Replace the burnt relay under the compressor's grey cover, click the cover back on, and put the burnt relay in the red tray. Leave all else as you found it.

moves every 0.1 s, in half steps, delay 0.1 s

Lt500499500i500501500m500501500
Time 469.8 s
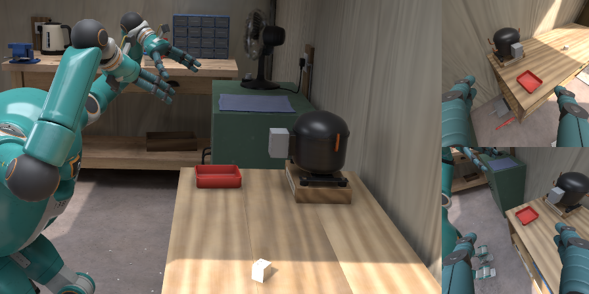C518 R454565555534562570591497458126t500425646i512574647m488574647e414590475 L470568650571556456444507418126t500575645i512426647m488426647e415580733

Lt500491500i500509500m500509500
L502500499t500488500i500512500m500512500
L503502497t500489500i500511500m500511500
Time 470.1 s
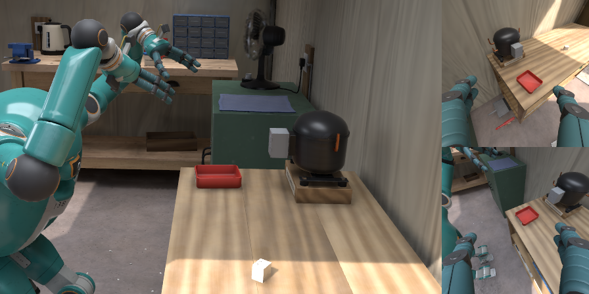C518 R454565555534562570591497458126t500425646i512574647m488574647e414590475 L470568650571556456444507418117t500568646i512434647m488434647e415580733

Lt500491500i500511500m500511500
L500500500t500493500i500504500m500504500
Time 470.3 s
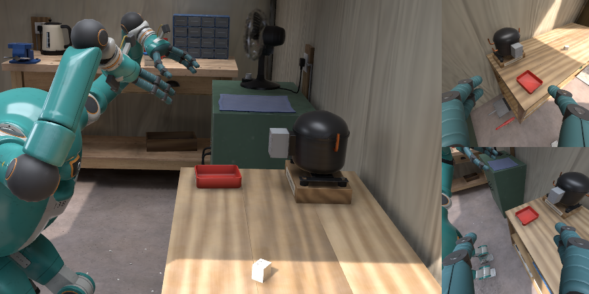C518 R454565555534562570591497458126t500425646i512574647m488574647e414590475 L470568650571556456444507418108t500563646i512438647m488438647e415580733

Lt500494500i500504500m500504500
Li500500499m500500499
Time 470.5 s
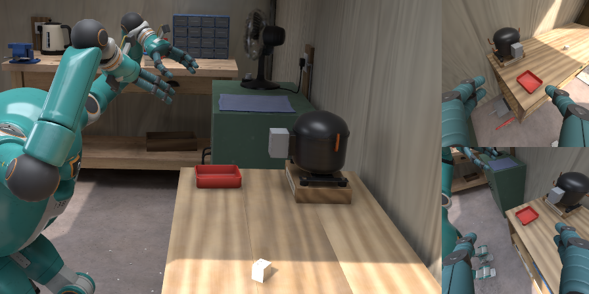C518 R454565555534562570591497458126t500425646i512574647m488574647e414590475 L470568650571556456444507418098t500558646i512442647m488442647e415580733

Lt500493502i500511501m500511501
L504500500498500501500t500500499i500503500m500503500
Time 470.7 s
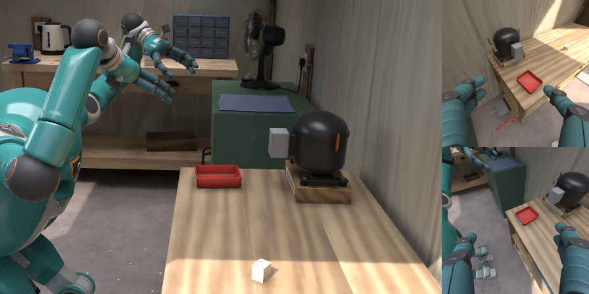C518 R454565555534562570591497458126t500425646i512574647m488574647e414590475 L470568650571556456444507418096t500556646i512443647m488443647e415580733

L510500505494498502500t500499500i500504500m500504500
L518500508491496505500t500483499i500513500m500513500
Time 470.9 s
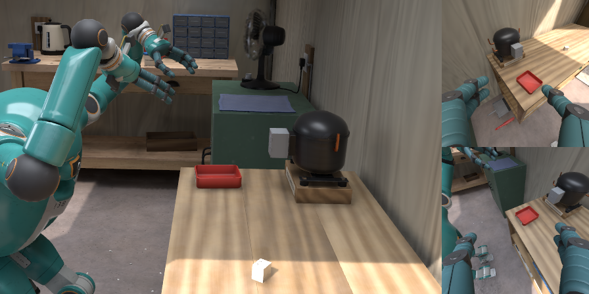C518 R454565555534562570591497458126t500425646i512574647m488574647e414590475 L471568650570555456444505417090t500555646i512448647m488448647e415581733

L528500511488494507500t500501500i500500499m500500499e516516498
L537500514486492509500t500503499i500496499m500496499e525524499
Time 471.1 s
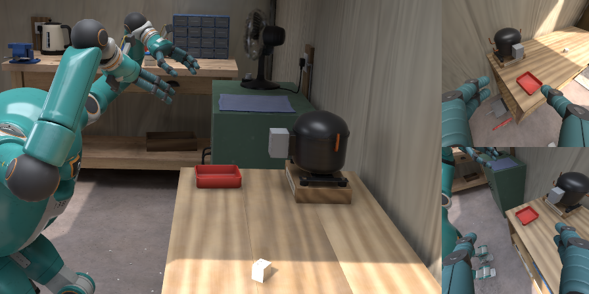C518 R454565555534562570591497458126t500425646i512574647m488574647e414590475 L473568651570556455445502416077t500548646i512453647m488453647e415581733

L546504514483490511500i500492500m500492500e534528493
L552508512482490513500i500495500m500495500e539528489
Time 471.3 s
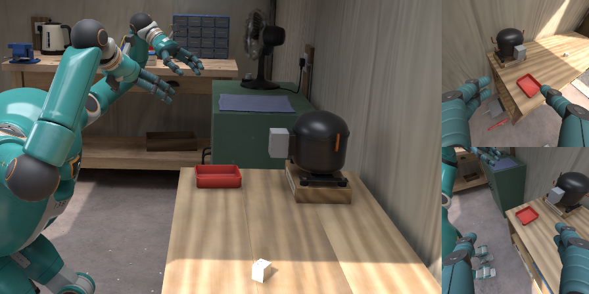C518 R454565555534562570591497458126t500425646i512574647m488574647e414590475 L477568652569555454448495415087t500553646i512449646m488449646e418584733

L559514508480490516500e544534487
L565518501479490519500e549532481
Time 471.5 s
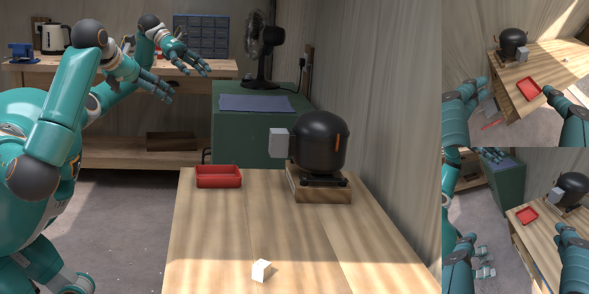C518 R454565555534562570591497458126t500425646i512574647m488574647e414590475 L483569653568556452451486414091t500555645i512446647m488446647e422587732

L570526492480488521500e553530475
L575532482483488522500e560528466
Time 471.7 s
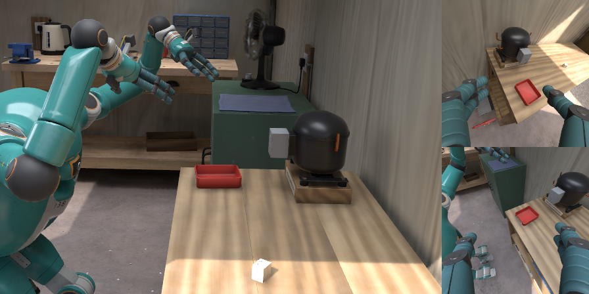C518 R454565555534562570591497458126t500425646i512574647m488574647e414590475 L492572653565558450457473413092t500555645i512446647m488446647e431592729

L576536469485490523500e565520456
L573542457490490525500
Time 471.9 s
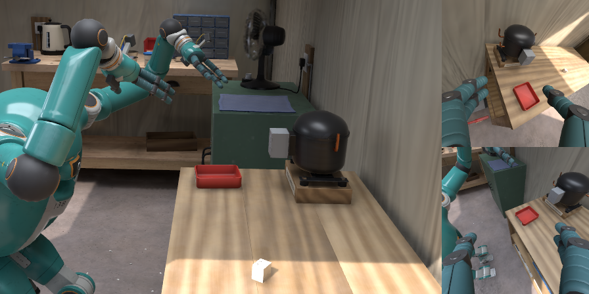C518 R454565555534563570591497458126t500425646i512574647m488574647e415590475 L500576649562560449463465414092t500555645i512446647m488446647e438594724

L570544443496490523500
L566546432500492522500e566500436
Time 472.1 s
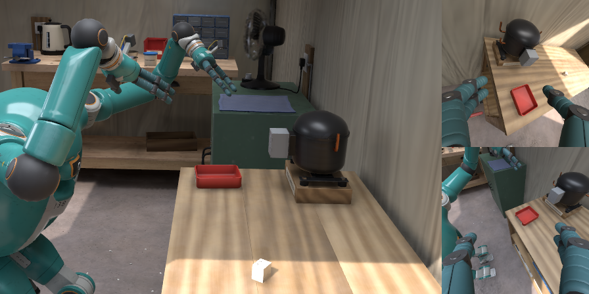C518 R454565555534562570591497458126t500425646i512574647m488574647e414590475 L508581644558565450470460413092t500555645i512446647m488446647e445595718

L558544422503492520500e560490432
L550542419509490518500e559484424
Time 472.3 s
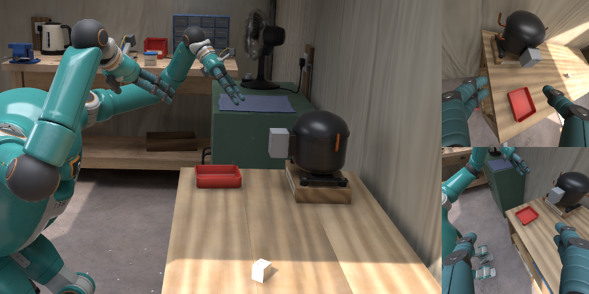C518 R454565555534563570591497458126t500425646i512574647m488574647e414590475 L514586635554570453475459412092t500555645i512446647m488446647e452594710

L542540415514490514500e552474422
L537536417519490510500e546470420
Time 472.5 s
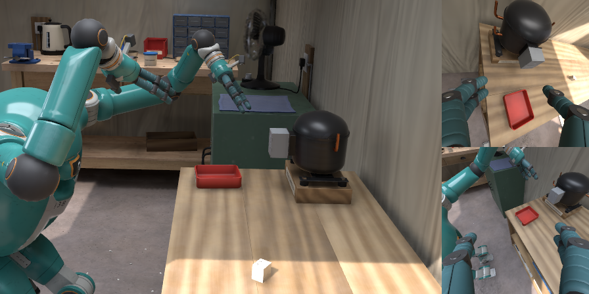C518 R454566555534563570591497458126t500425646i512574647m488574647e415590475 L519591626551575458481463409092t500555645i512446647m488446647e458592702

Re497500499 L530526422521488505500e536462420
L526522428522488500500e528464423
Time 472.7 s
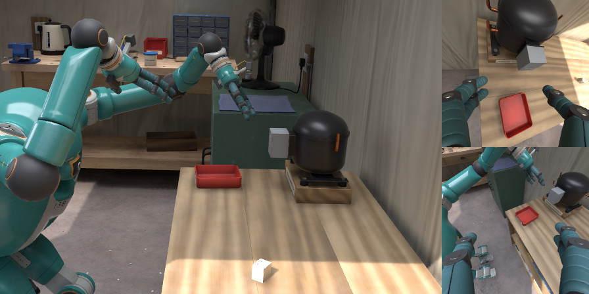C518 R454565555534562570591497458126t500425646i512574647m488574647e414590475 L522593618551579467486470406092t500555645i512446647m488446647e462588693

L522516436523488498500e519458426
L517506444521488494500e514460430
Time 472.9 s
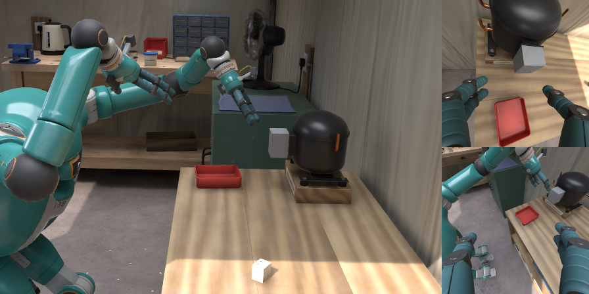C518 R454565555534562570591497458126t500425646i512574647m488574647e414589474 L525595611553581476490478403092t500555645i512446647m488446647e464583684

L514504454521486492500e508466437
L513494461520488490500e502462444
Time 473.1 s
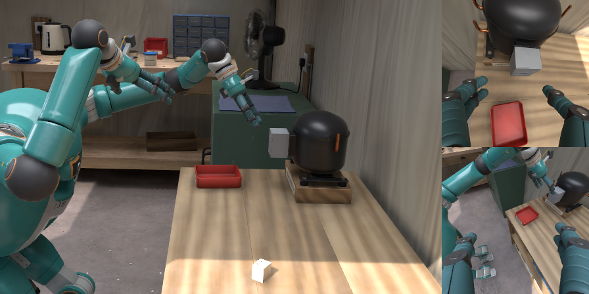C518 R454565555534562570591497458126t500425646i512574647m488574647e414589475 L527595606556581485494486401092t500555645i512446647m488446647e465579677

L511496472518490491500e500468451
L508490477515490490500e496470461
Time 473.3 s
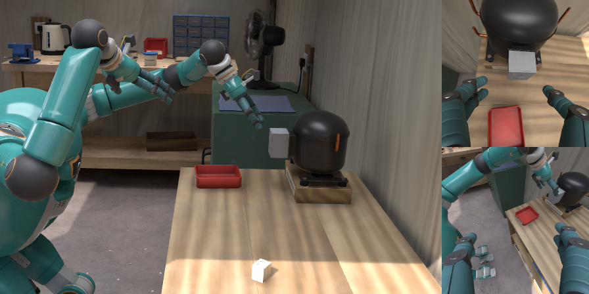C518 R454565555534562570591497458126t500425646i512574647m488574647e414589474 L528595603559580493498493400092t500555645i512446647m488446647e466576672

L506490483511492489500e496474467
L504490488508494493500
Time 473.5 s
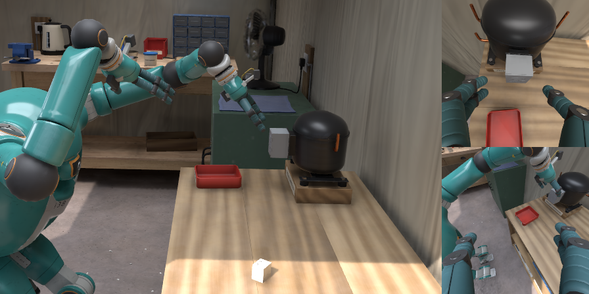C518 R454565555534562570591497458126t500425646i512574647m488574647e414590475 L529594602562578499501498400092t500555645i512446647m488446647e465573668

L503494492505498496500
hold
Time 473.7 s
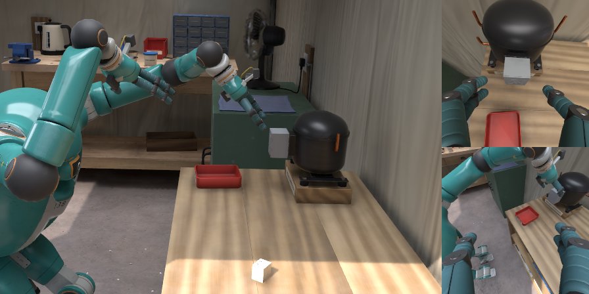C518 R454565555534562570591497458126t500425646i512574647m488574647e414590475 L529593601564577501502499400092t500555645i512446647m488446647e465572667

hold
hold
L503504501t500491500i500505500m500505500
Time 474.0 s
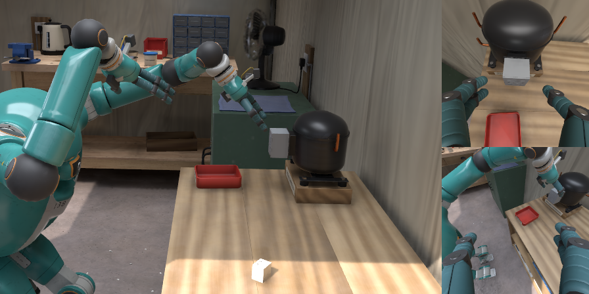C518 R454565555534562570591497458126t500425646i512574647m488574647e414590475 L529593601564577501502500400092t500555645i512446647m488446647e465572666

L509510501i500510500m500510500
L519522499t500493500i500505500m500505500
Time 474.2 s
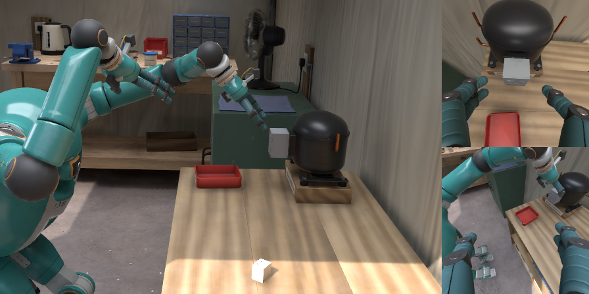C518 R454565555534562570591497458126t500425646i512574647m488574647e414590475 L530594601564577501502500400082t500549645i512450647m488450647e465572666

L527532498t500499500i500505500m500505500
L533540498i500503500m500503500
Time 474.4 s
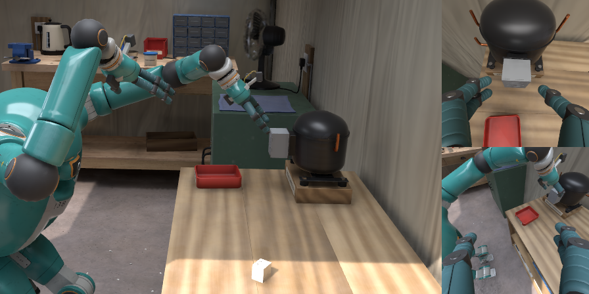C518 R454565555534562570591497458126t500425646i512574647m488574647e414590475 L533597601564577501502500400077t500547645i512453647m488453647e466574665

L535542497
L532540499t500498500
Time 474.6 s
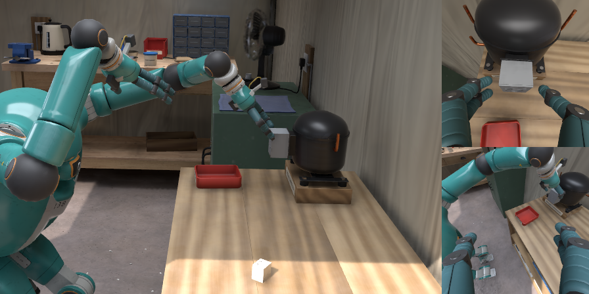C518 R454565555534562570591497458126t500425646i512574647m488574647e414590475 L537602600564577501502500400076t500548645i512455647m488455647e467577664

L526530501501500497500t500497500i500503500m500503500
L517520500t500482499i500514499m500514499
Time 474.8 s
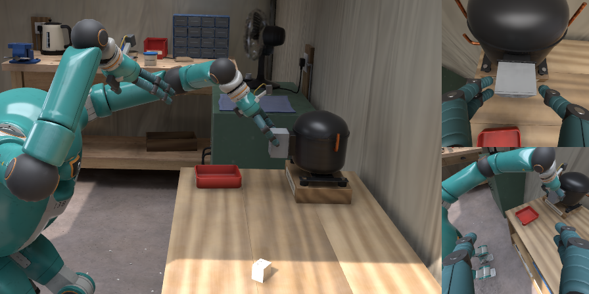C518 R454565555534562570591497458126t500425646i512574647m488574647e414590475 L540605600564577501502500400074t500547645i512456647m488456647e467579663

L509512501t500494500i500507500m500507500
L504504500t500489500i500512500m500512500
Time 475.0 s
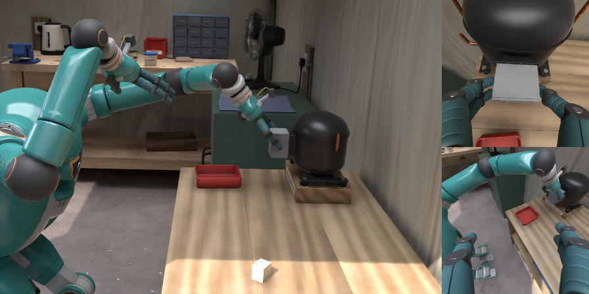C518 R454565555534562570591497458126t500425646i512574647m488574647e414590475 L541606600564576501502500400056t500537645i512464646m488464646e467579663

Lt500494500i500504500m500504500
Lt500477495i500517497m500517497
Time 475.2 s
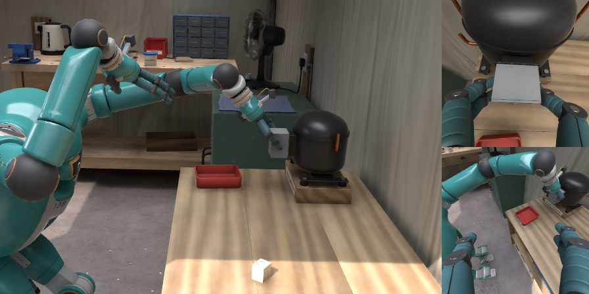C518 R454565555534562570591497458126t500425646i512574647m488574647e414590475 L541606600564576501502500400054t500536646i512466647m488466647e468579663

Lt500463486i500527492m500527492
Lt500459482i500532490m500532490
L500500500t500458482i500534489m500534489
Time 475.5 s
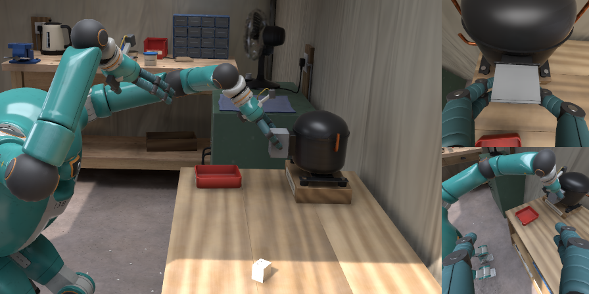C518 R454565555534562570591497458126t500425646i512574647m488574647e414590475 L541607600564576501502500400050t500534645i512466646m488466646e468580663

Lt500459482
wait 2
L496500501
R501500502t500504500i500496500m500496500 L492500501
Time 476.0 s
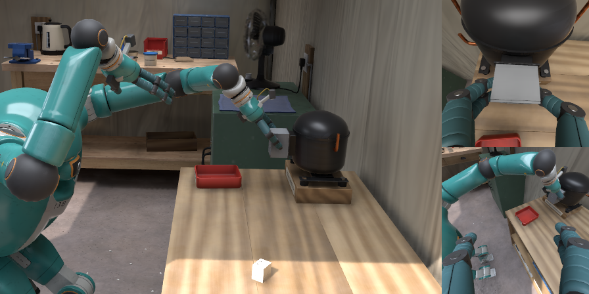C518 R454565555534562570591497458126t500425646i512574647m488574647e414590475 L541607600565576501502500400050t500534645i512467646m488467646e468579663

R507504506500504500500t500512500i500488500m500488500 L485500499
R515508511500508500500 L472498500
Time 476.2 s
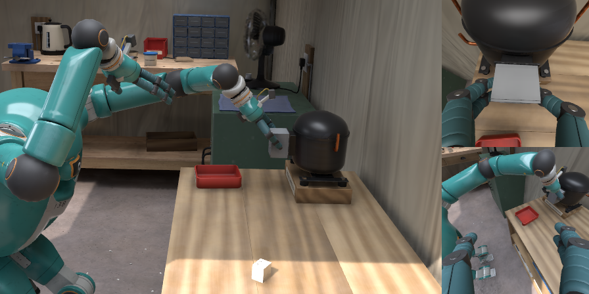C518 R455565555535562570591497458126t500427646i512571647m488571647e414590475 L541607600565576502502500400050t500534645i512467646m488467646e468579663

R531514520499514503500t500510499i500489499m500489499 L458498501
R552522529499520503500t500507499i500490499m500490499 L447498501
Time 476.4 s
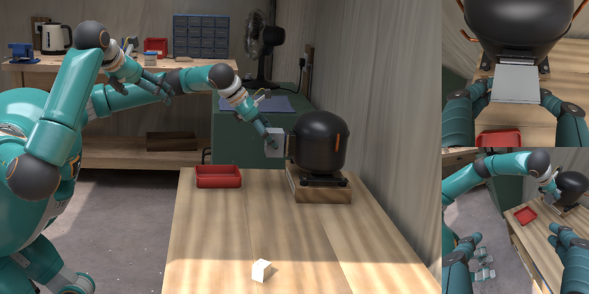C518 R458567557538563568588498453107t500437646i512561647m488561647e416589476 L536606600565576501502500400050t500533645i512467646m488466646e467579666

R567530541499528503500t500506500i500489500m500489500 L442494511499504503500
R576534546499532503500t500506500i500488500m500488500 L442484527501508502500
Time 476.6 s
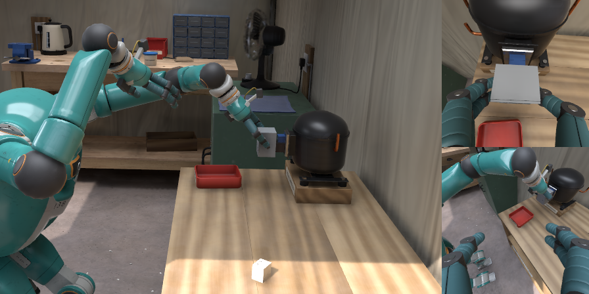C518 R465570561544564564583499445096t500441645i512555646m488555646e419589478 L530606601564576500501500400050t500533645i512467646m488467646e467578670

R581536550499534503500t500506500i500487500m500487500 L447470551500512500500
R581536550499534503500t500507500i500488500m500488500 L457458568500518500500
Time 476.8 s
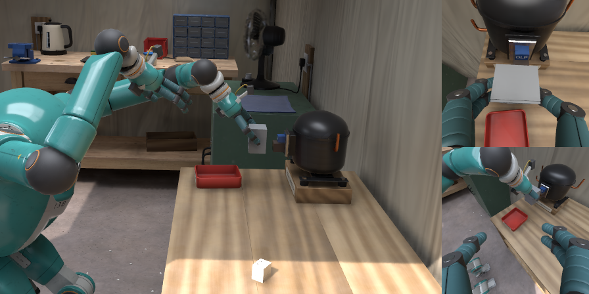C518 R472573565549564559578499437089t500443646i512550647m488550647e422588480 L525604604564576499498500400050t500533645i512467646m488467646e466578673

R581536550499534503500t500508500i500488500m500488500 L467452581500522500500
R581536550499534503500t500509500i500495500m500495500 L477452584500522500500
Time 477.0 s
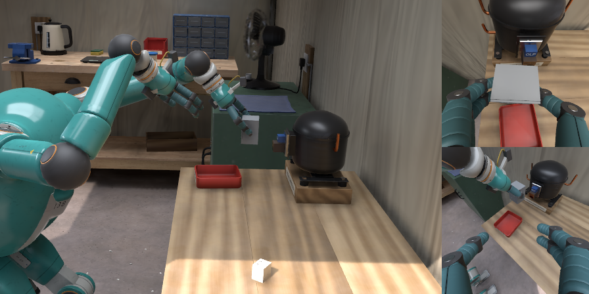C518 R483578571556566551567500426075t500449646i512541647m488541647e430587487 L520598614564576493488500401050t500533645i512467646m488467646e461576687

R581538550500536504500t500509500i500495500m500495500 L489450588500522500500
R581538550499536503500t500509500i500496500m500496500 L501450587501522502500e454490576
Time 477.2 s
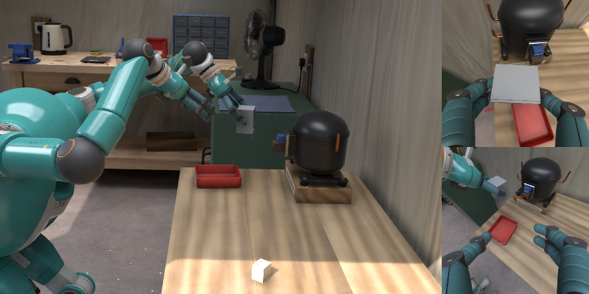C518 R492582577561567543557500418067t500454646i512538647m488538647e436586494 L518593624564576487480500402050t500533645i512467646m488466646e457575697

R583538549499534503500t500509500i500496500m500496500 L513450585500522500500
R583536549499534503500t500503500i500497500m500497500 L523450583500522500500
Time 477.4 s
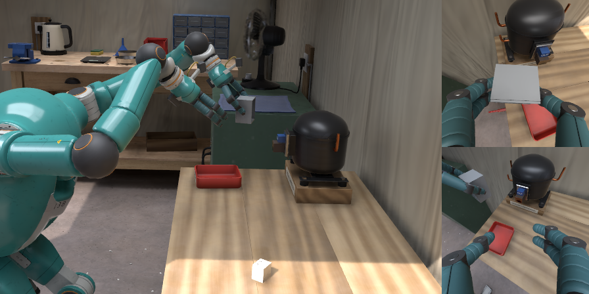C518 R501586582565567534546500411059t500459646i512536647m488536647e441586502 L519587632562576482472500404050t500533645i512467646m488467646e452574704

R581536550499534503500t500516498i500486498m500486498 L529458577500520500500
R581538550499534503500t500501500i500499500m500499500 L526464563500516500500
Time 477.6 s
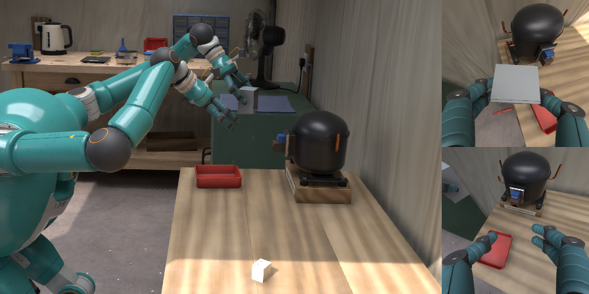C518 R509590587568568526535500406053t500463645i512533646m488533646e446585511 L522583641560577477465500406050t500533645i512467646m488467646e449574707

R583540549500534504500t500514497i500491498m500491498 L517474545500512500500
R581538548499534503500t500497501i500506501m500506501 L510484526
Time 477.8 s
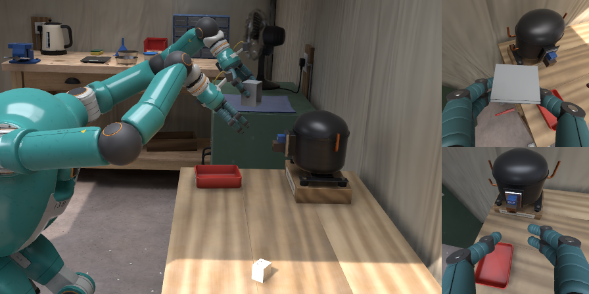C518 R516593591570569519526500403045t500467645i512529646m488529646e448585516 L524580645559577475461500408050t500533645i512467646m488466646e448574708

R572532543499530503500 L507494512501502497500
R559528535499526503500
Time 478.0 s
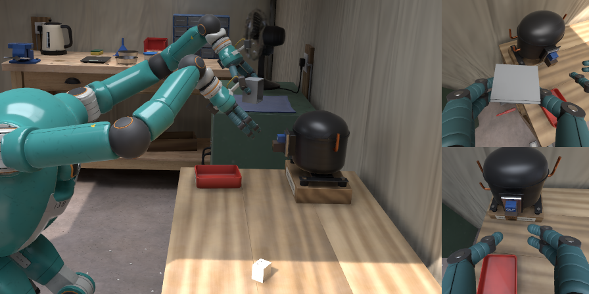C518 R525597596571570510514500401043t500469645i512529646m488529646e451585526 L525579647559577474460500408050t500533645i512467646m488466646e448574709

R541520523500518500500 L500500500500500500500
R525512514500510500500t500499500
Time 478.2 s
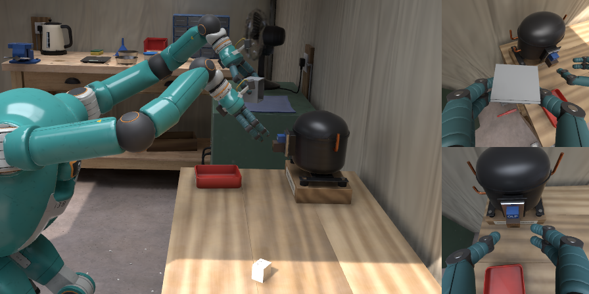C518 R531600600571571503504500400051t500465646i512534647m488534647e453584539 L525579648559577474459500409050t500533645i512467646m488467646e447574709

R512504504500504500500
hold
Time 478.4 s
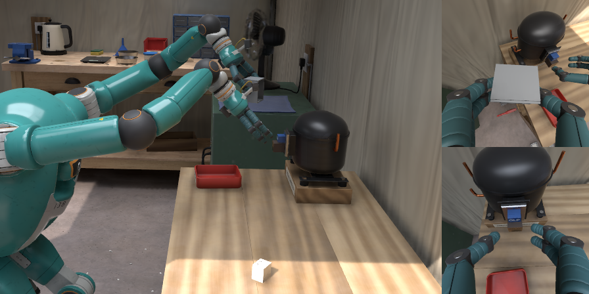C518 R533600601571571502502500400051t500465646i512534647m488534647e453584541 L525579648559577474459500409050t500533645i512467646m488467646e448574709

hold
R500502500
hold
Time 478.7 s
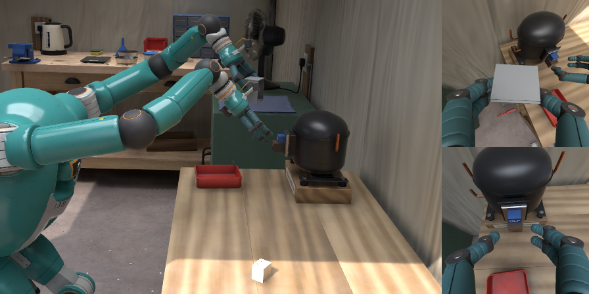C518 R533600600571571502502500400051t500465646i512534647m488534647e453584541 L525579647559577474459500409050t500533645i512467646m488466646e448574709

hold
R507506502t500503500i500498500m500498500
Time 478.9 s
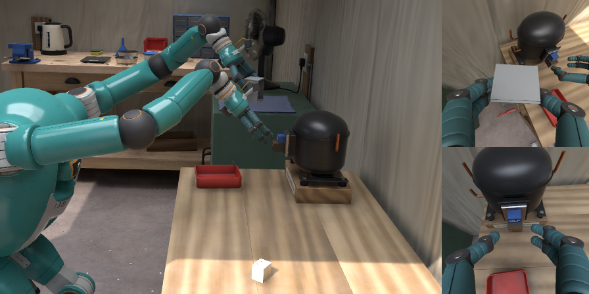C518 R533600600571571502502500400052t500465646i512534647m488534647e453585541 L525579647559577474459500409050t500533645i512467646m488466646e448574709

R515514501t500512497i500491498m500491498
R524524501t500505499i500497499m500497499
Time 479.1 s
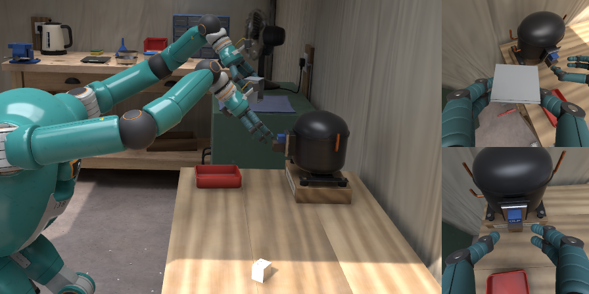C518 R534601601571570502502500400050t500466646i512533647m488533647e453585541 L525579647559577474459500409050t500533645i512467646m488467646e448574709

R530530501t500513497i500489498m500489498
R529528502t500496501i500502501m500502501
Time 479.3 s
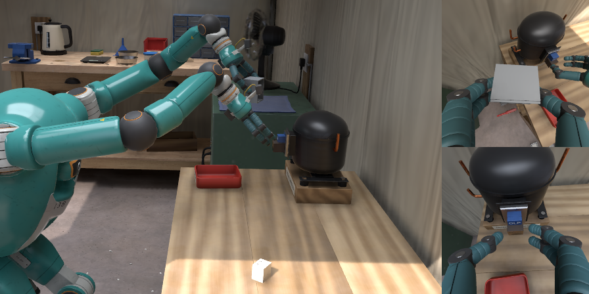C518 R537604601571571502502500400039t500473644i512529646m488529646e453587543 L525579647559577474459500409050t500533645i512467646m488467646e448574709

R522520500t500501501i500498501m500498501
R513514499t500497502i500492501m500492501
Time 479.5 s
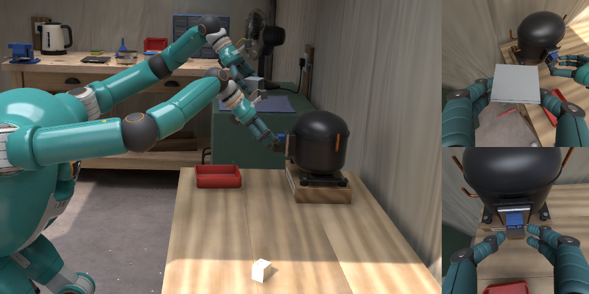C518 R540607601571571502502500400035t500474644i512527646m488527646e453588545 L525579647559577474459500409050t500533645i512467646m488467646e448574709

R508508499t500503500i500497500m500497500
Rt500517495i500488497m500488497
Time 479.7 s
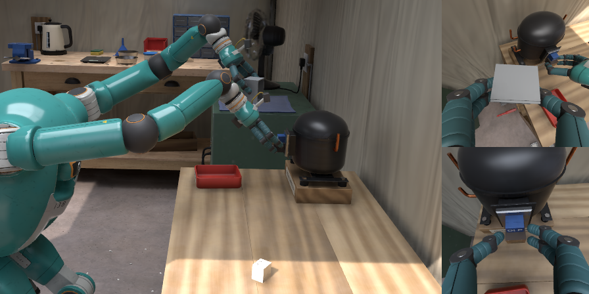C518 R541608601571571502502500400036t500473645i512526646m488526646e453588545 L525579647559577474459500409050t500533645i512467646m488467646e448574709

Rt500505500i500501500m500501500
R501500502t500502500i500497500m500497500
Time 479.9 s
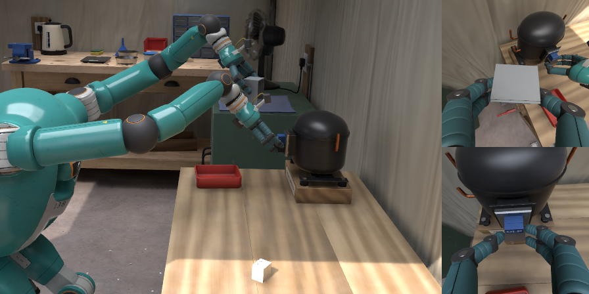C518 R541608601571571502503500400028t500477644i512522646m488522646e453588545 L525579647559577474459500409050t500533645i512467646m488466646e448574709

R500500500t500516494i500485495m500485495
Rt500530485i500473489m500473489
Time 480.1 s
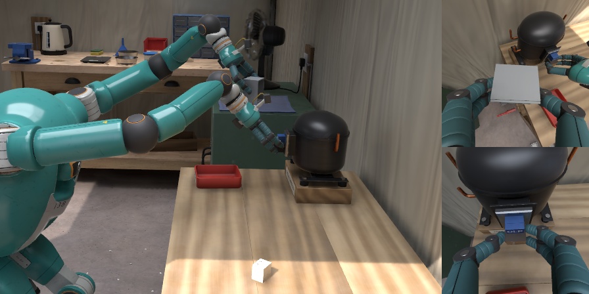C518 R541608601571571502502500400029t500477645i512523646m488523647e453588545 L525579647559577474459500409050t500533645i512467646m488466646e448574709

Rt500536480i500469486m500469486 L500500500
Rt500535480
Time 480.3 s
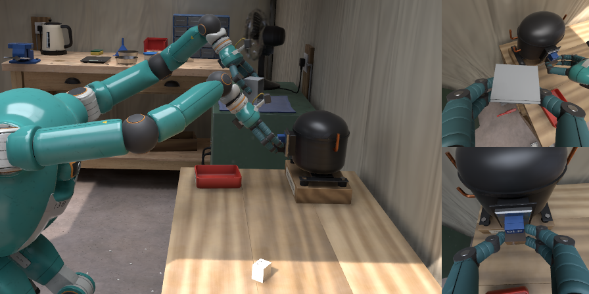C518 R541608601571571502502500400025t500479644i512521646m488521646e453588545 L525579647559577474459500409050t500533645i512467646m488467646e448574709

Rt500535480m500470487
hold
R498500501
R494500500
R487500501
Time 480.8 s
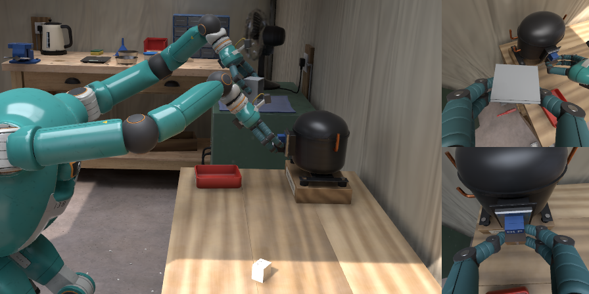C518 R541608601571570501502500400025t500479644i512521646m488521646e453588545 L525579647559577474459500409050t500533645i512467646m488467646e448574709

R478500500
R470498499
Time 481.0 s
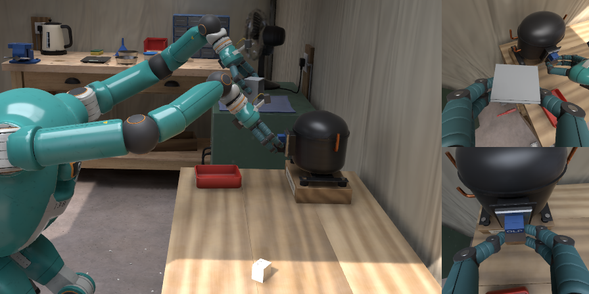C518 R540608601571571501502500400025t500479644i512521646m488521646e453588543 L525579647559577474459500409050t500533645i512467646m488466646e448574709

R463500499
R456502502501506504500
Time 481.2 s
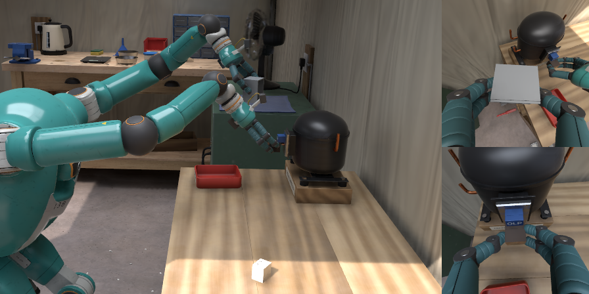C518 R536608601571570502502500400025t500479644i512521646m488521646e453589540 L525579647559577474459500409050t500533645i512467646m488466646e447574709

R451506506502514506500
R452508510503524507500
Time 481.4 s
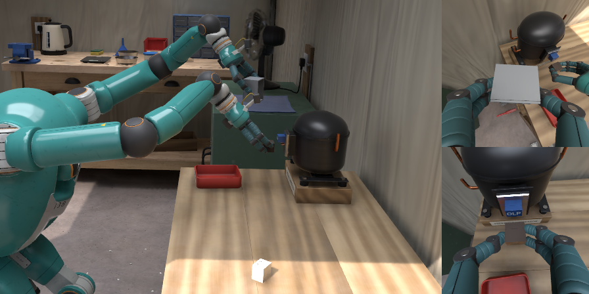C518 R531609601570571500500501400025t500479644i512521646m488521646e453589539 L525579647559577474459500409050t500533645i512467646m488466646e447574709

R457512510504532511500
R460514513504534511500
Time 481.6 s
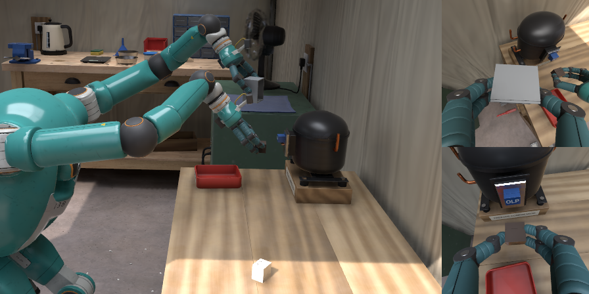C518 R526610602568573494490502401025t500479644i512521646m488521646e453588542 L525579647559577474459500409050t500533645i512467646m488467646e447574709

R460518513502536512500
R460516513503534514500
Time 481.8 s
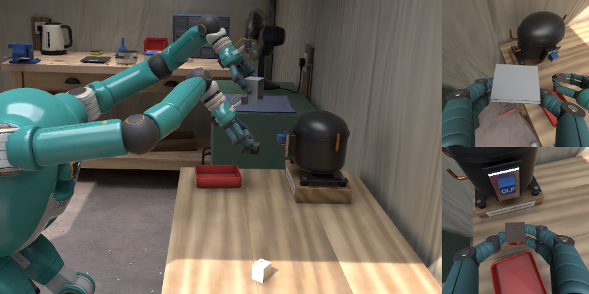C518 R522612603564576487477503403025t500479644i512521646m488521646e453588547 L525579647559577474459500409050t500533645i512467646m488466646e448574709

R460514513505534513500
R460514513504534511500e495488538
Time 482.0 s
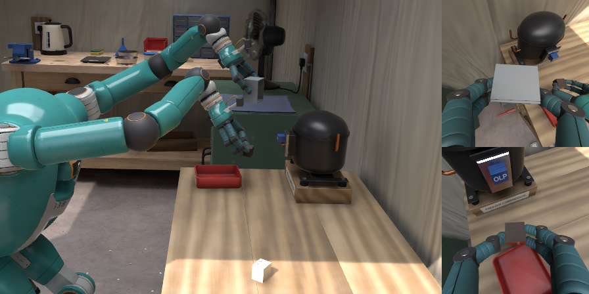C518 R517613604558579480464503407025t500479644i512521646m488521646e453588551 L525579647559577474459500409050t500533645i512467646m488467646e448574709

R459516511504536511500e493480537 Le500498500
R459516511504534511500e492480535 Le500498500
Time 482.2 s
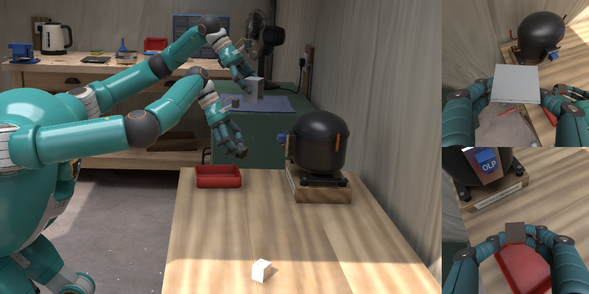C518 R514615605553581476455503411025t500479644i512521646m488521646e453587553 L525579647559577474459500409050t500533645i512467646m488466646e447574709

R462518512502532512500e491486531
R469526510502528510500e493490526 Le496494501
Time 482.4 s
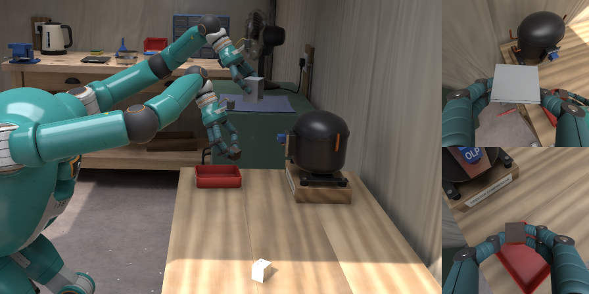C518 R509617606546584471444502417025t500479644i512521646m488521646e452585557 L525579647559577474459500409050t500533645i512467646m488466646e447574709

R478538509503520507500e496498512
R488552502501512504500e501504502 Le500506500
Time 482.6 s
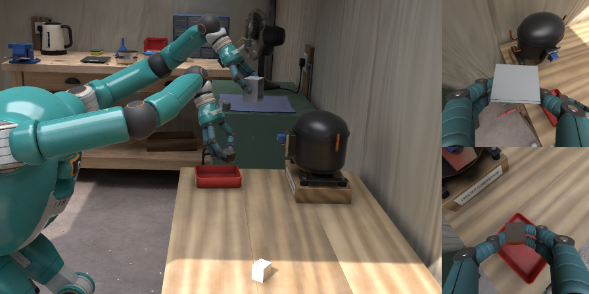C518 R505621607539586466434500425025t500479644i512521646m488521646e451584560 L525579648559577474460500409050t500533645i512467646m488467646e447573710

R496554501e500500496
R498554501e500500494
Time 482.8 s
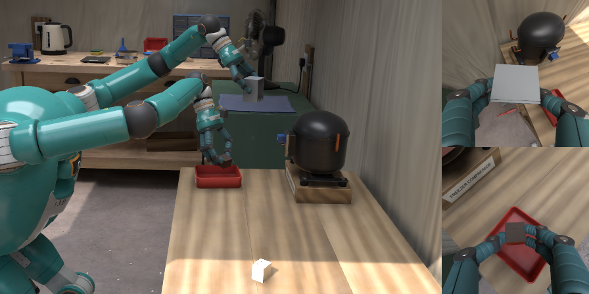C518 R504626607537586465431500427025t500479644i512521646m488521646e451584560 L525579647559577474459500409050t500533645i512467646m488466646e447574709

R501532502e498492494
R500522500e500498500
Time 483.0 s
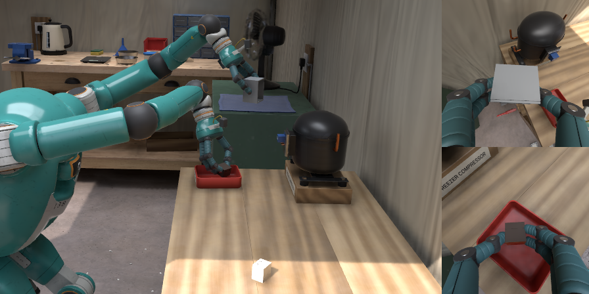C518 R504630607537586465431500427025t500479644i512521646m488521646e451584560 L525579647559577474459500409050t500533645i512467646m488466646e447574709

R499512498
R500506500
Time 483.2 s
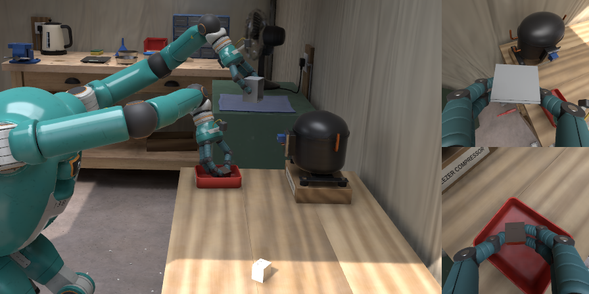C518 R504633607537586465431500427025t500479644i512521646m488521646e451583560 L525579647559577474459500409050t500533645i512467646m488466646e447573710

hold
hold
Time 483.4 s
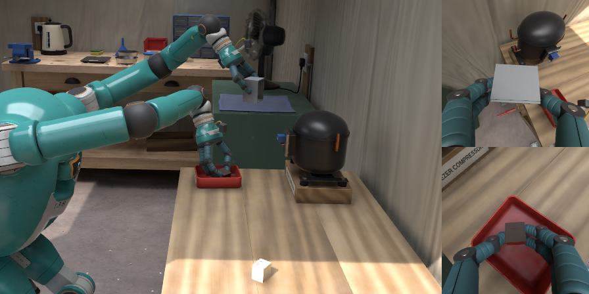C518 R504634607537586465431500427025t500479644i512521646m488521646e451584560 L525579647559577474459500409050t500533645i512467646m488467646e447574709

Ri500469486m500469486
Rt500527488i500476491m500476491
Rt500510497i500492498m500491498
Rt500499500i500501500m500501500
Rt500498500i500502500m500502500
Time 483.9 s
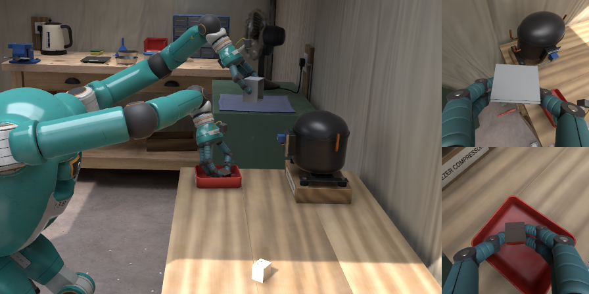C518 R504634607537586465431500427029t500477644i512522646m488523646e451584560 L525579647559577474459500409050t500533645i512467646m488466646e447574709

Rt500497500i500503500m500503500
Ri500503500m500503500
Rt500498500
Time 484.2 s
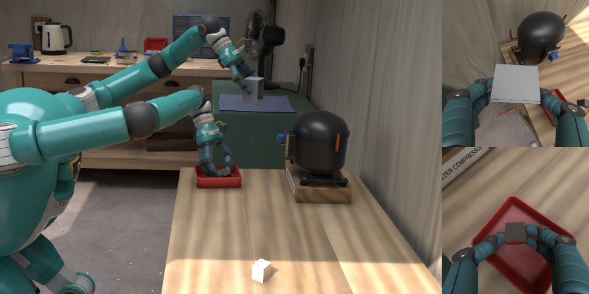C518 R504634607537586465431500427032t500475644i512524646m488524646e451584560 L525579647559577474459500409050t500533645i512467646m488466646e447574709

Ri500502500m500502500
Rt500498500i500502500m500502500
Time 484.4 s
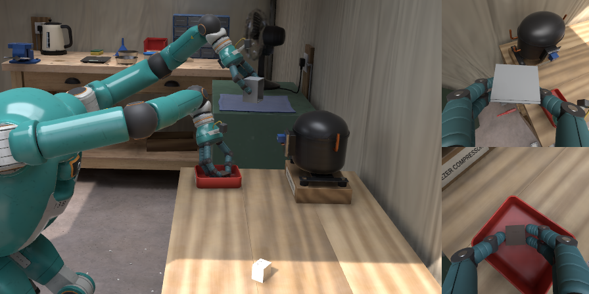C518 R504634607537586465431500427034t500475644i512525646m488525646e451584560 L525579647559577474459500409050t500533645i512467646m488466646e447574709

Rt500498501i500502500
R500496500t500498501
R500482500t500498501m500501500
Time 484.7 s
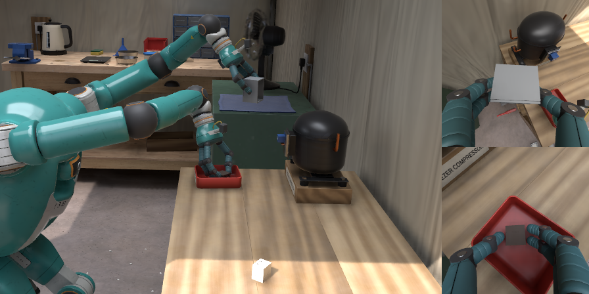C518 R504633607537586465431500427038t500472645i512527646m488527647e451584560 L525579647559577474459500409050t500533645i512467646m488467646e447574709

R499464498t500495500i500504500m500505500
R501442491t500492500i500507500m500508500
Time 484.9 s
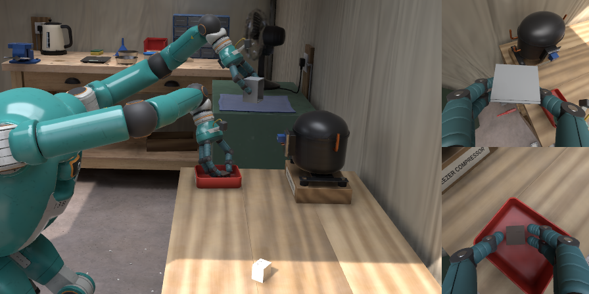C518 R504630607537586465431500427040t500471645i512528646m488528647e451582560 L525579647559577474459500409050t500533645i512467646m488466646e447574709

R503430480i500507500e488450485
R506446448500498500500e493450453
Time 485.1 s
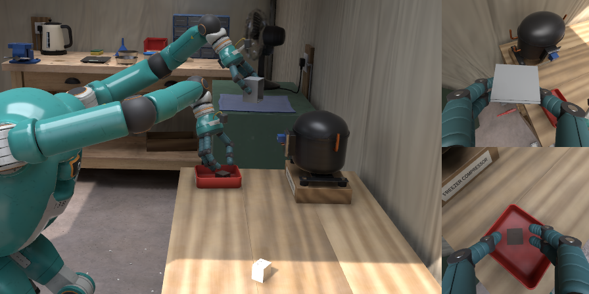C518 R504622605537586465431500427050t500466645i512533646m488533647e449577559 L525579647559577474459500409050t500533645i512467646m488466646e447574709

R510474419
R513494401499496498500
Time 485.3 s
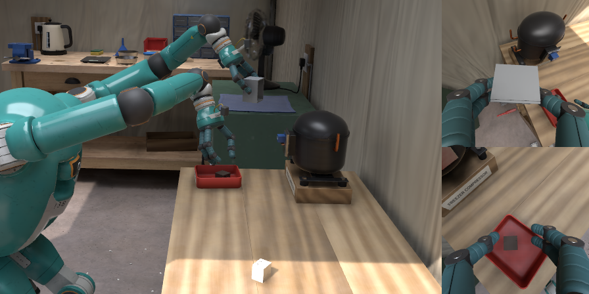C518 R505619597537586466432500427053t500464645i512534646m488535646e449573551 L525579648559576474459500409050t500533645i512467646m488466646e447574709

R515502394499496498500
R513502394497496499500
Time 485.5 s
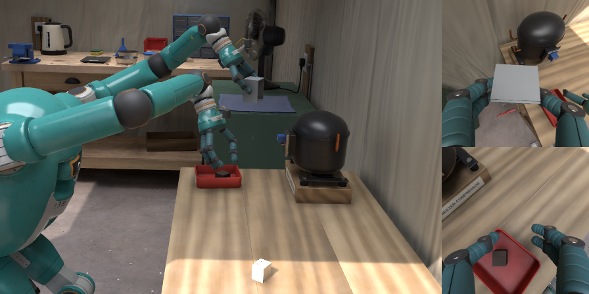C518 R507619586539586466433501425053t500464645i512535646m488535646e450573539 L525579647559577474459500409050t500533645i512467646m488466646e447574709

R513502394497496499500
R514504392499496498500
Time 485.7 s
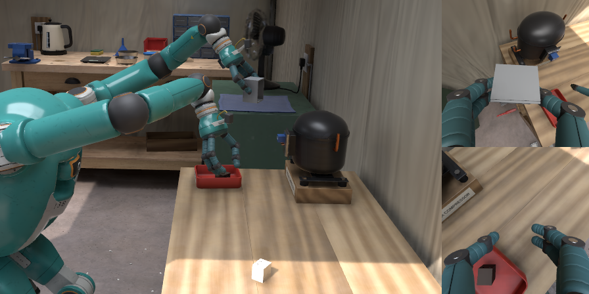C518 R508619574540585466435500424053t500464645i512535646m488535646e448573529 L525579647559577474459500409050t500533645i512467646m488466646e447574709

R514504392499496498500
R514504392497496499500
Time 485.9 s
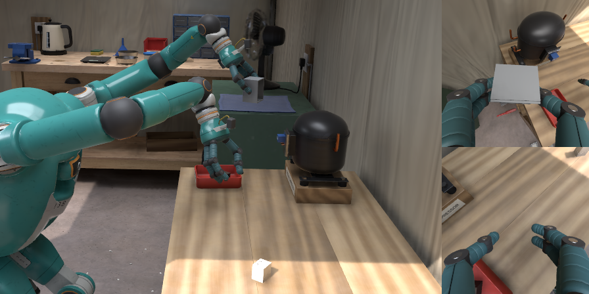C518 R510620563541585467436501423053t500464645i512535646m488535646e446574519 L525579647559577474459500409050t500533645i512467646m488466646e447574709

R512502392497496499500
R514502392499496498500
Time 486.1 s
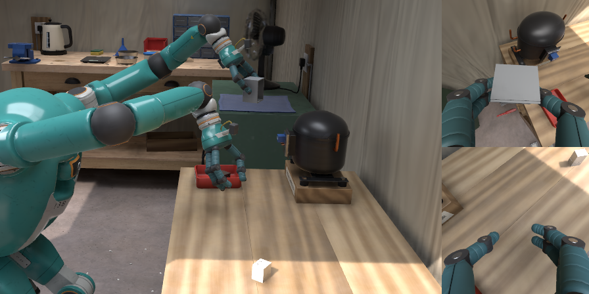C518 R511620551542585467437500422053t500464645i512535646m488535646e443574511 L525579647559577474459500409050t500533645i512467646m488466646e447574709

R514502392499496498500e460502430
R513504394497496499500e463510437
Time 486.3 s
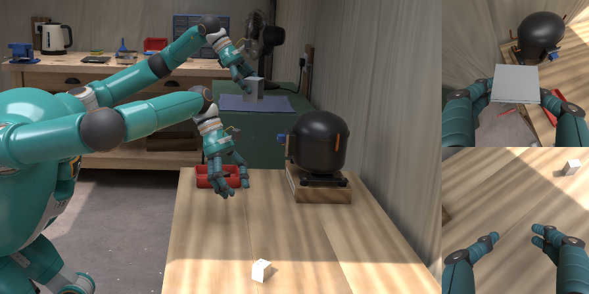C518 R513621539543584467438501421053t500464645i512535646m488535646e438575503 L525579647559577474459500409050t500533645i512467646m488466646e447574709

R513504394497496499500
R514504392
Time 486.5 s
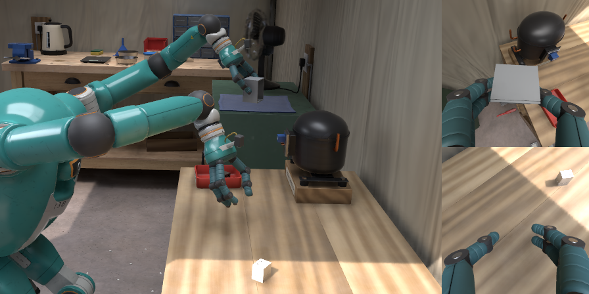C518 R514621528543584467440500420053t500464645i512535646m488535646e435577496 L525579647559577474459500409050t500533645i512467646m488466646e447574709

R512502392499498498500
R512502392499496496500
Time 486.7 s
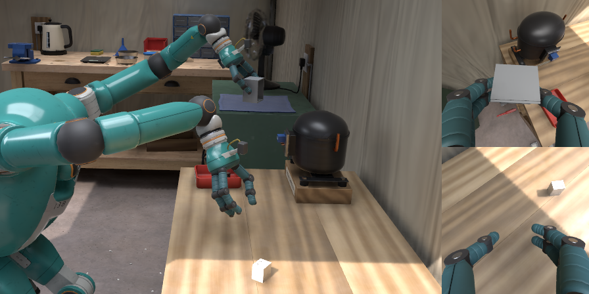C518 R516621517544584467440500420053t500464645i512535646m488535646e431578491 L525579647559577474459500409050t500533645i512467646m488466646e447574709

R514502392497496497500
R514502392497496497500
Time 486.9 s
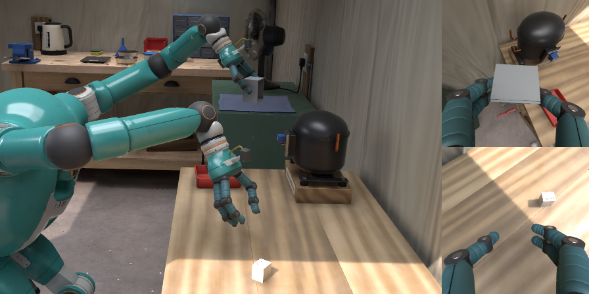C518 R517621505545583467442500419054t500464645i512535646m488535646e427579486 L525579647559577474459500409050t500533645i512467646m488466646e447574709

R512504397499496498500
R511502406499496498500
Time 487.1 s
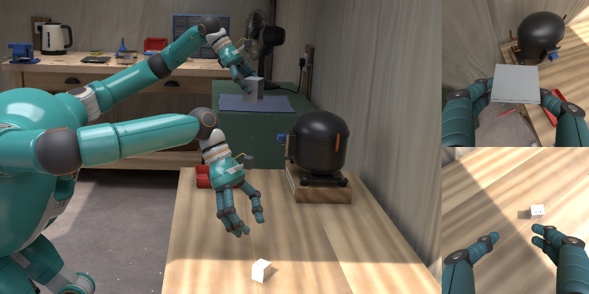C518 R519622496546583468442500418054t500464645i512535646m488535646e425580485 L525579647559577474459500409050t500533645i512467646m488466646e447574709

R510502419
R506502444499498498500
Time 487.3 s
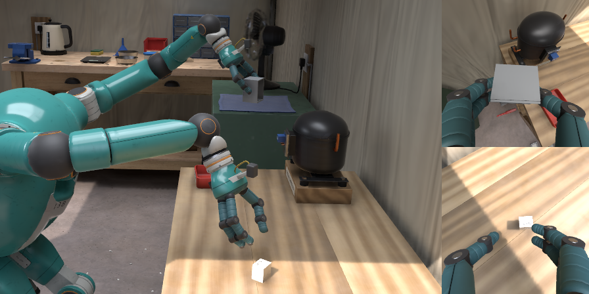C518 R520622485547582468444500417054t500464645i512535646m488535646e422582481 L525579647559577474459500409050t500533645i512467646m488466646e447574709

R504502466
R501500487
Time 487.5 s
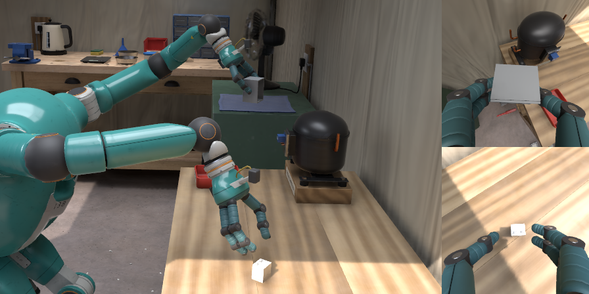C518 R521622481548582469444501417054t500464645i512535646m488535646e421582481 L525579647559577474459500409050t500533645i512467646m488466646e447574709

R500500496
R500500500
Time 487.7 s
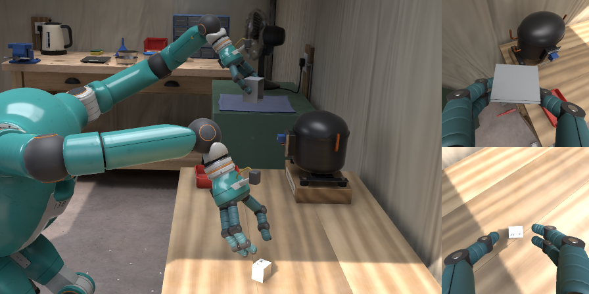C518 R521622480548582469444501417054t500464645i512535646m488535646e421582481 L525579647559577474459500409050t500533645i512467646m488466646e447574709

hold
Rt500504500i500496500m500496500
R502508499t500508499i500494499m500494499e501494502
R503520497t500503500i500497500m500497500
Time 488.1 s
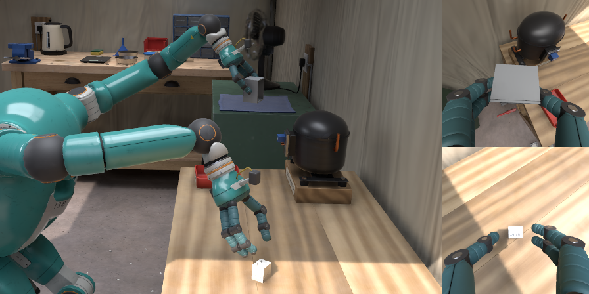C518 R521622480548582468444501417053t500464645i512534646m488535647e421582481 L525579647559577474459500409050t500533645i512467646m488466646e447574709

R506532493t500510498i500492499m500492499
R506542493498500501500t500499501i500500501m500500501
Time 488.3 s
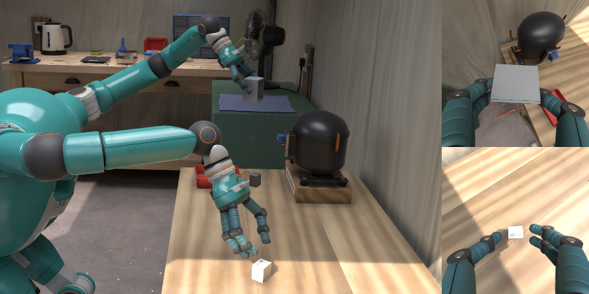C518 R521625480548582468444501417044t500469645i512531646m488531646e421583481 L525579647559577474459500409050t500533645i512467646m488466646e447574709

R506538493
R507530495
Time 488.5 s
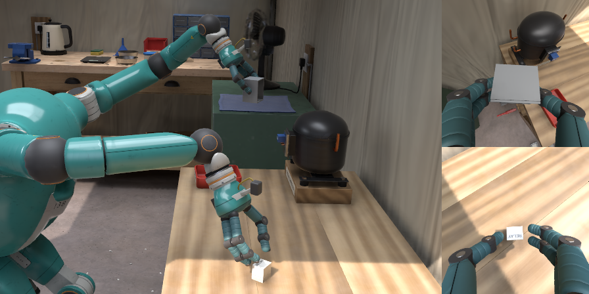C518 R522630479547582468444500417040t500472645i512528646m488529646e422584481 L525579647559577474459500409050t500533645i512467646m488466646e447574709

R505522496i500502500
R503520497t500505500i500495500m500495500
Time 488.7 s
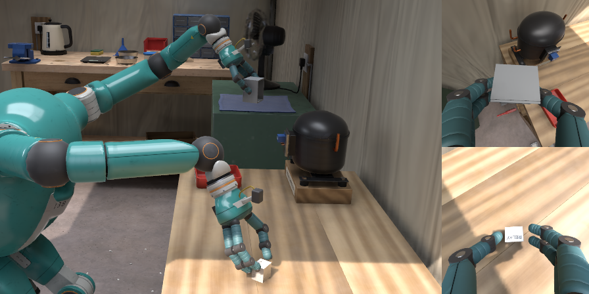C518 R523632478547582468444500417044t500469646i512530647m488530647e422585481 L525579647559577474459500409050t500533645i512467646m488467646e447574709

R503514497t500513500i500488500m500487500
R502506499i500488500
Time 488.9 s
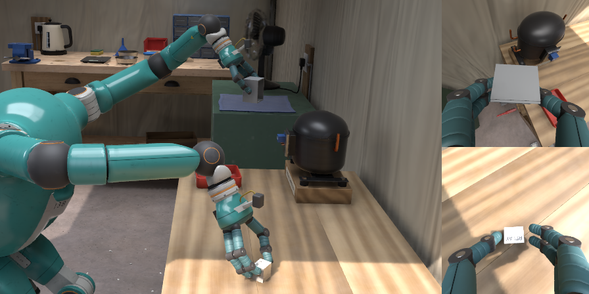C518 R523635478547582468444500417040t500471646i512529647m488528647e422586481 L525579647559577474459500409050t500533645i512467646m488466646e447574709

R500502500t500505499i500496499m500496499
R500502500t500517493i500488495m500487495
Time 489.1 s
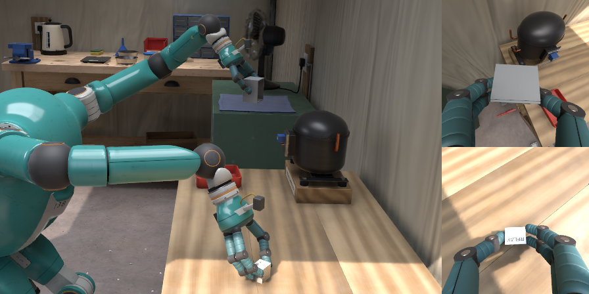C518 R523635478548582468444500417028t500477647i512523647m488522648e422586481 L525579647559577474459500409050t500533645i512467646m488466646e447574709

Rt500530484i500477490m500477490
Rt500537478i500471487m500471486
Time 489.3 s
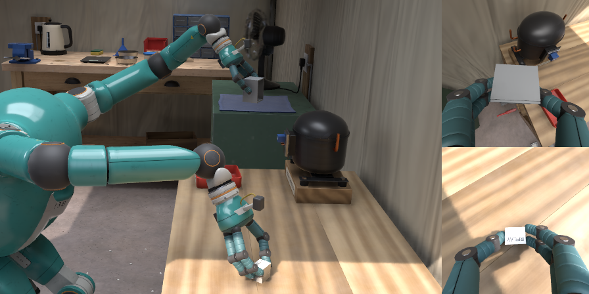C518 R523635478548582468444500417027t500478645i512522646m488522646e422586481 L525579647559577474459500409050t500533645i512467646m488466646e447574709

Rt500537478i500470487m500470486
Rm500469486
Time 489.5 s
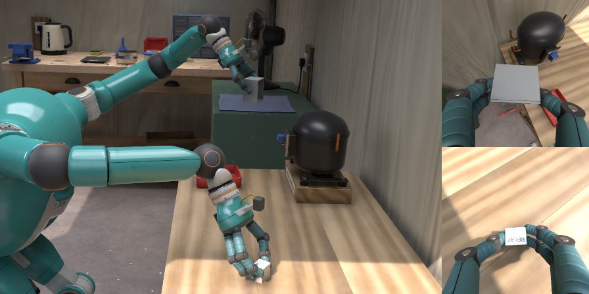C518 R523635478547582468444500417025t500480644i512522646m488522646e422586481 L525579647559577474459500409050t500533645i512467646m488466646e447574709

Ri500469486
hold
R500498500
R500486500
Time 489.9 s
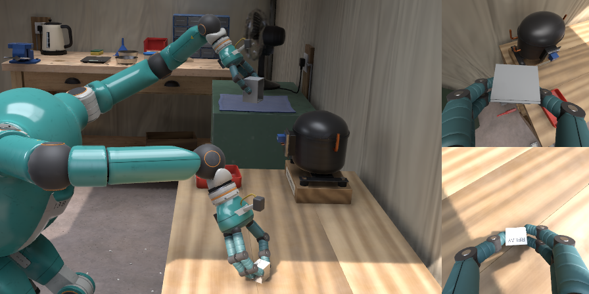C518 R523635478547582468444500417025t500480644i512522646m488522646e422586481 L525579647559577474459500409050t500533645i512467646m488467646e447574709

R501472502
R500454504502502499500
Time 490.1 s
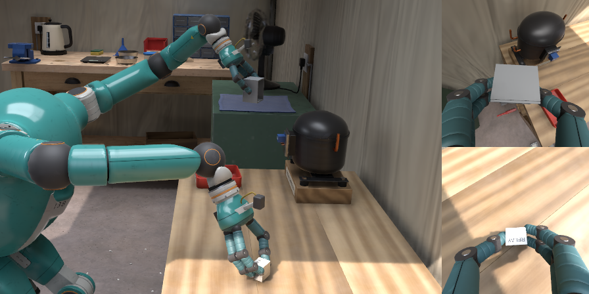C518 R523632478547582468444500417025t500480644i512522646m488522646e422585481 L525579647559577474459500409050t500533645i512467646m488466646e447574709

R500444511506504498500
R502456527514512497500
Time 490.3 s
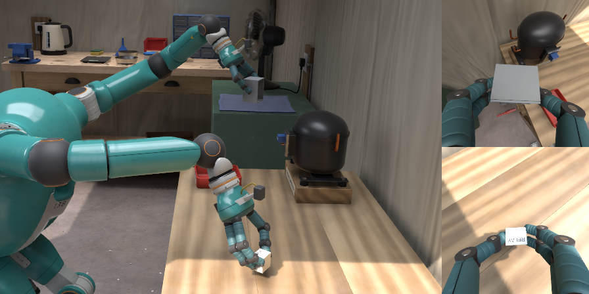C518 R523628479548582468444501417025t500480644i512522646m488522646e422584481 L525579647559577474459500409050t500533645i512467646m488466646e447574709

R504474544519520495500
R504486554523524493500
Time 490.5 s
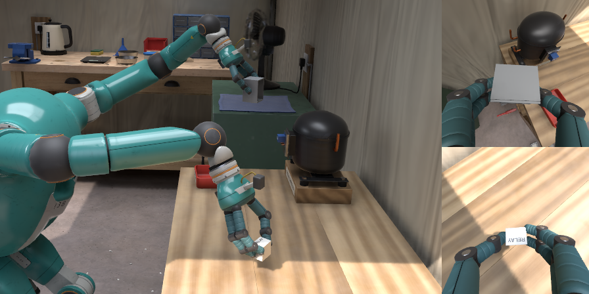C518 R523623483547583471437508422025t500480644i512522646m488522646e424582483 L525579647559577474459500409050t500533645i512467646m488466646e447574709

R503490557525524493500
R503492557527526492500
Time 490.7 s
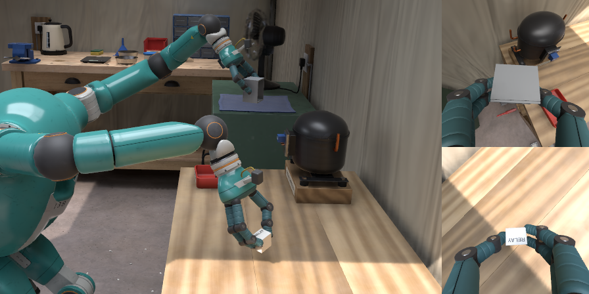C518 R524622490547585475431517430025t500480644i512522646m488522646e425582484 L525579647559577474459500409050t500533645i512467646m488466646e447574709

R503494557527526492500
R503494559527526492500
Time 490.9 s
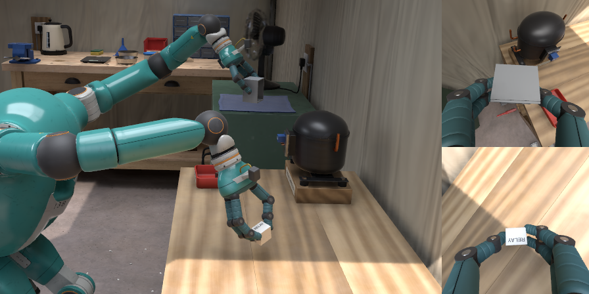C518 R524622494547585478426524437025t500480644i512522646m488522646e425582484 L525579647559577474459500409050t500533645i512467646m488467646e447574709

R503492559525526493500e511492513
R503492559526524494500
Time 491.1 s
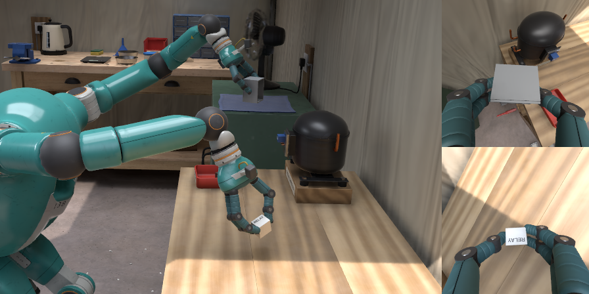C518 R524621501548586481422532447025t500480644i512522646m488522646e427582485 L525579647559577474459500409050t500533645i512467646m488466646e447574709

R503494559528524494500
R503492557527526492500
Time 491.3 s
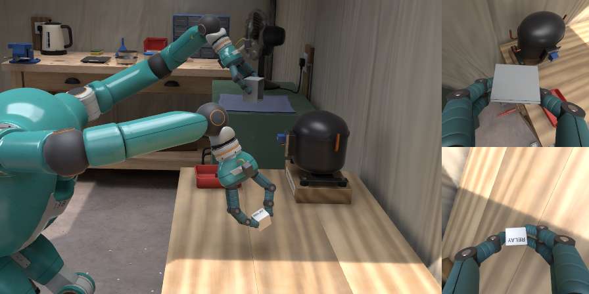C518 R524620509548586486417540460025t500480644i512522646m488522646e428581488 L525579647559577474459500409050t500533645i512467646m488466646e447574709

R501494558527526492500
R503492559527526492500
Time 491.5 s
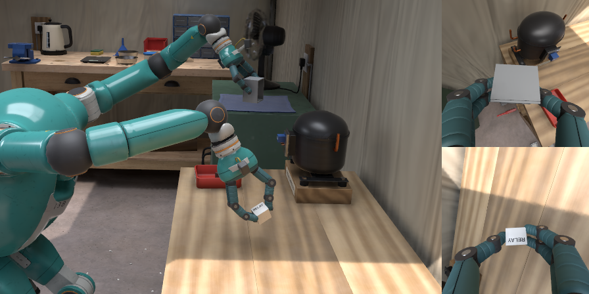C518 R525619515550586490415546473025t500480644i512522646m488522646e429581488 L525579647559577474459500409050t500533645i512467646m488466646e447574709

R503494559527526492500
R503494557527526492500
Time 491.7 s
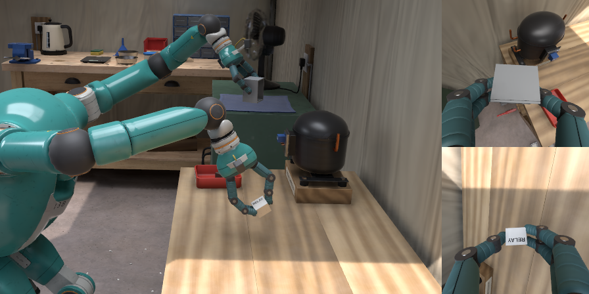C518 R525619521552585494415551486025t500480644i512522646m488522646e430582489 L525579647559577474459500409050t500533645i512467646m488466646e447574709

R501494558528524494500
R503492557526526494500
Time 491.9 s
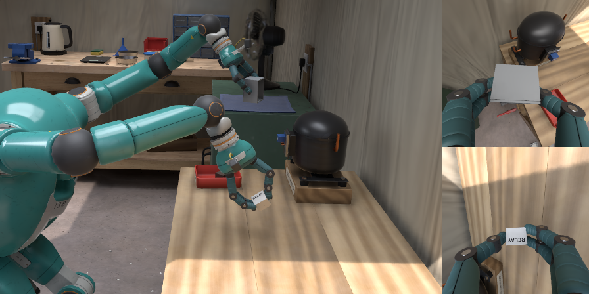C518 R525618528554584497416554499025t500480644i512522646m488522646e432582490 L525579647559577474459500409050t500533645i512467646m488467646e447574709

R503494557525526493500
R503492559527526492500e509496512
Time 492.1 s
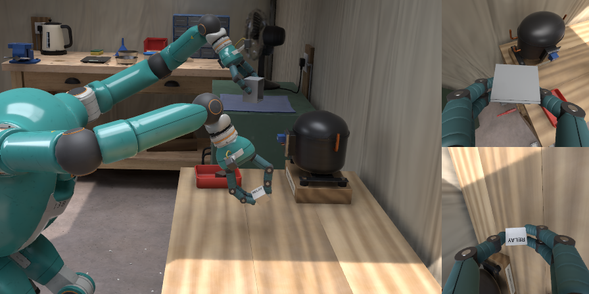C518 R525617534556583500418555512025t500480644i512522646m488522646e433582492 L525579647559577474459500409050t500533645i512467646m488467646e447574709

R501494558527526492500
R501492558527526492500
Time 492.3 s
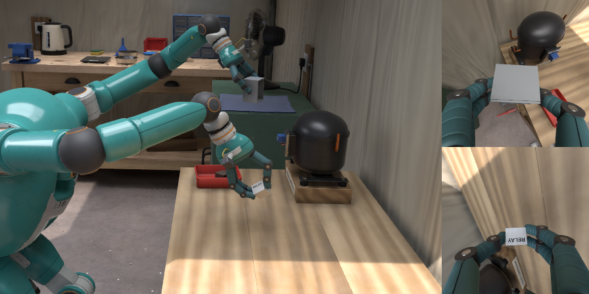C518 R526616540558581502421556526025t500480644i512522646m488522646e434582493 L525579647559577474459500409050t500533645i512467646m488467646e447574709

R501494559527524492500t500535480m500468485
R503492559525524493500
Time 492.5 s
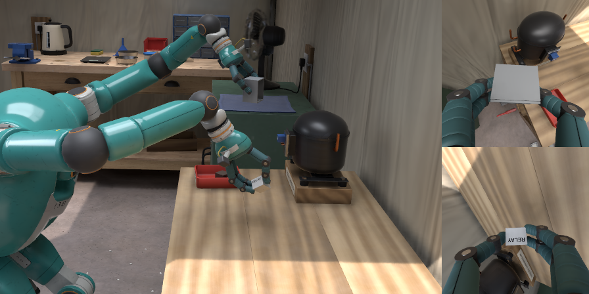C518 R526616547561579505426555539025t500480644i512522646m488522646e435582495 L525579647559577474459500409050t500533645i512467646m488466646e447574709

R503494559525526493500
R503494559527526492500
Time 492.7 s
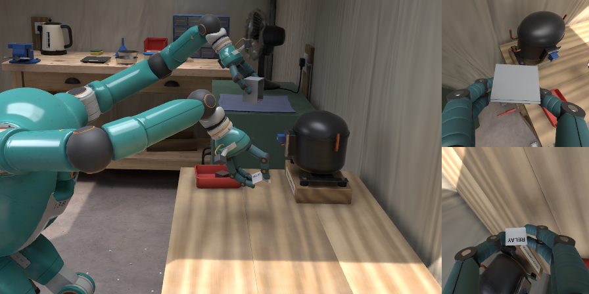C518 R526615552563578506430553547025t500480644i512522646m488522646e436582496 L525579647559577474459500409050t500533645i512467646m488467646e447574709

R501494559528526494500
R501492558528526494500
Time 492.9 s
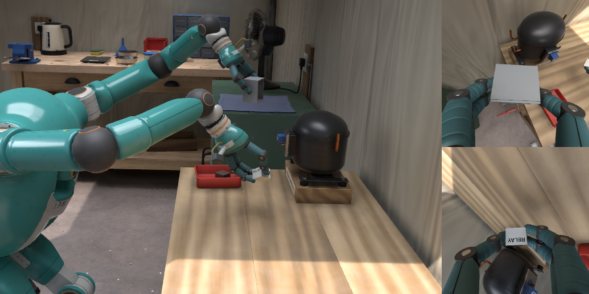C518 R526614560566575508438549562025t500480644i512522646m488522646e439583500 L525579647559577474459500409050t500533645i512467646m488467646e447574709

R501494558527526492500
R503494559527526492500
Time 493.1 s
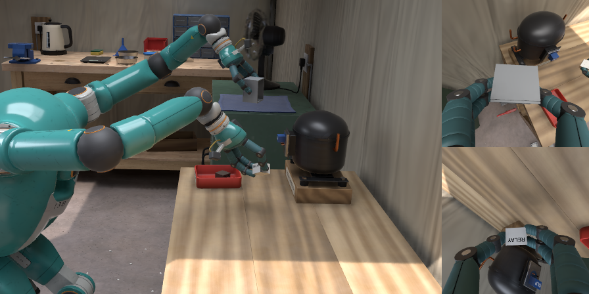C518 R527613566569572508446544572025t500480644i512522646m488522646e441584503 L525579647559577474459500409050t500533645i512467646m488466646e447574709

R503494559527526492500e520498535
R503494559525526493500e518498536
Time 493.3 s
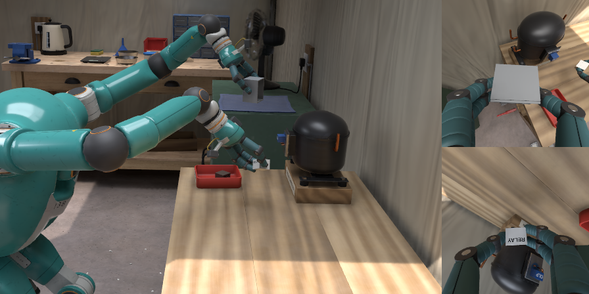C518 R527613571571570509452539579025t500480644i512522646m488522646e442585504 L525579647559577474459500409050t500533645i512467646m488466646e447574709

R501494558525526493500
R501494558527526492500
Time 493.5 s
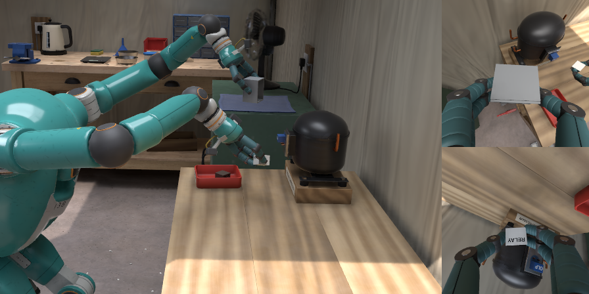C518 R527612579575566508464531588025t500480644i512522646m488522646e446585511 L525579647559577474459500409050t500533645i512467646m488466646e447574709

R501490559527526492500
R501496559528526494500
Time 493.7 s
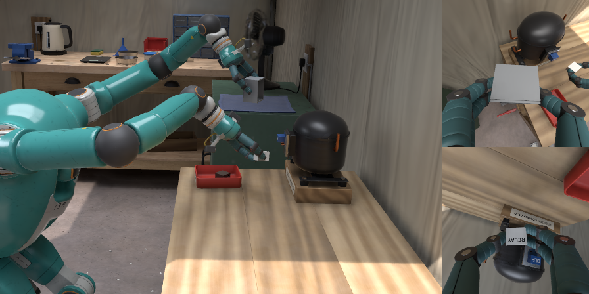C518 R527611585577563507473522594025t500480644i512522646m488522646e448586516 L525579647559577474459500409050t500533645i512467646m488466646e447574709

R504496561527526492500
R503496559525526493500
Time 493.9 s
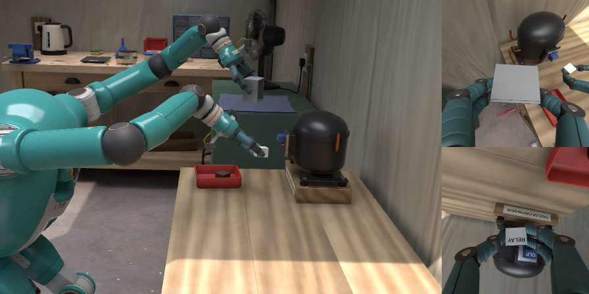C518 R528610591580560505483513598025t500480644i512522646m488522646e450587521 L525579647559577474459500409050t500533645i512467646m488466646e447574709

R506494554523524493500
R517494538518516495500
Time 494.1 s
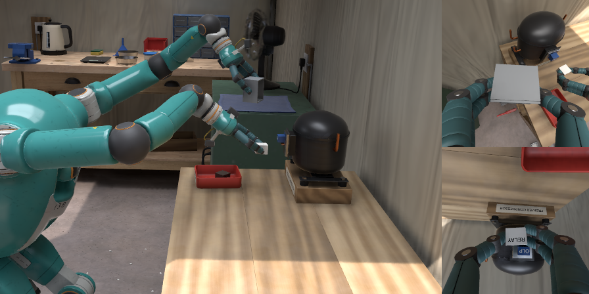C518 R528610597581558503492505600025t500480644i512522646m488522646e452588528 L525579647559577474459500409050t500533645i512467646m488466646e447574709

R528498523511510496500
R528500511
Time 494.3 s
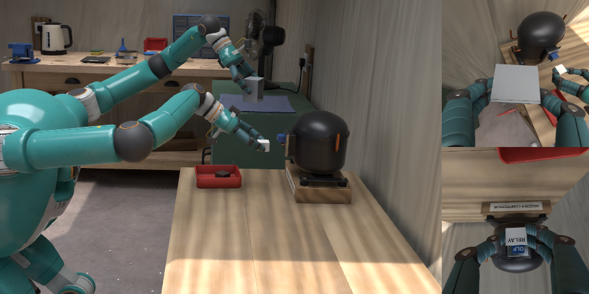C518 R530609600582557503496501600025t500480644i512522646m488522646e452589530 L525579648559577474459500409050t500533645i512467646m488466646e447574709

R522500502
R513500499
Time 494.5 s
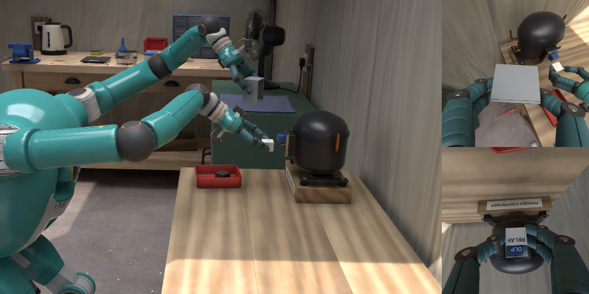C518 R534609600583556502497500600025t500480644i512522646m488522646e453589533 L525579647559577474459500409050t500533645i512467646m488466646e447574709

hold
R500500500
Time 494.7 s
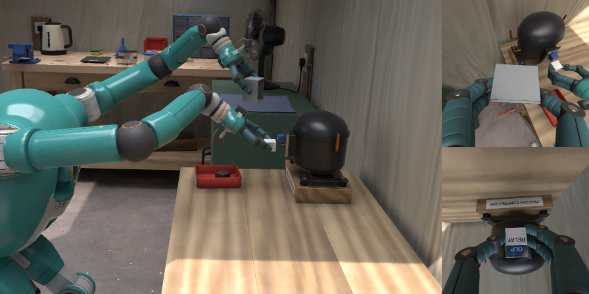C518 R534609601583556503497500600025t500480644i512522646m488522646e453589533 L525579647559577474459500409050t500533645i512467646m488466646e447574709

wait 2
R502500499
R506502500499500503500
R513502499499498503500
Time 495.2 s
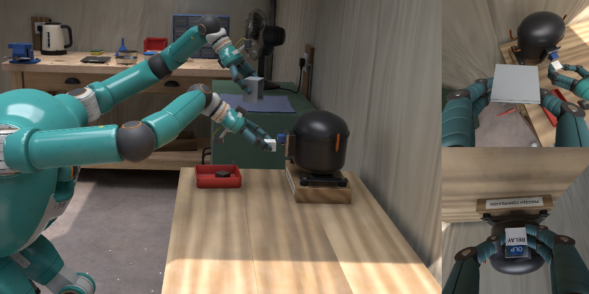C518 R535609600583556503497500600025t500480644i512522646m488522646e453589533 L525579647559577474459500409050t500533645i512467646m488466646e447574709

R515502501
R517502500498498501500
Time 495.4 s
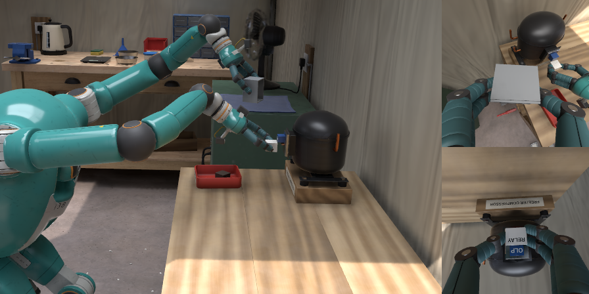C518 R536609600582557503496500600025t500480644i512522646m488522646e453589534 L525579647559577474459500409050t500533645i512467646m488466646e447574709

R515502501e498494505
R515500499
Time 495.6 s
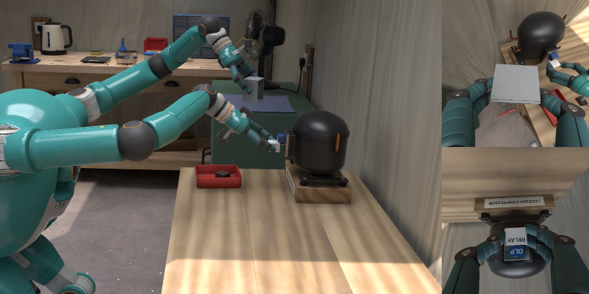C518 R538610600582558503496501600025t500480644i512522646m488522646e453589535 L525579647559577474459500409050t500533645i512467646m488467646e447574709

R513500499
R511502500
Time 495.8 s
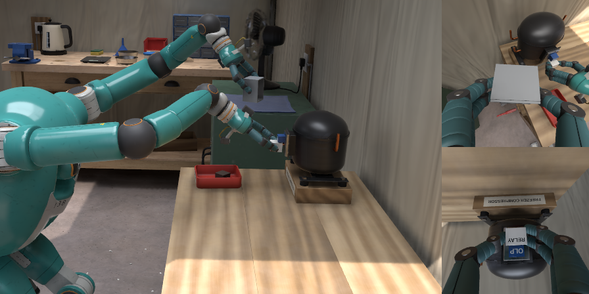C518 R539610600582558503495501600025t500480644i512522646m488522646e453588536 L525578647559576474459500409050t500533645i512467646m488466646e447573710

R507500502
hold
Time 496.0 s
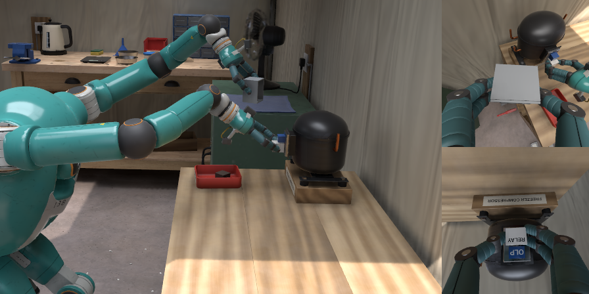C518 R540610601582558503495501600025t500480644i512522646m488522646e453589537 L525579647559577474460500409050t500533645i512467646m488466646e447573710

hold
hold
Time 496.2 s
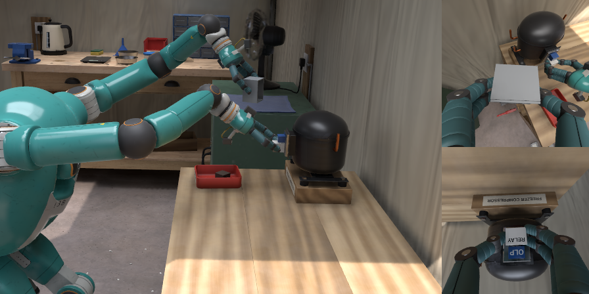C518 R540610601582558503495501600025t500480644i512522646m488522646e453589537 L525579647559577474459500409050t500533645i512467646m488466646e447573710

R504500500
R506500500
R511500500
R515500501
R521500498
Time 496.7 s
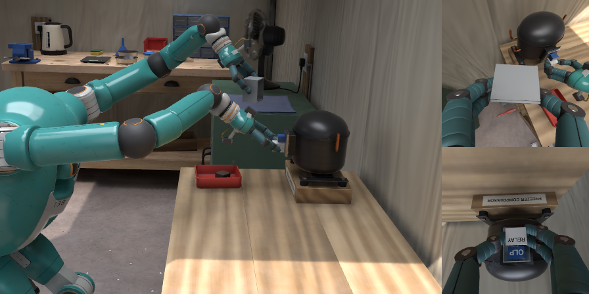C518 R540610601582558503495501600025t500480644i512522646m488522646e453589537 L525579647559577474459500409050t500533645i512467646m488466646e447573710

R527500498t500536479i500470487m500469487
R530500499
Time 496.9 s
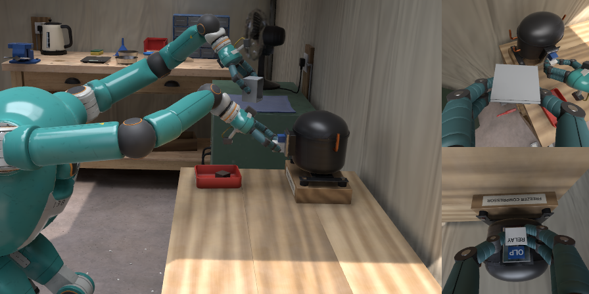C518 R541610601581558503495501600025t500480644i512522646m488521646e453589538 L524578647559576474459500409050t500533645i512467646m488466646e447573710

R530500499
hold
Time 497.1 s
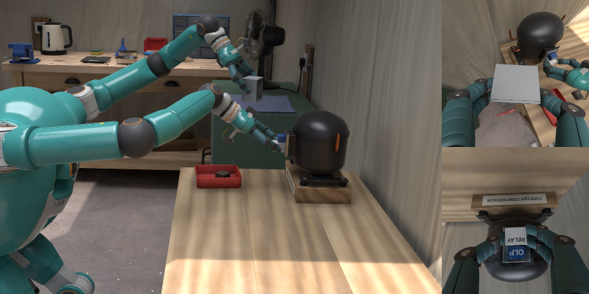C518 R541610601581558503495501600025t500479644i512522646m488521646e453589538 L524578647559576474459500409050t500533645i512467646m488467646e447573710

hold
R525500499
R521500498
R513500499
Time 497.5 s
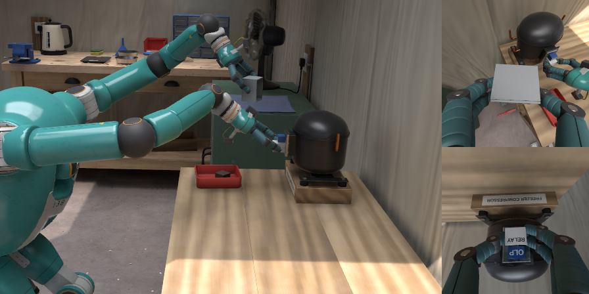C518 R541610601581558503495501600025t500479644i512521646m488521646e453589538 L524578647559576474459500409050t500533645i512467646m488466646e447573710

R504500499
R500500500
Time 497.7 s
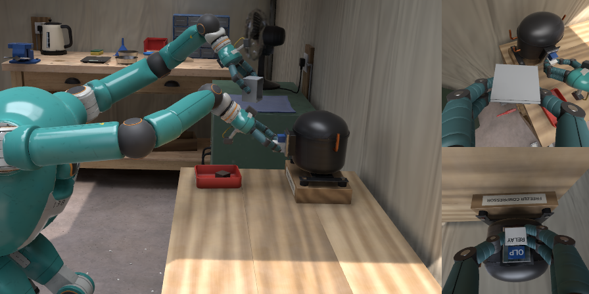C518 R541610601582558503495501600025t500479644i512522646m488521646e453589537 L525579647559577474459500409050t500533645i512467646m488466646e447573710

R498500501
R498500501
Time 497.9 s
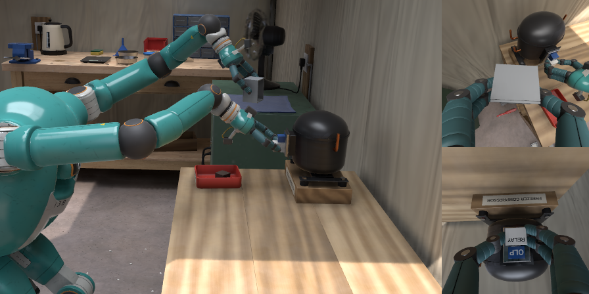C518 R541610601582558503495501600025t500479644i512522646m488521646e453589537 L525579647559577474459500409050t500533645i512467646m488466646e447573710

R498500501
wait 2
Rt500520492i500484495m500484495
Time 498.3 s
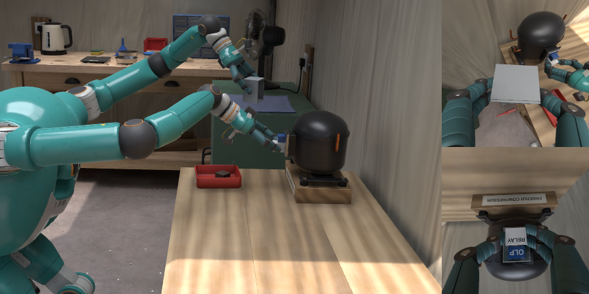C518 R541610601582557503495501600026t500478644i512522646m488522646e453589537 L525579647559577474459500409050t500533645i512467646m488466646e447573710

R500500500t500499500i500499500m500499500
Rt500498500i500501500m500501500
Rt500498500i500503500m500503500
R489500500t500498500i500504500m500504500
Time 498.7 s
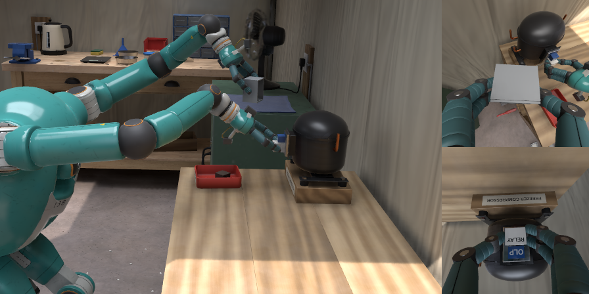C518 R541610601582557503495501600030t500476644i512524646m488524647e453589537 L525579647559577474459500409050t500533645i512467646m488466646e447573710

R476500499t500494500i500507500m500507500
R459500494500498500500t500491501
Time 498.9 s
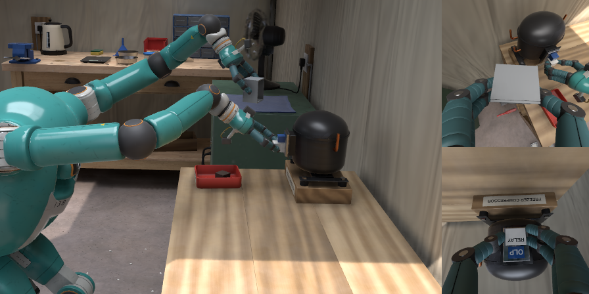C518 R538610600582557503495501600035t500475644i512527646m488526647e453589535 L525579647559577474459500409050t500533645i512467646m488466646e447573710

R447500486500496500500t500493501 L499500498
R445502463500490500500e484496425 L496504491500498500500
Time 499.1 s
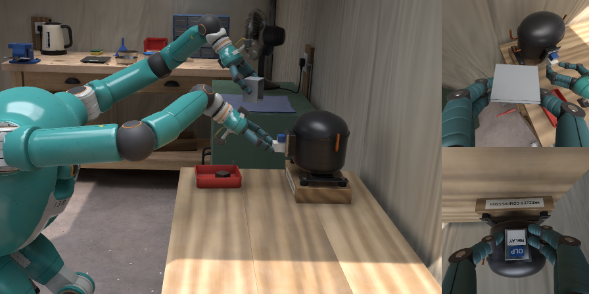C518 R533610599582557504494501600044t500469645i512530646m488530647e452589530 L525579647559577474459500409050t500533645i512467646m488466646e447573710

R449506440500482500500t500499500m500501500 L490510480500496500500e506504493
R454510419501474502500 L484520463500490500500e511508489
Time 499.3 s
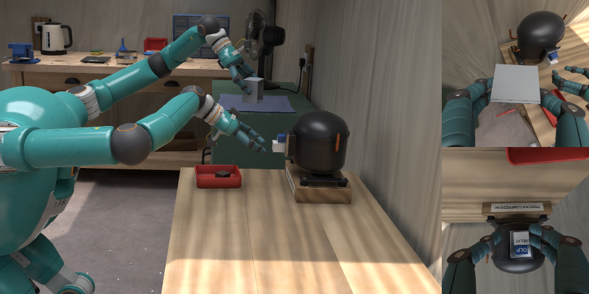C518 R527610593582557509488501599045t500468645i512531646m488530647e450589520 L524580646559576475461500408050t500533645i512467646m488466646e447573709

R458514407501470502500 L477532447500486500500
R461508404500470500500e433510376 L473536429500482500500
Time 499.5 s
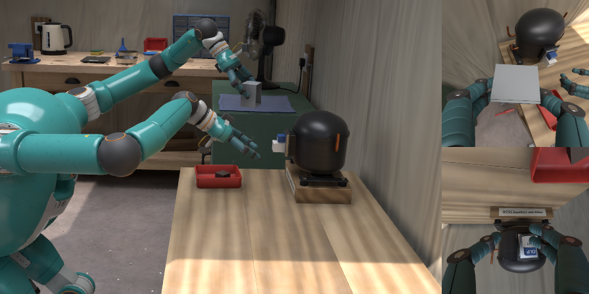C518 R522612584580558518477501597045t500468645i512531646m488531647e445591506 L522583640561576478466500406050t500533645i512467646m488466646e449574708

R462514405500470500500e424508386 L471548419501480502500
R465508415500472500500e422500403 L478548414501478502500
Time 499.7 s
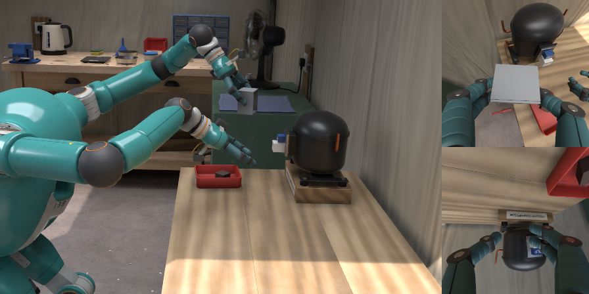C518 R519613576578558525469501595045t500468645i512531646m488531647e441592500 L519587634562576481471500404050t500533645i512467646m488466646e450574706

R470508428500476500500 L489550414501478502500
R481506451500484500500 L503550413500478500500
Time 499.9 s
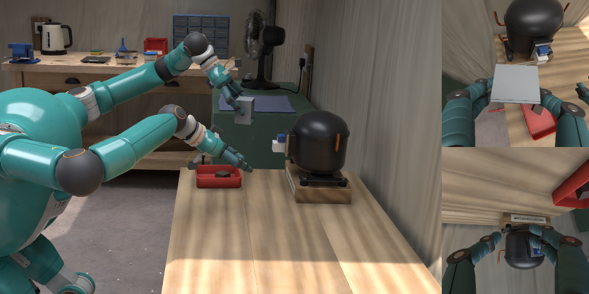C518 R515614567575557532460501591045t500468645i512531646m488531647e433592489 L517592625563577487479500402050t500533645i512467646m488466646e454574700

R489506472500490500500 L517552416500478500500
R495500487 L527546421500480500500
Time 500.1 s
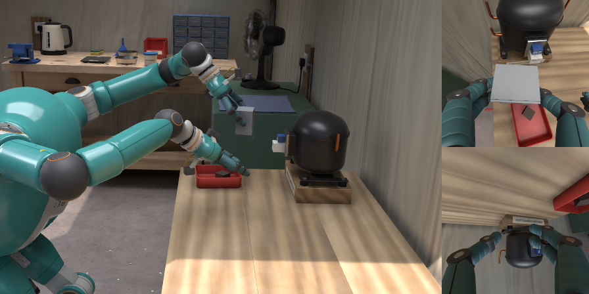C518 R513615563573557537454501589046t500468645i512531646m488531647e426592482 L519598614564576493489500401050t500533645i512467646m488466646e461575687

L535542429500482500500
R500500500 L539534444500484500500
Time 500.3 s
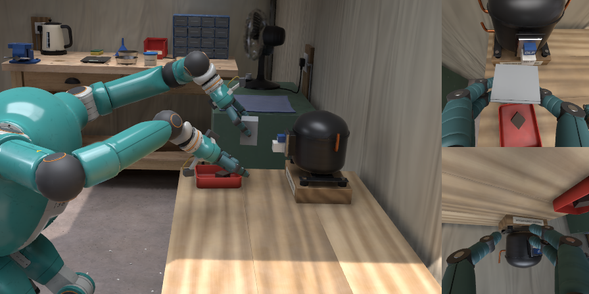C518 R513615562573557537454501589046t500468645i512531646m488531647e425592482 L523603606564577498496501400050t500533645i512467646m488466646e465577677

L541524461500488500500
L543514479
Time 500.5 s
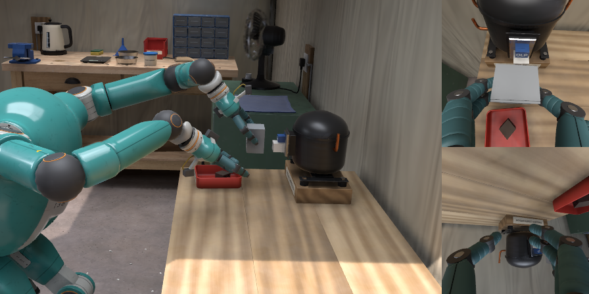C518 R513615562573557537454501589046t500468645i512531646m488531647e425592482 L527606601564577501501501400050t500533645i512467646m488466646e466578670

L546506491
L540502498
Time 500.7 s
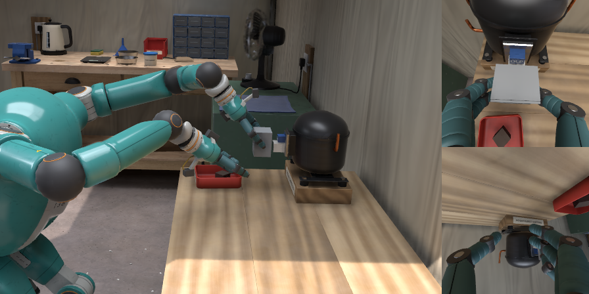C518 R513615562573557537454501589046t500468645i512531646m488531647e425592482 L531606600564577501501501400050t500533645i512467646m488466646e467578668

L534500500
L523500500
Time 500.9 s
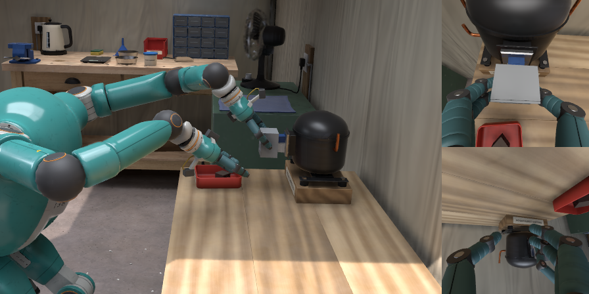C518 R513615562573557537454501589046t500468645i512531646m488531647e425592482 L536607600564577501501501400050t500533645i512467646m488467646e467579666

L515500501
hold
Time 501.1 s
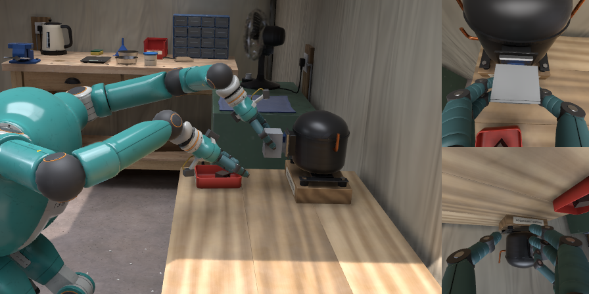C518 R513615562573557537454501589046t500468645i512531646m488531647e425592482 L538607600564577501501501400050t500533645i512467646m488466646e467579665

L503500501499498498500
hold
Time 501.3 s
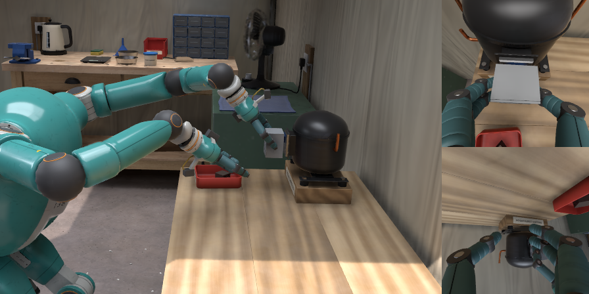C518 R513615562573557537454501589046t500468645i512531646m488531647e425592482 L538607600565576501501500400050t500533645i512467646m488466646e467579665

hold
L502498499
L506498500499500503500
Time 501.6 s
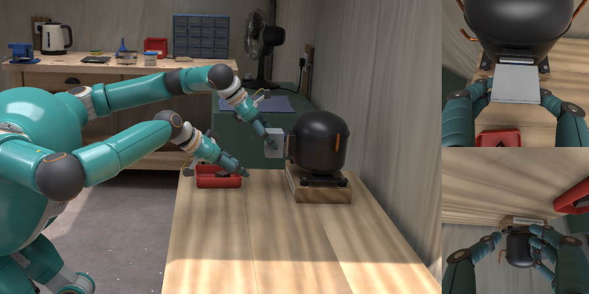C518 R513615562573557537454501589046t500468645i512531646m488531647e425592482 L538607600565576501502500400050t500533645i512467646m488466646e467579665

L511498500
L515500501
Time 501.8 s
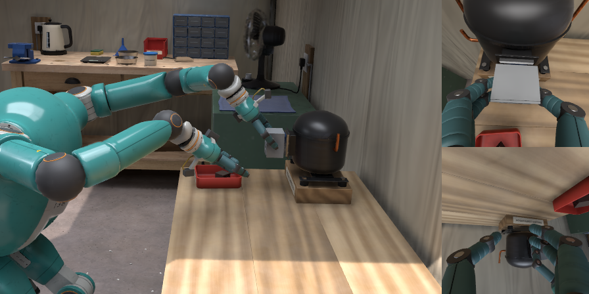C518 R513615562573557537454501589046t500468645i512531646m488531647e425592482 L539606600564577501502500400050t500533645i512467646m488466646e467579664

L517500500
L517500500
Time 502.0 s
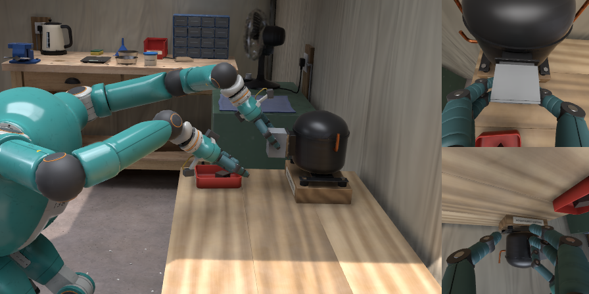C518 R513615562573557537454501589046t500468645i512531646m488531647e425592482 L541606600564577501502500400050t500533645i512467646m488466646e468579663

L520500501
L524500501t500460483i500534488m500534488
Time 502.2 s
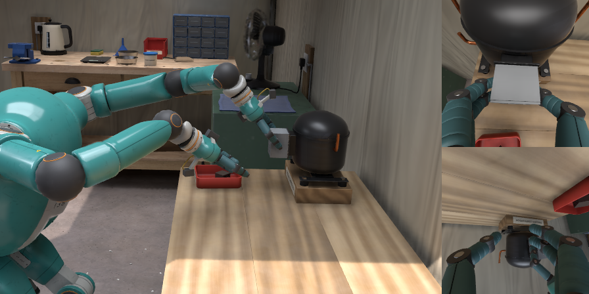C518 R513615562573557537454501589046t500468645i512531646m488531647e425592482 L541607600564577501502500400050t500533645i512466646m488466646e468580662

L529500502t500459482i500533489m500533489
L529500502
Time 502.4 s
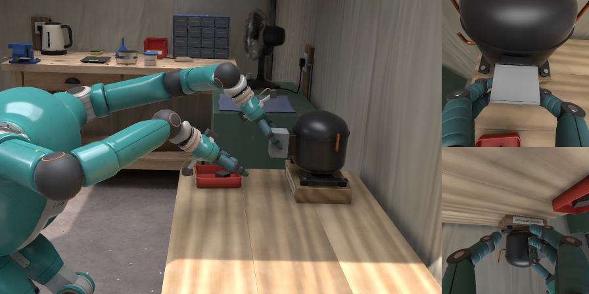C518 R512614562573557537454501589046t500468645i512531646m488531647e425592482 L542607600563578501502500400050t500533645i512466646m488466646e468580661

L529500502
hold
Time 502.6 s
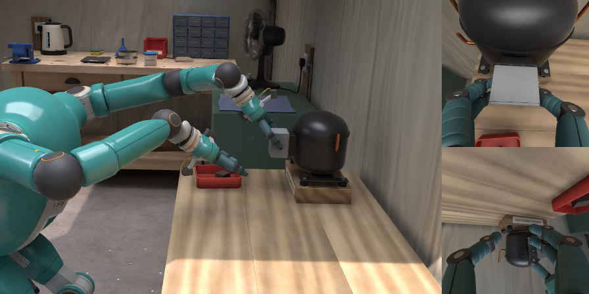C518 R512614562573557537454501589046t500468645i512531646m488531647e425592482 L542607600563578501502500400050t500532644i512465646m488465646e468580661

hold
L525500503
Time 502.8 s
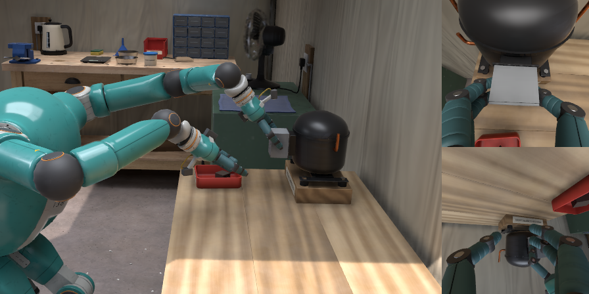C518 R512614562573557537454501589046t500468645i512531646m488531647e425592482 L542607600563578502502501400050t500532644i512465646m488465646e468580661

L520500503
L512500504
L503500503
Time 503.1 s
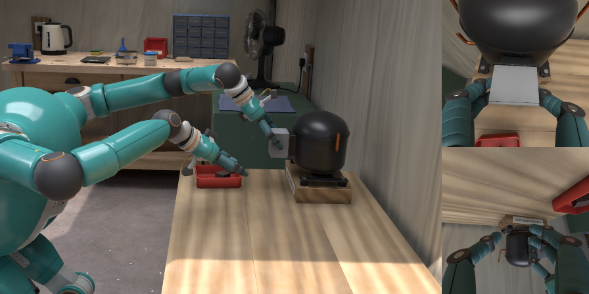C518 R512614562573557537454501589046t500468645i512531646m488531647e425592482 L542607600563577502502501400050t500532644i512465646m488465646e468580662

L499498503
L496498501
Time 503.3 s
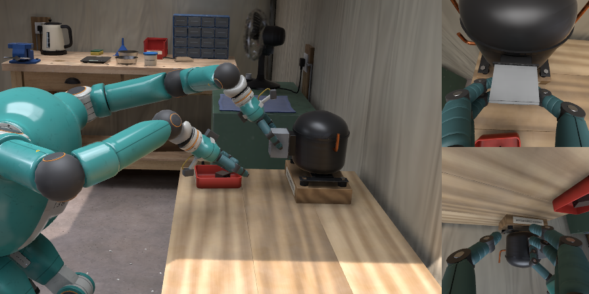C518 R513615562573557537454501589046t500468645i512531646m488531647e425592482 L541607600564577502502500400050t500532644i512465646m488465646e468579662

hold
hold
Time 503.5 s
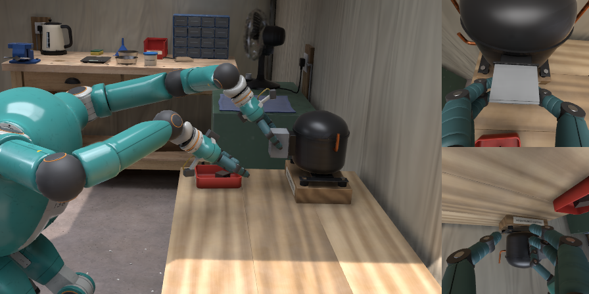C518 R513615562573557537454501589046t500468645i512531646m488531647e425592482 L541607600564577502502500400050t500532644i512465646m488465646e468579663

Lt500469488i500526493m500526493
L499498503t500489498i500509499m500509499
Lt500501500i500499500m500499500
R500500500 L498498501
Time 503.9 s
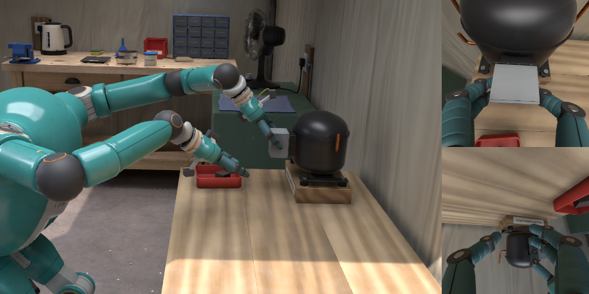C518 R513615562573557537454501589046t500468645i512531646m488531647e425592482 L541607600564577502502500400051t500534645i512465646m488465646e468579663

L494494500t500501500i500498500m500498500
L485488499t500501500i500497500m500497500
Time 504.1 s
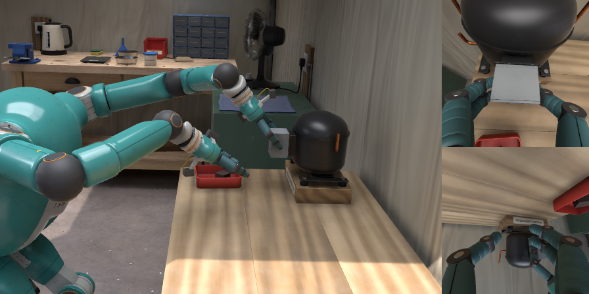C518 R513615562573557537454501589046t500468645i512531646m488531647e425592482 L541606600564577501502500400055t500536645i512464646m488464646e468579663

L470476501t500508500i500492500m500492500
L459466499t500519500i500484500m500484500
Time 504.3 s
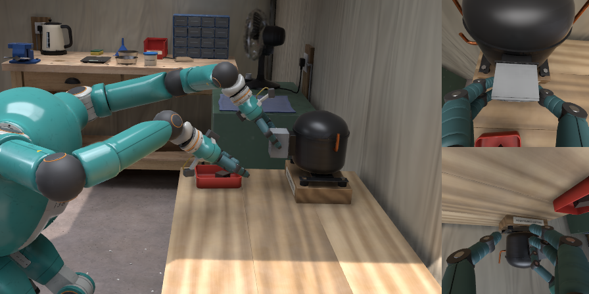C518 R513615562573557537454501589046t500468645i512531646m488531647e425592482 L539605600564577501502500400057t500536645i512463646m488462646e467578664

L448456499i500487500m500487500
L440452500t500511500i500491500m500491500
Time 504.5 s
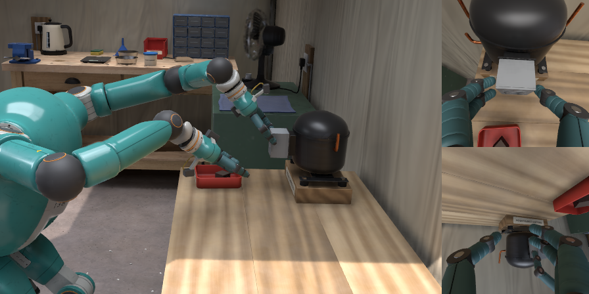C518 R513615562573557537454501589046t500468645i512531646m488531647e425592482 L534601600564577501502500400076t500547645i512454647m488454647e466576666

L444454498t500503500
L452460499
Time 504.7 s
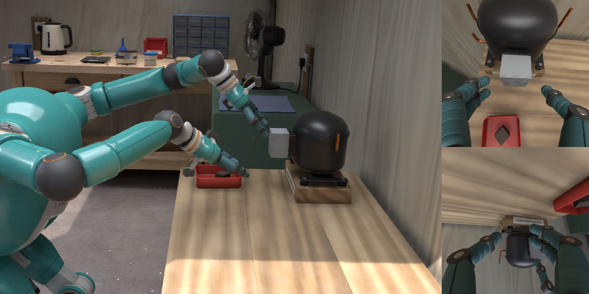C518 R513615562573557537454501589046t500468645i512531646m488531647e425592482 L528595600564577501502500400087t500554645i512449647m488449647e465573667

L468472500
L480484499
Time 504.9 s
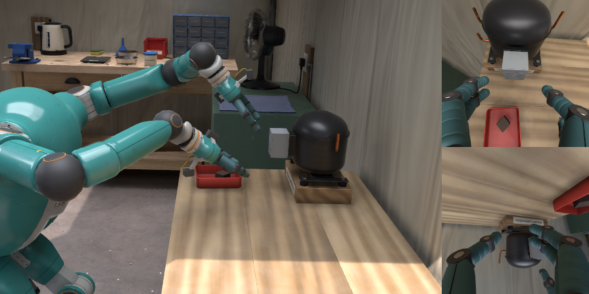C518 R513615562573557537454501589046t500468645i512531646m488531647e425592482 L524592600564576501502500400088t500554645i512448647m488448647e465571667

L491494499
hold
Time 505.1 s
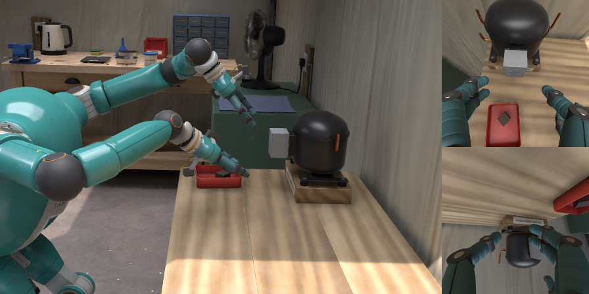C518 R513615562573557537454501589046t500468645i512531646m488531647e425592482 L521590600564577501502500400088t500553645i512448647m488448647e464570667

hold
hold
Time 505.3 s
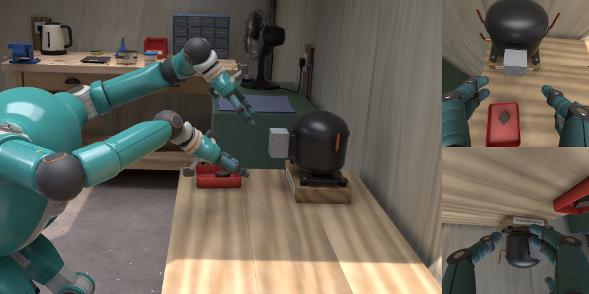C518 R513615562573557537454501589046t500468645i512531646m488531647e425592482 L521590600564577501502500400088t500553645i512448647m488448647e464570667

hold
hold
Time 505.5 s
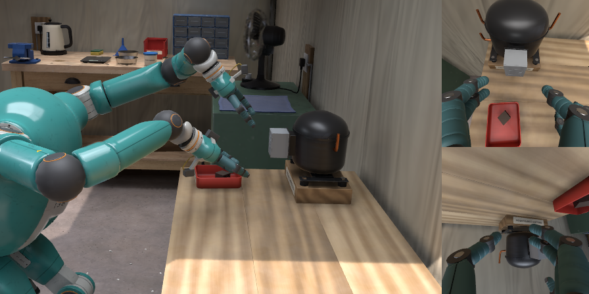C518 R513615562573557537454501589046t500468645i512531646m488531647e425592482 L521590600564577501502500400088t500553645i512448647m488448647e464570667

hold
hold
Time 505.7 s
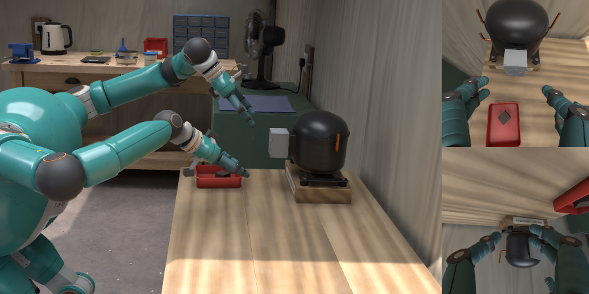C518 R513615562573557537454501589046t500468645i512531646m488531647e425592482 L521590600564577501502500400088t500553645i512448647m488448647e464570667

hold
hold
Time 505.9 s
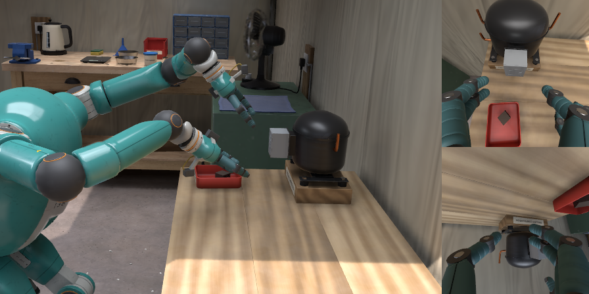C518 R513615562573557537454501589046t500468645i512531646m488531647e425592482 L521590600564577501502500400088t500553645i512448647m488448647e464570667

done
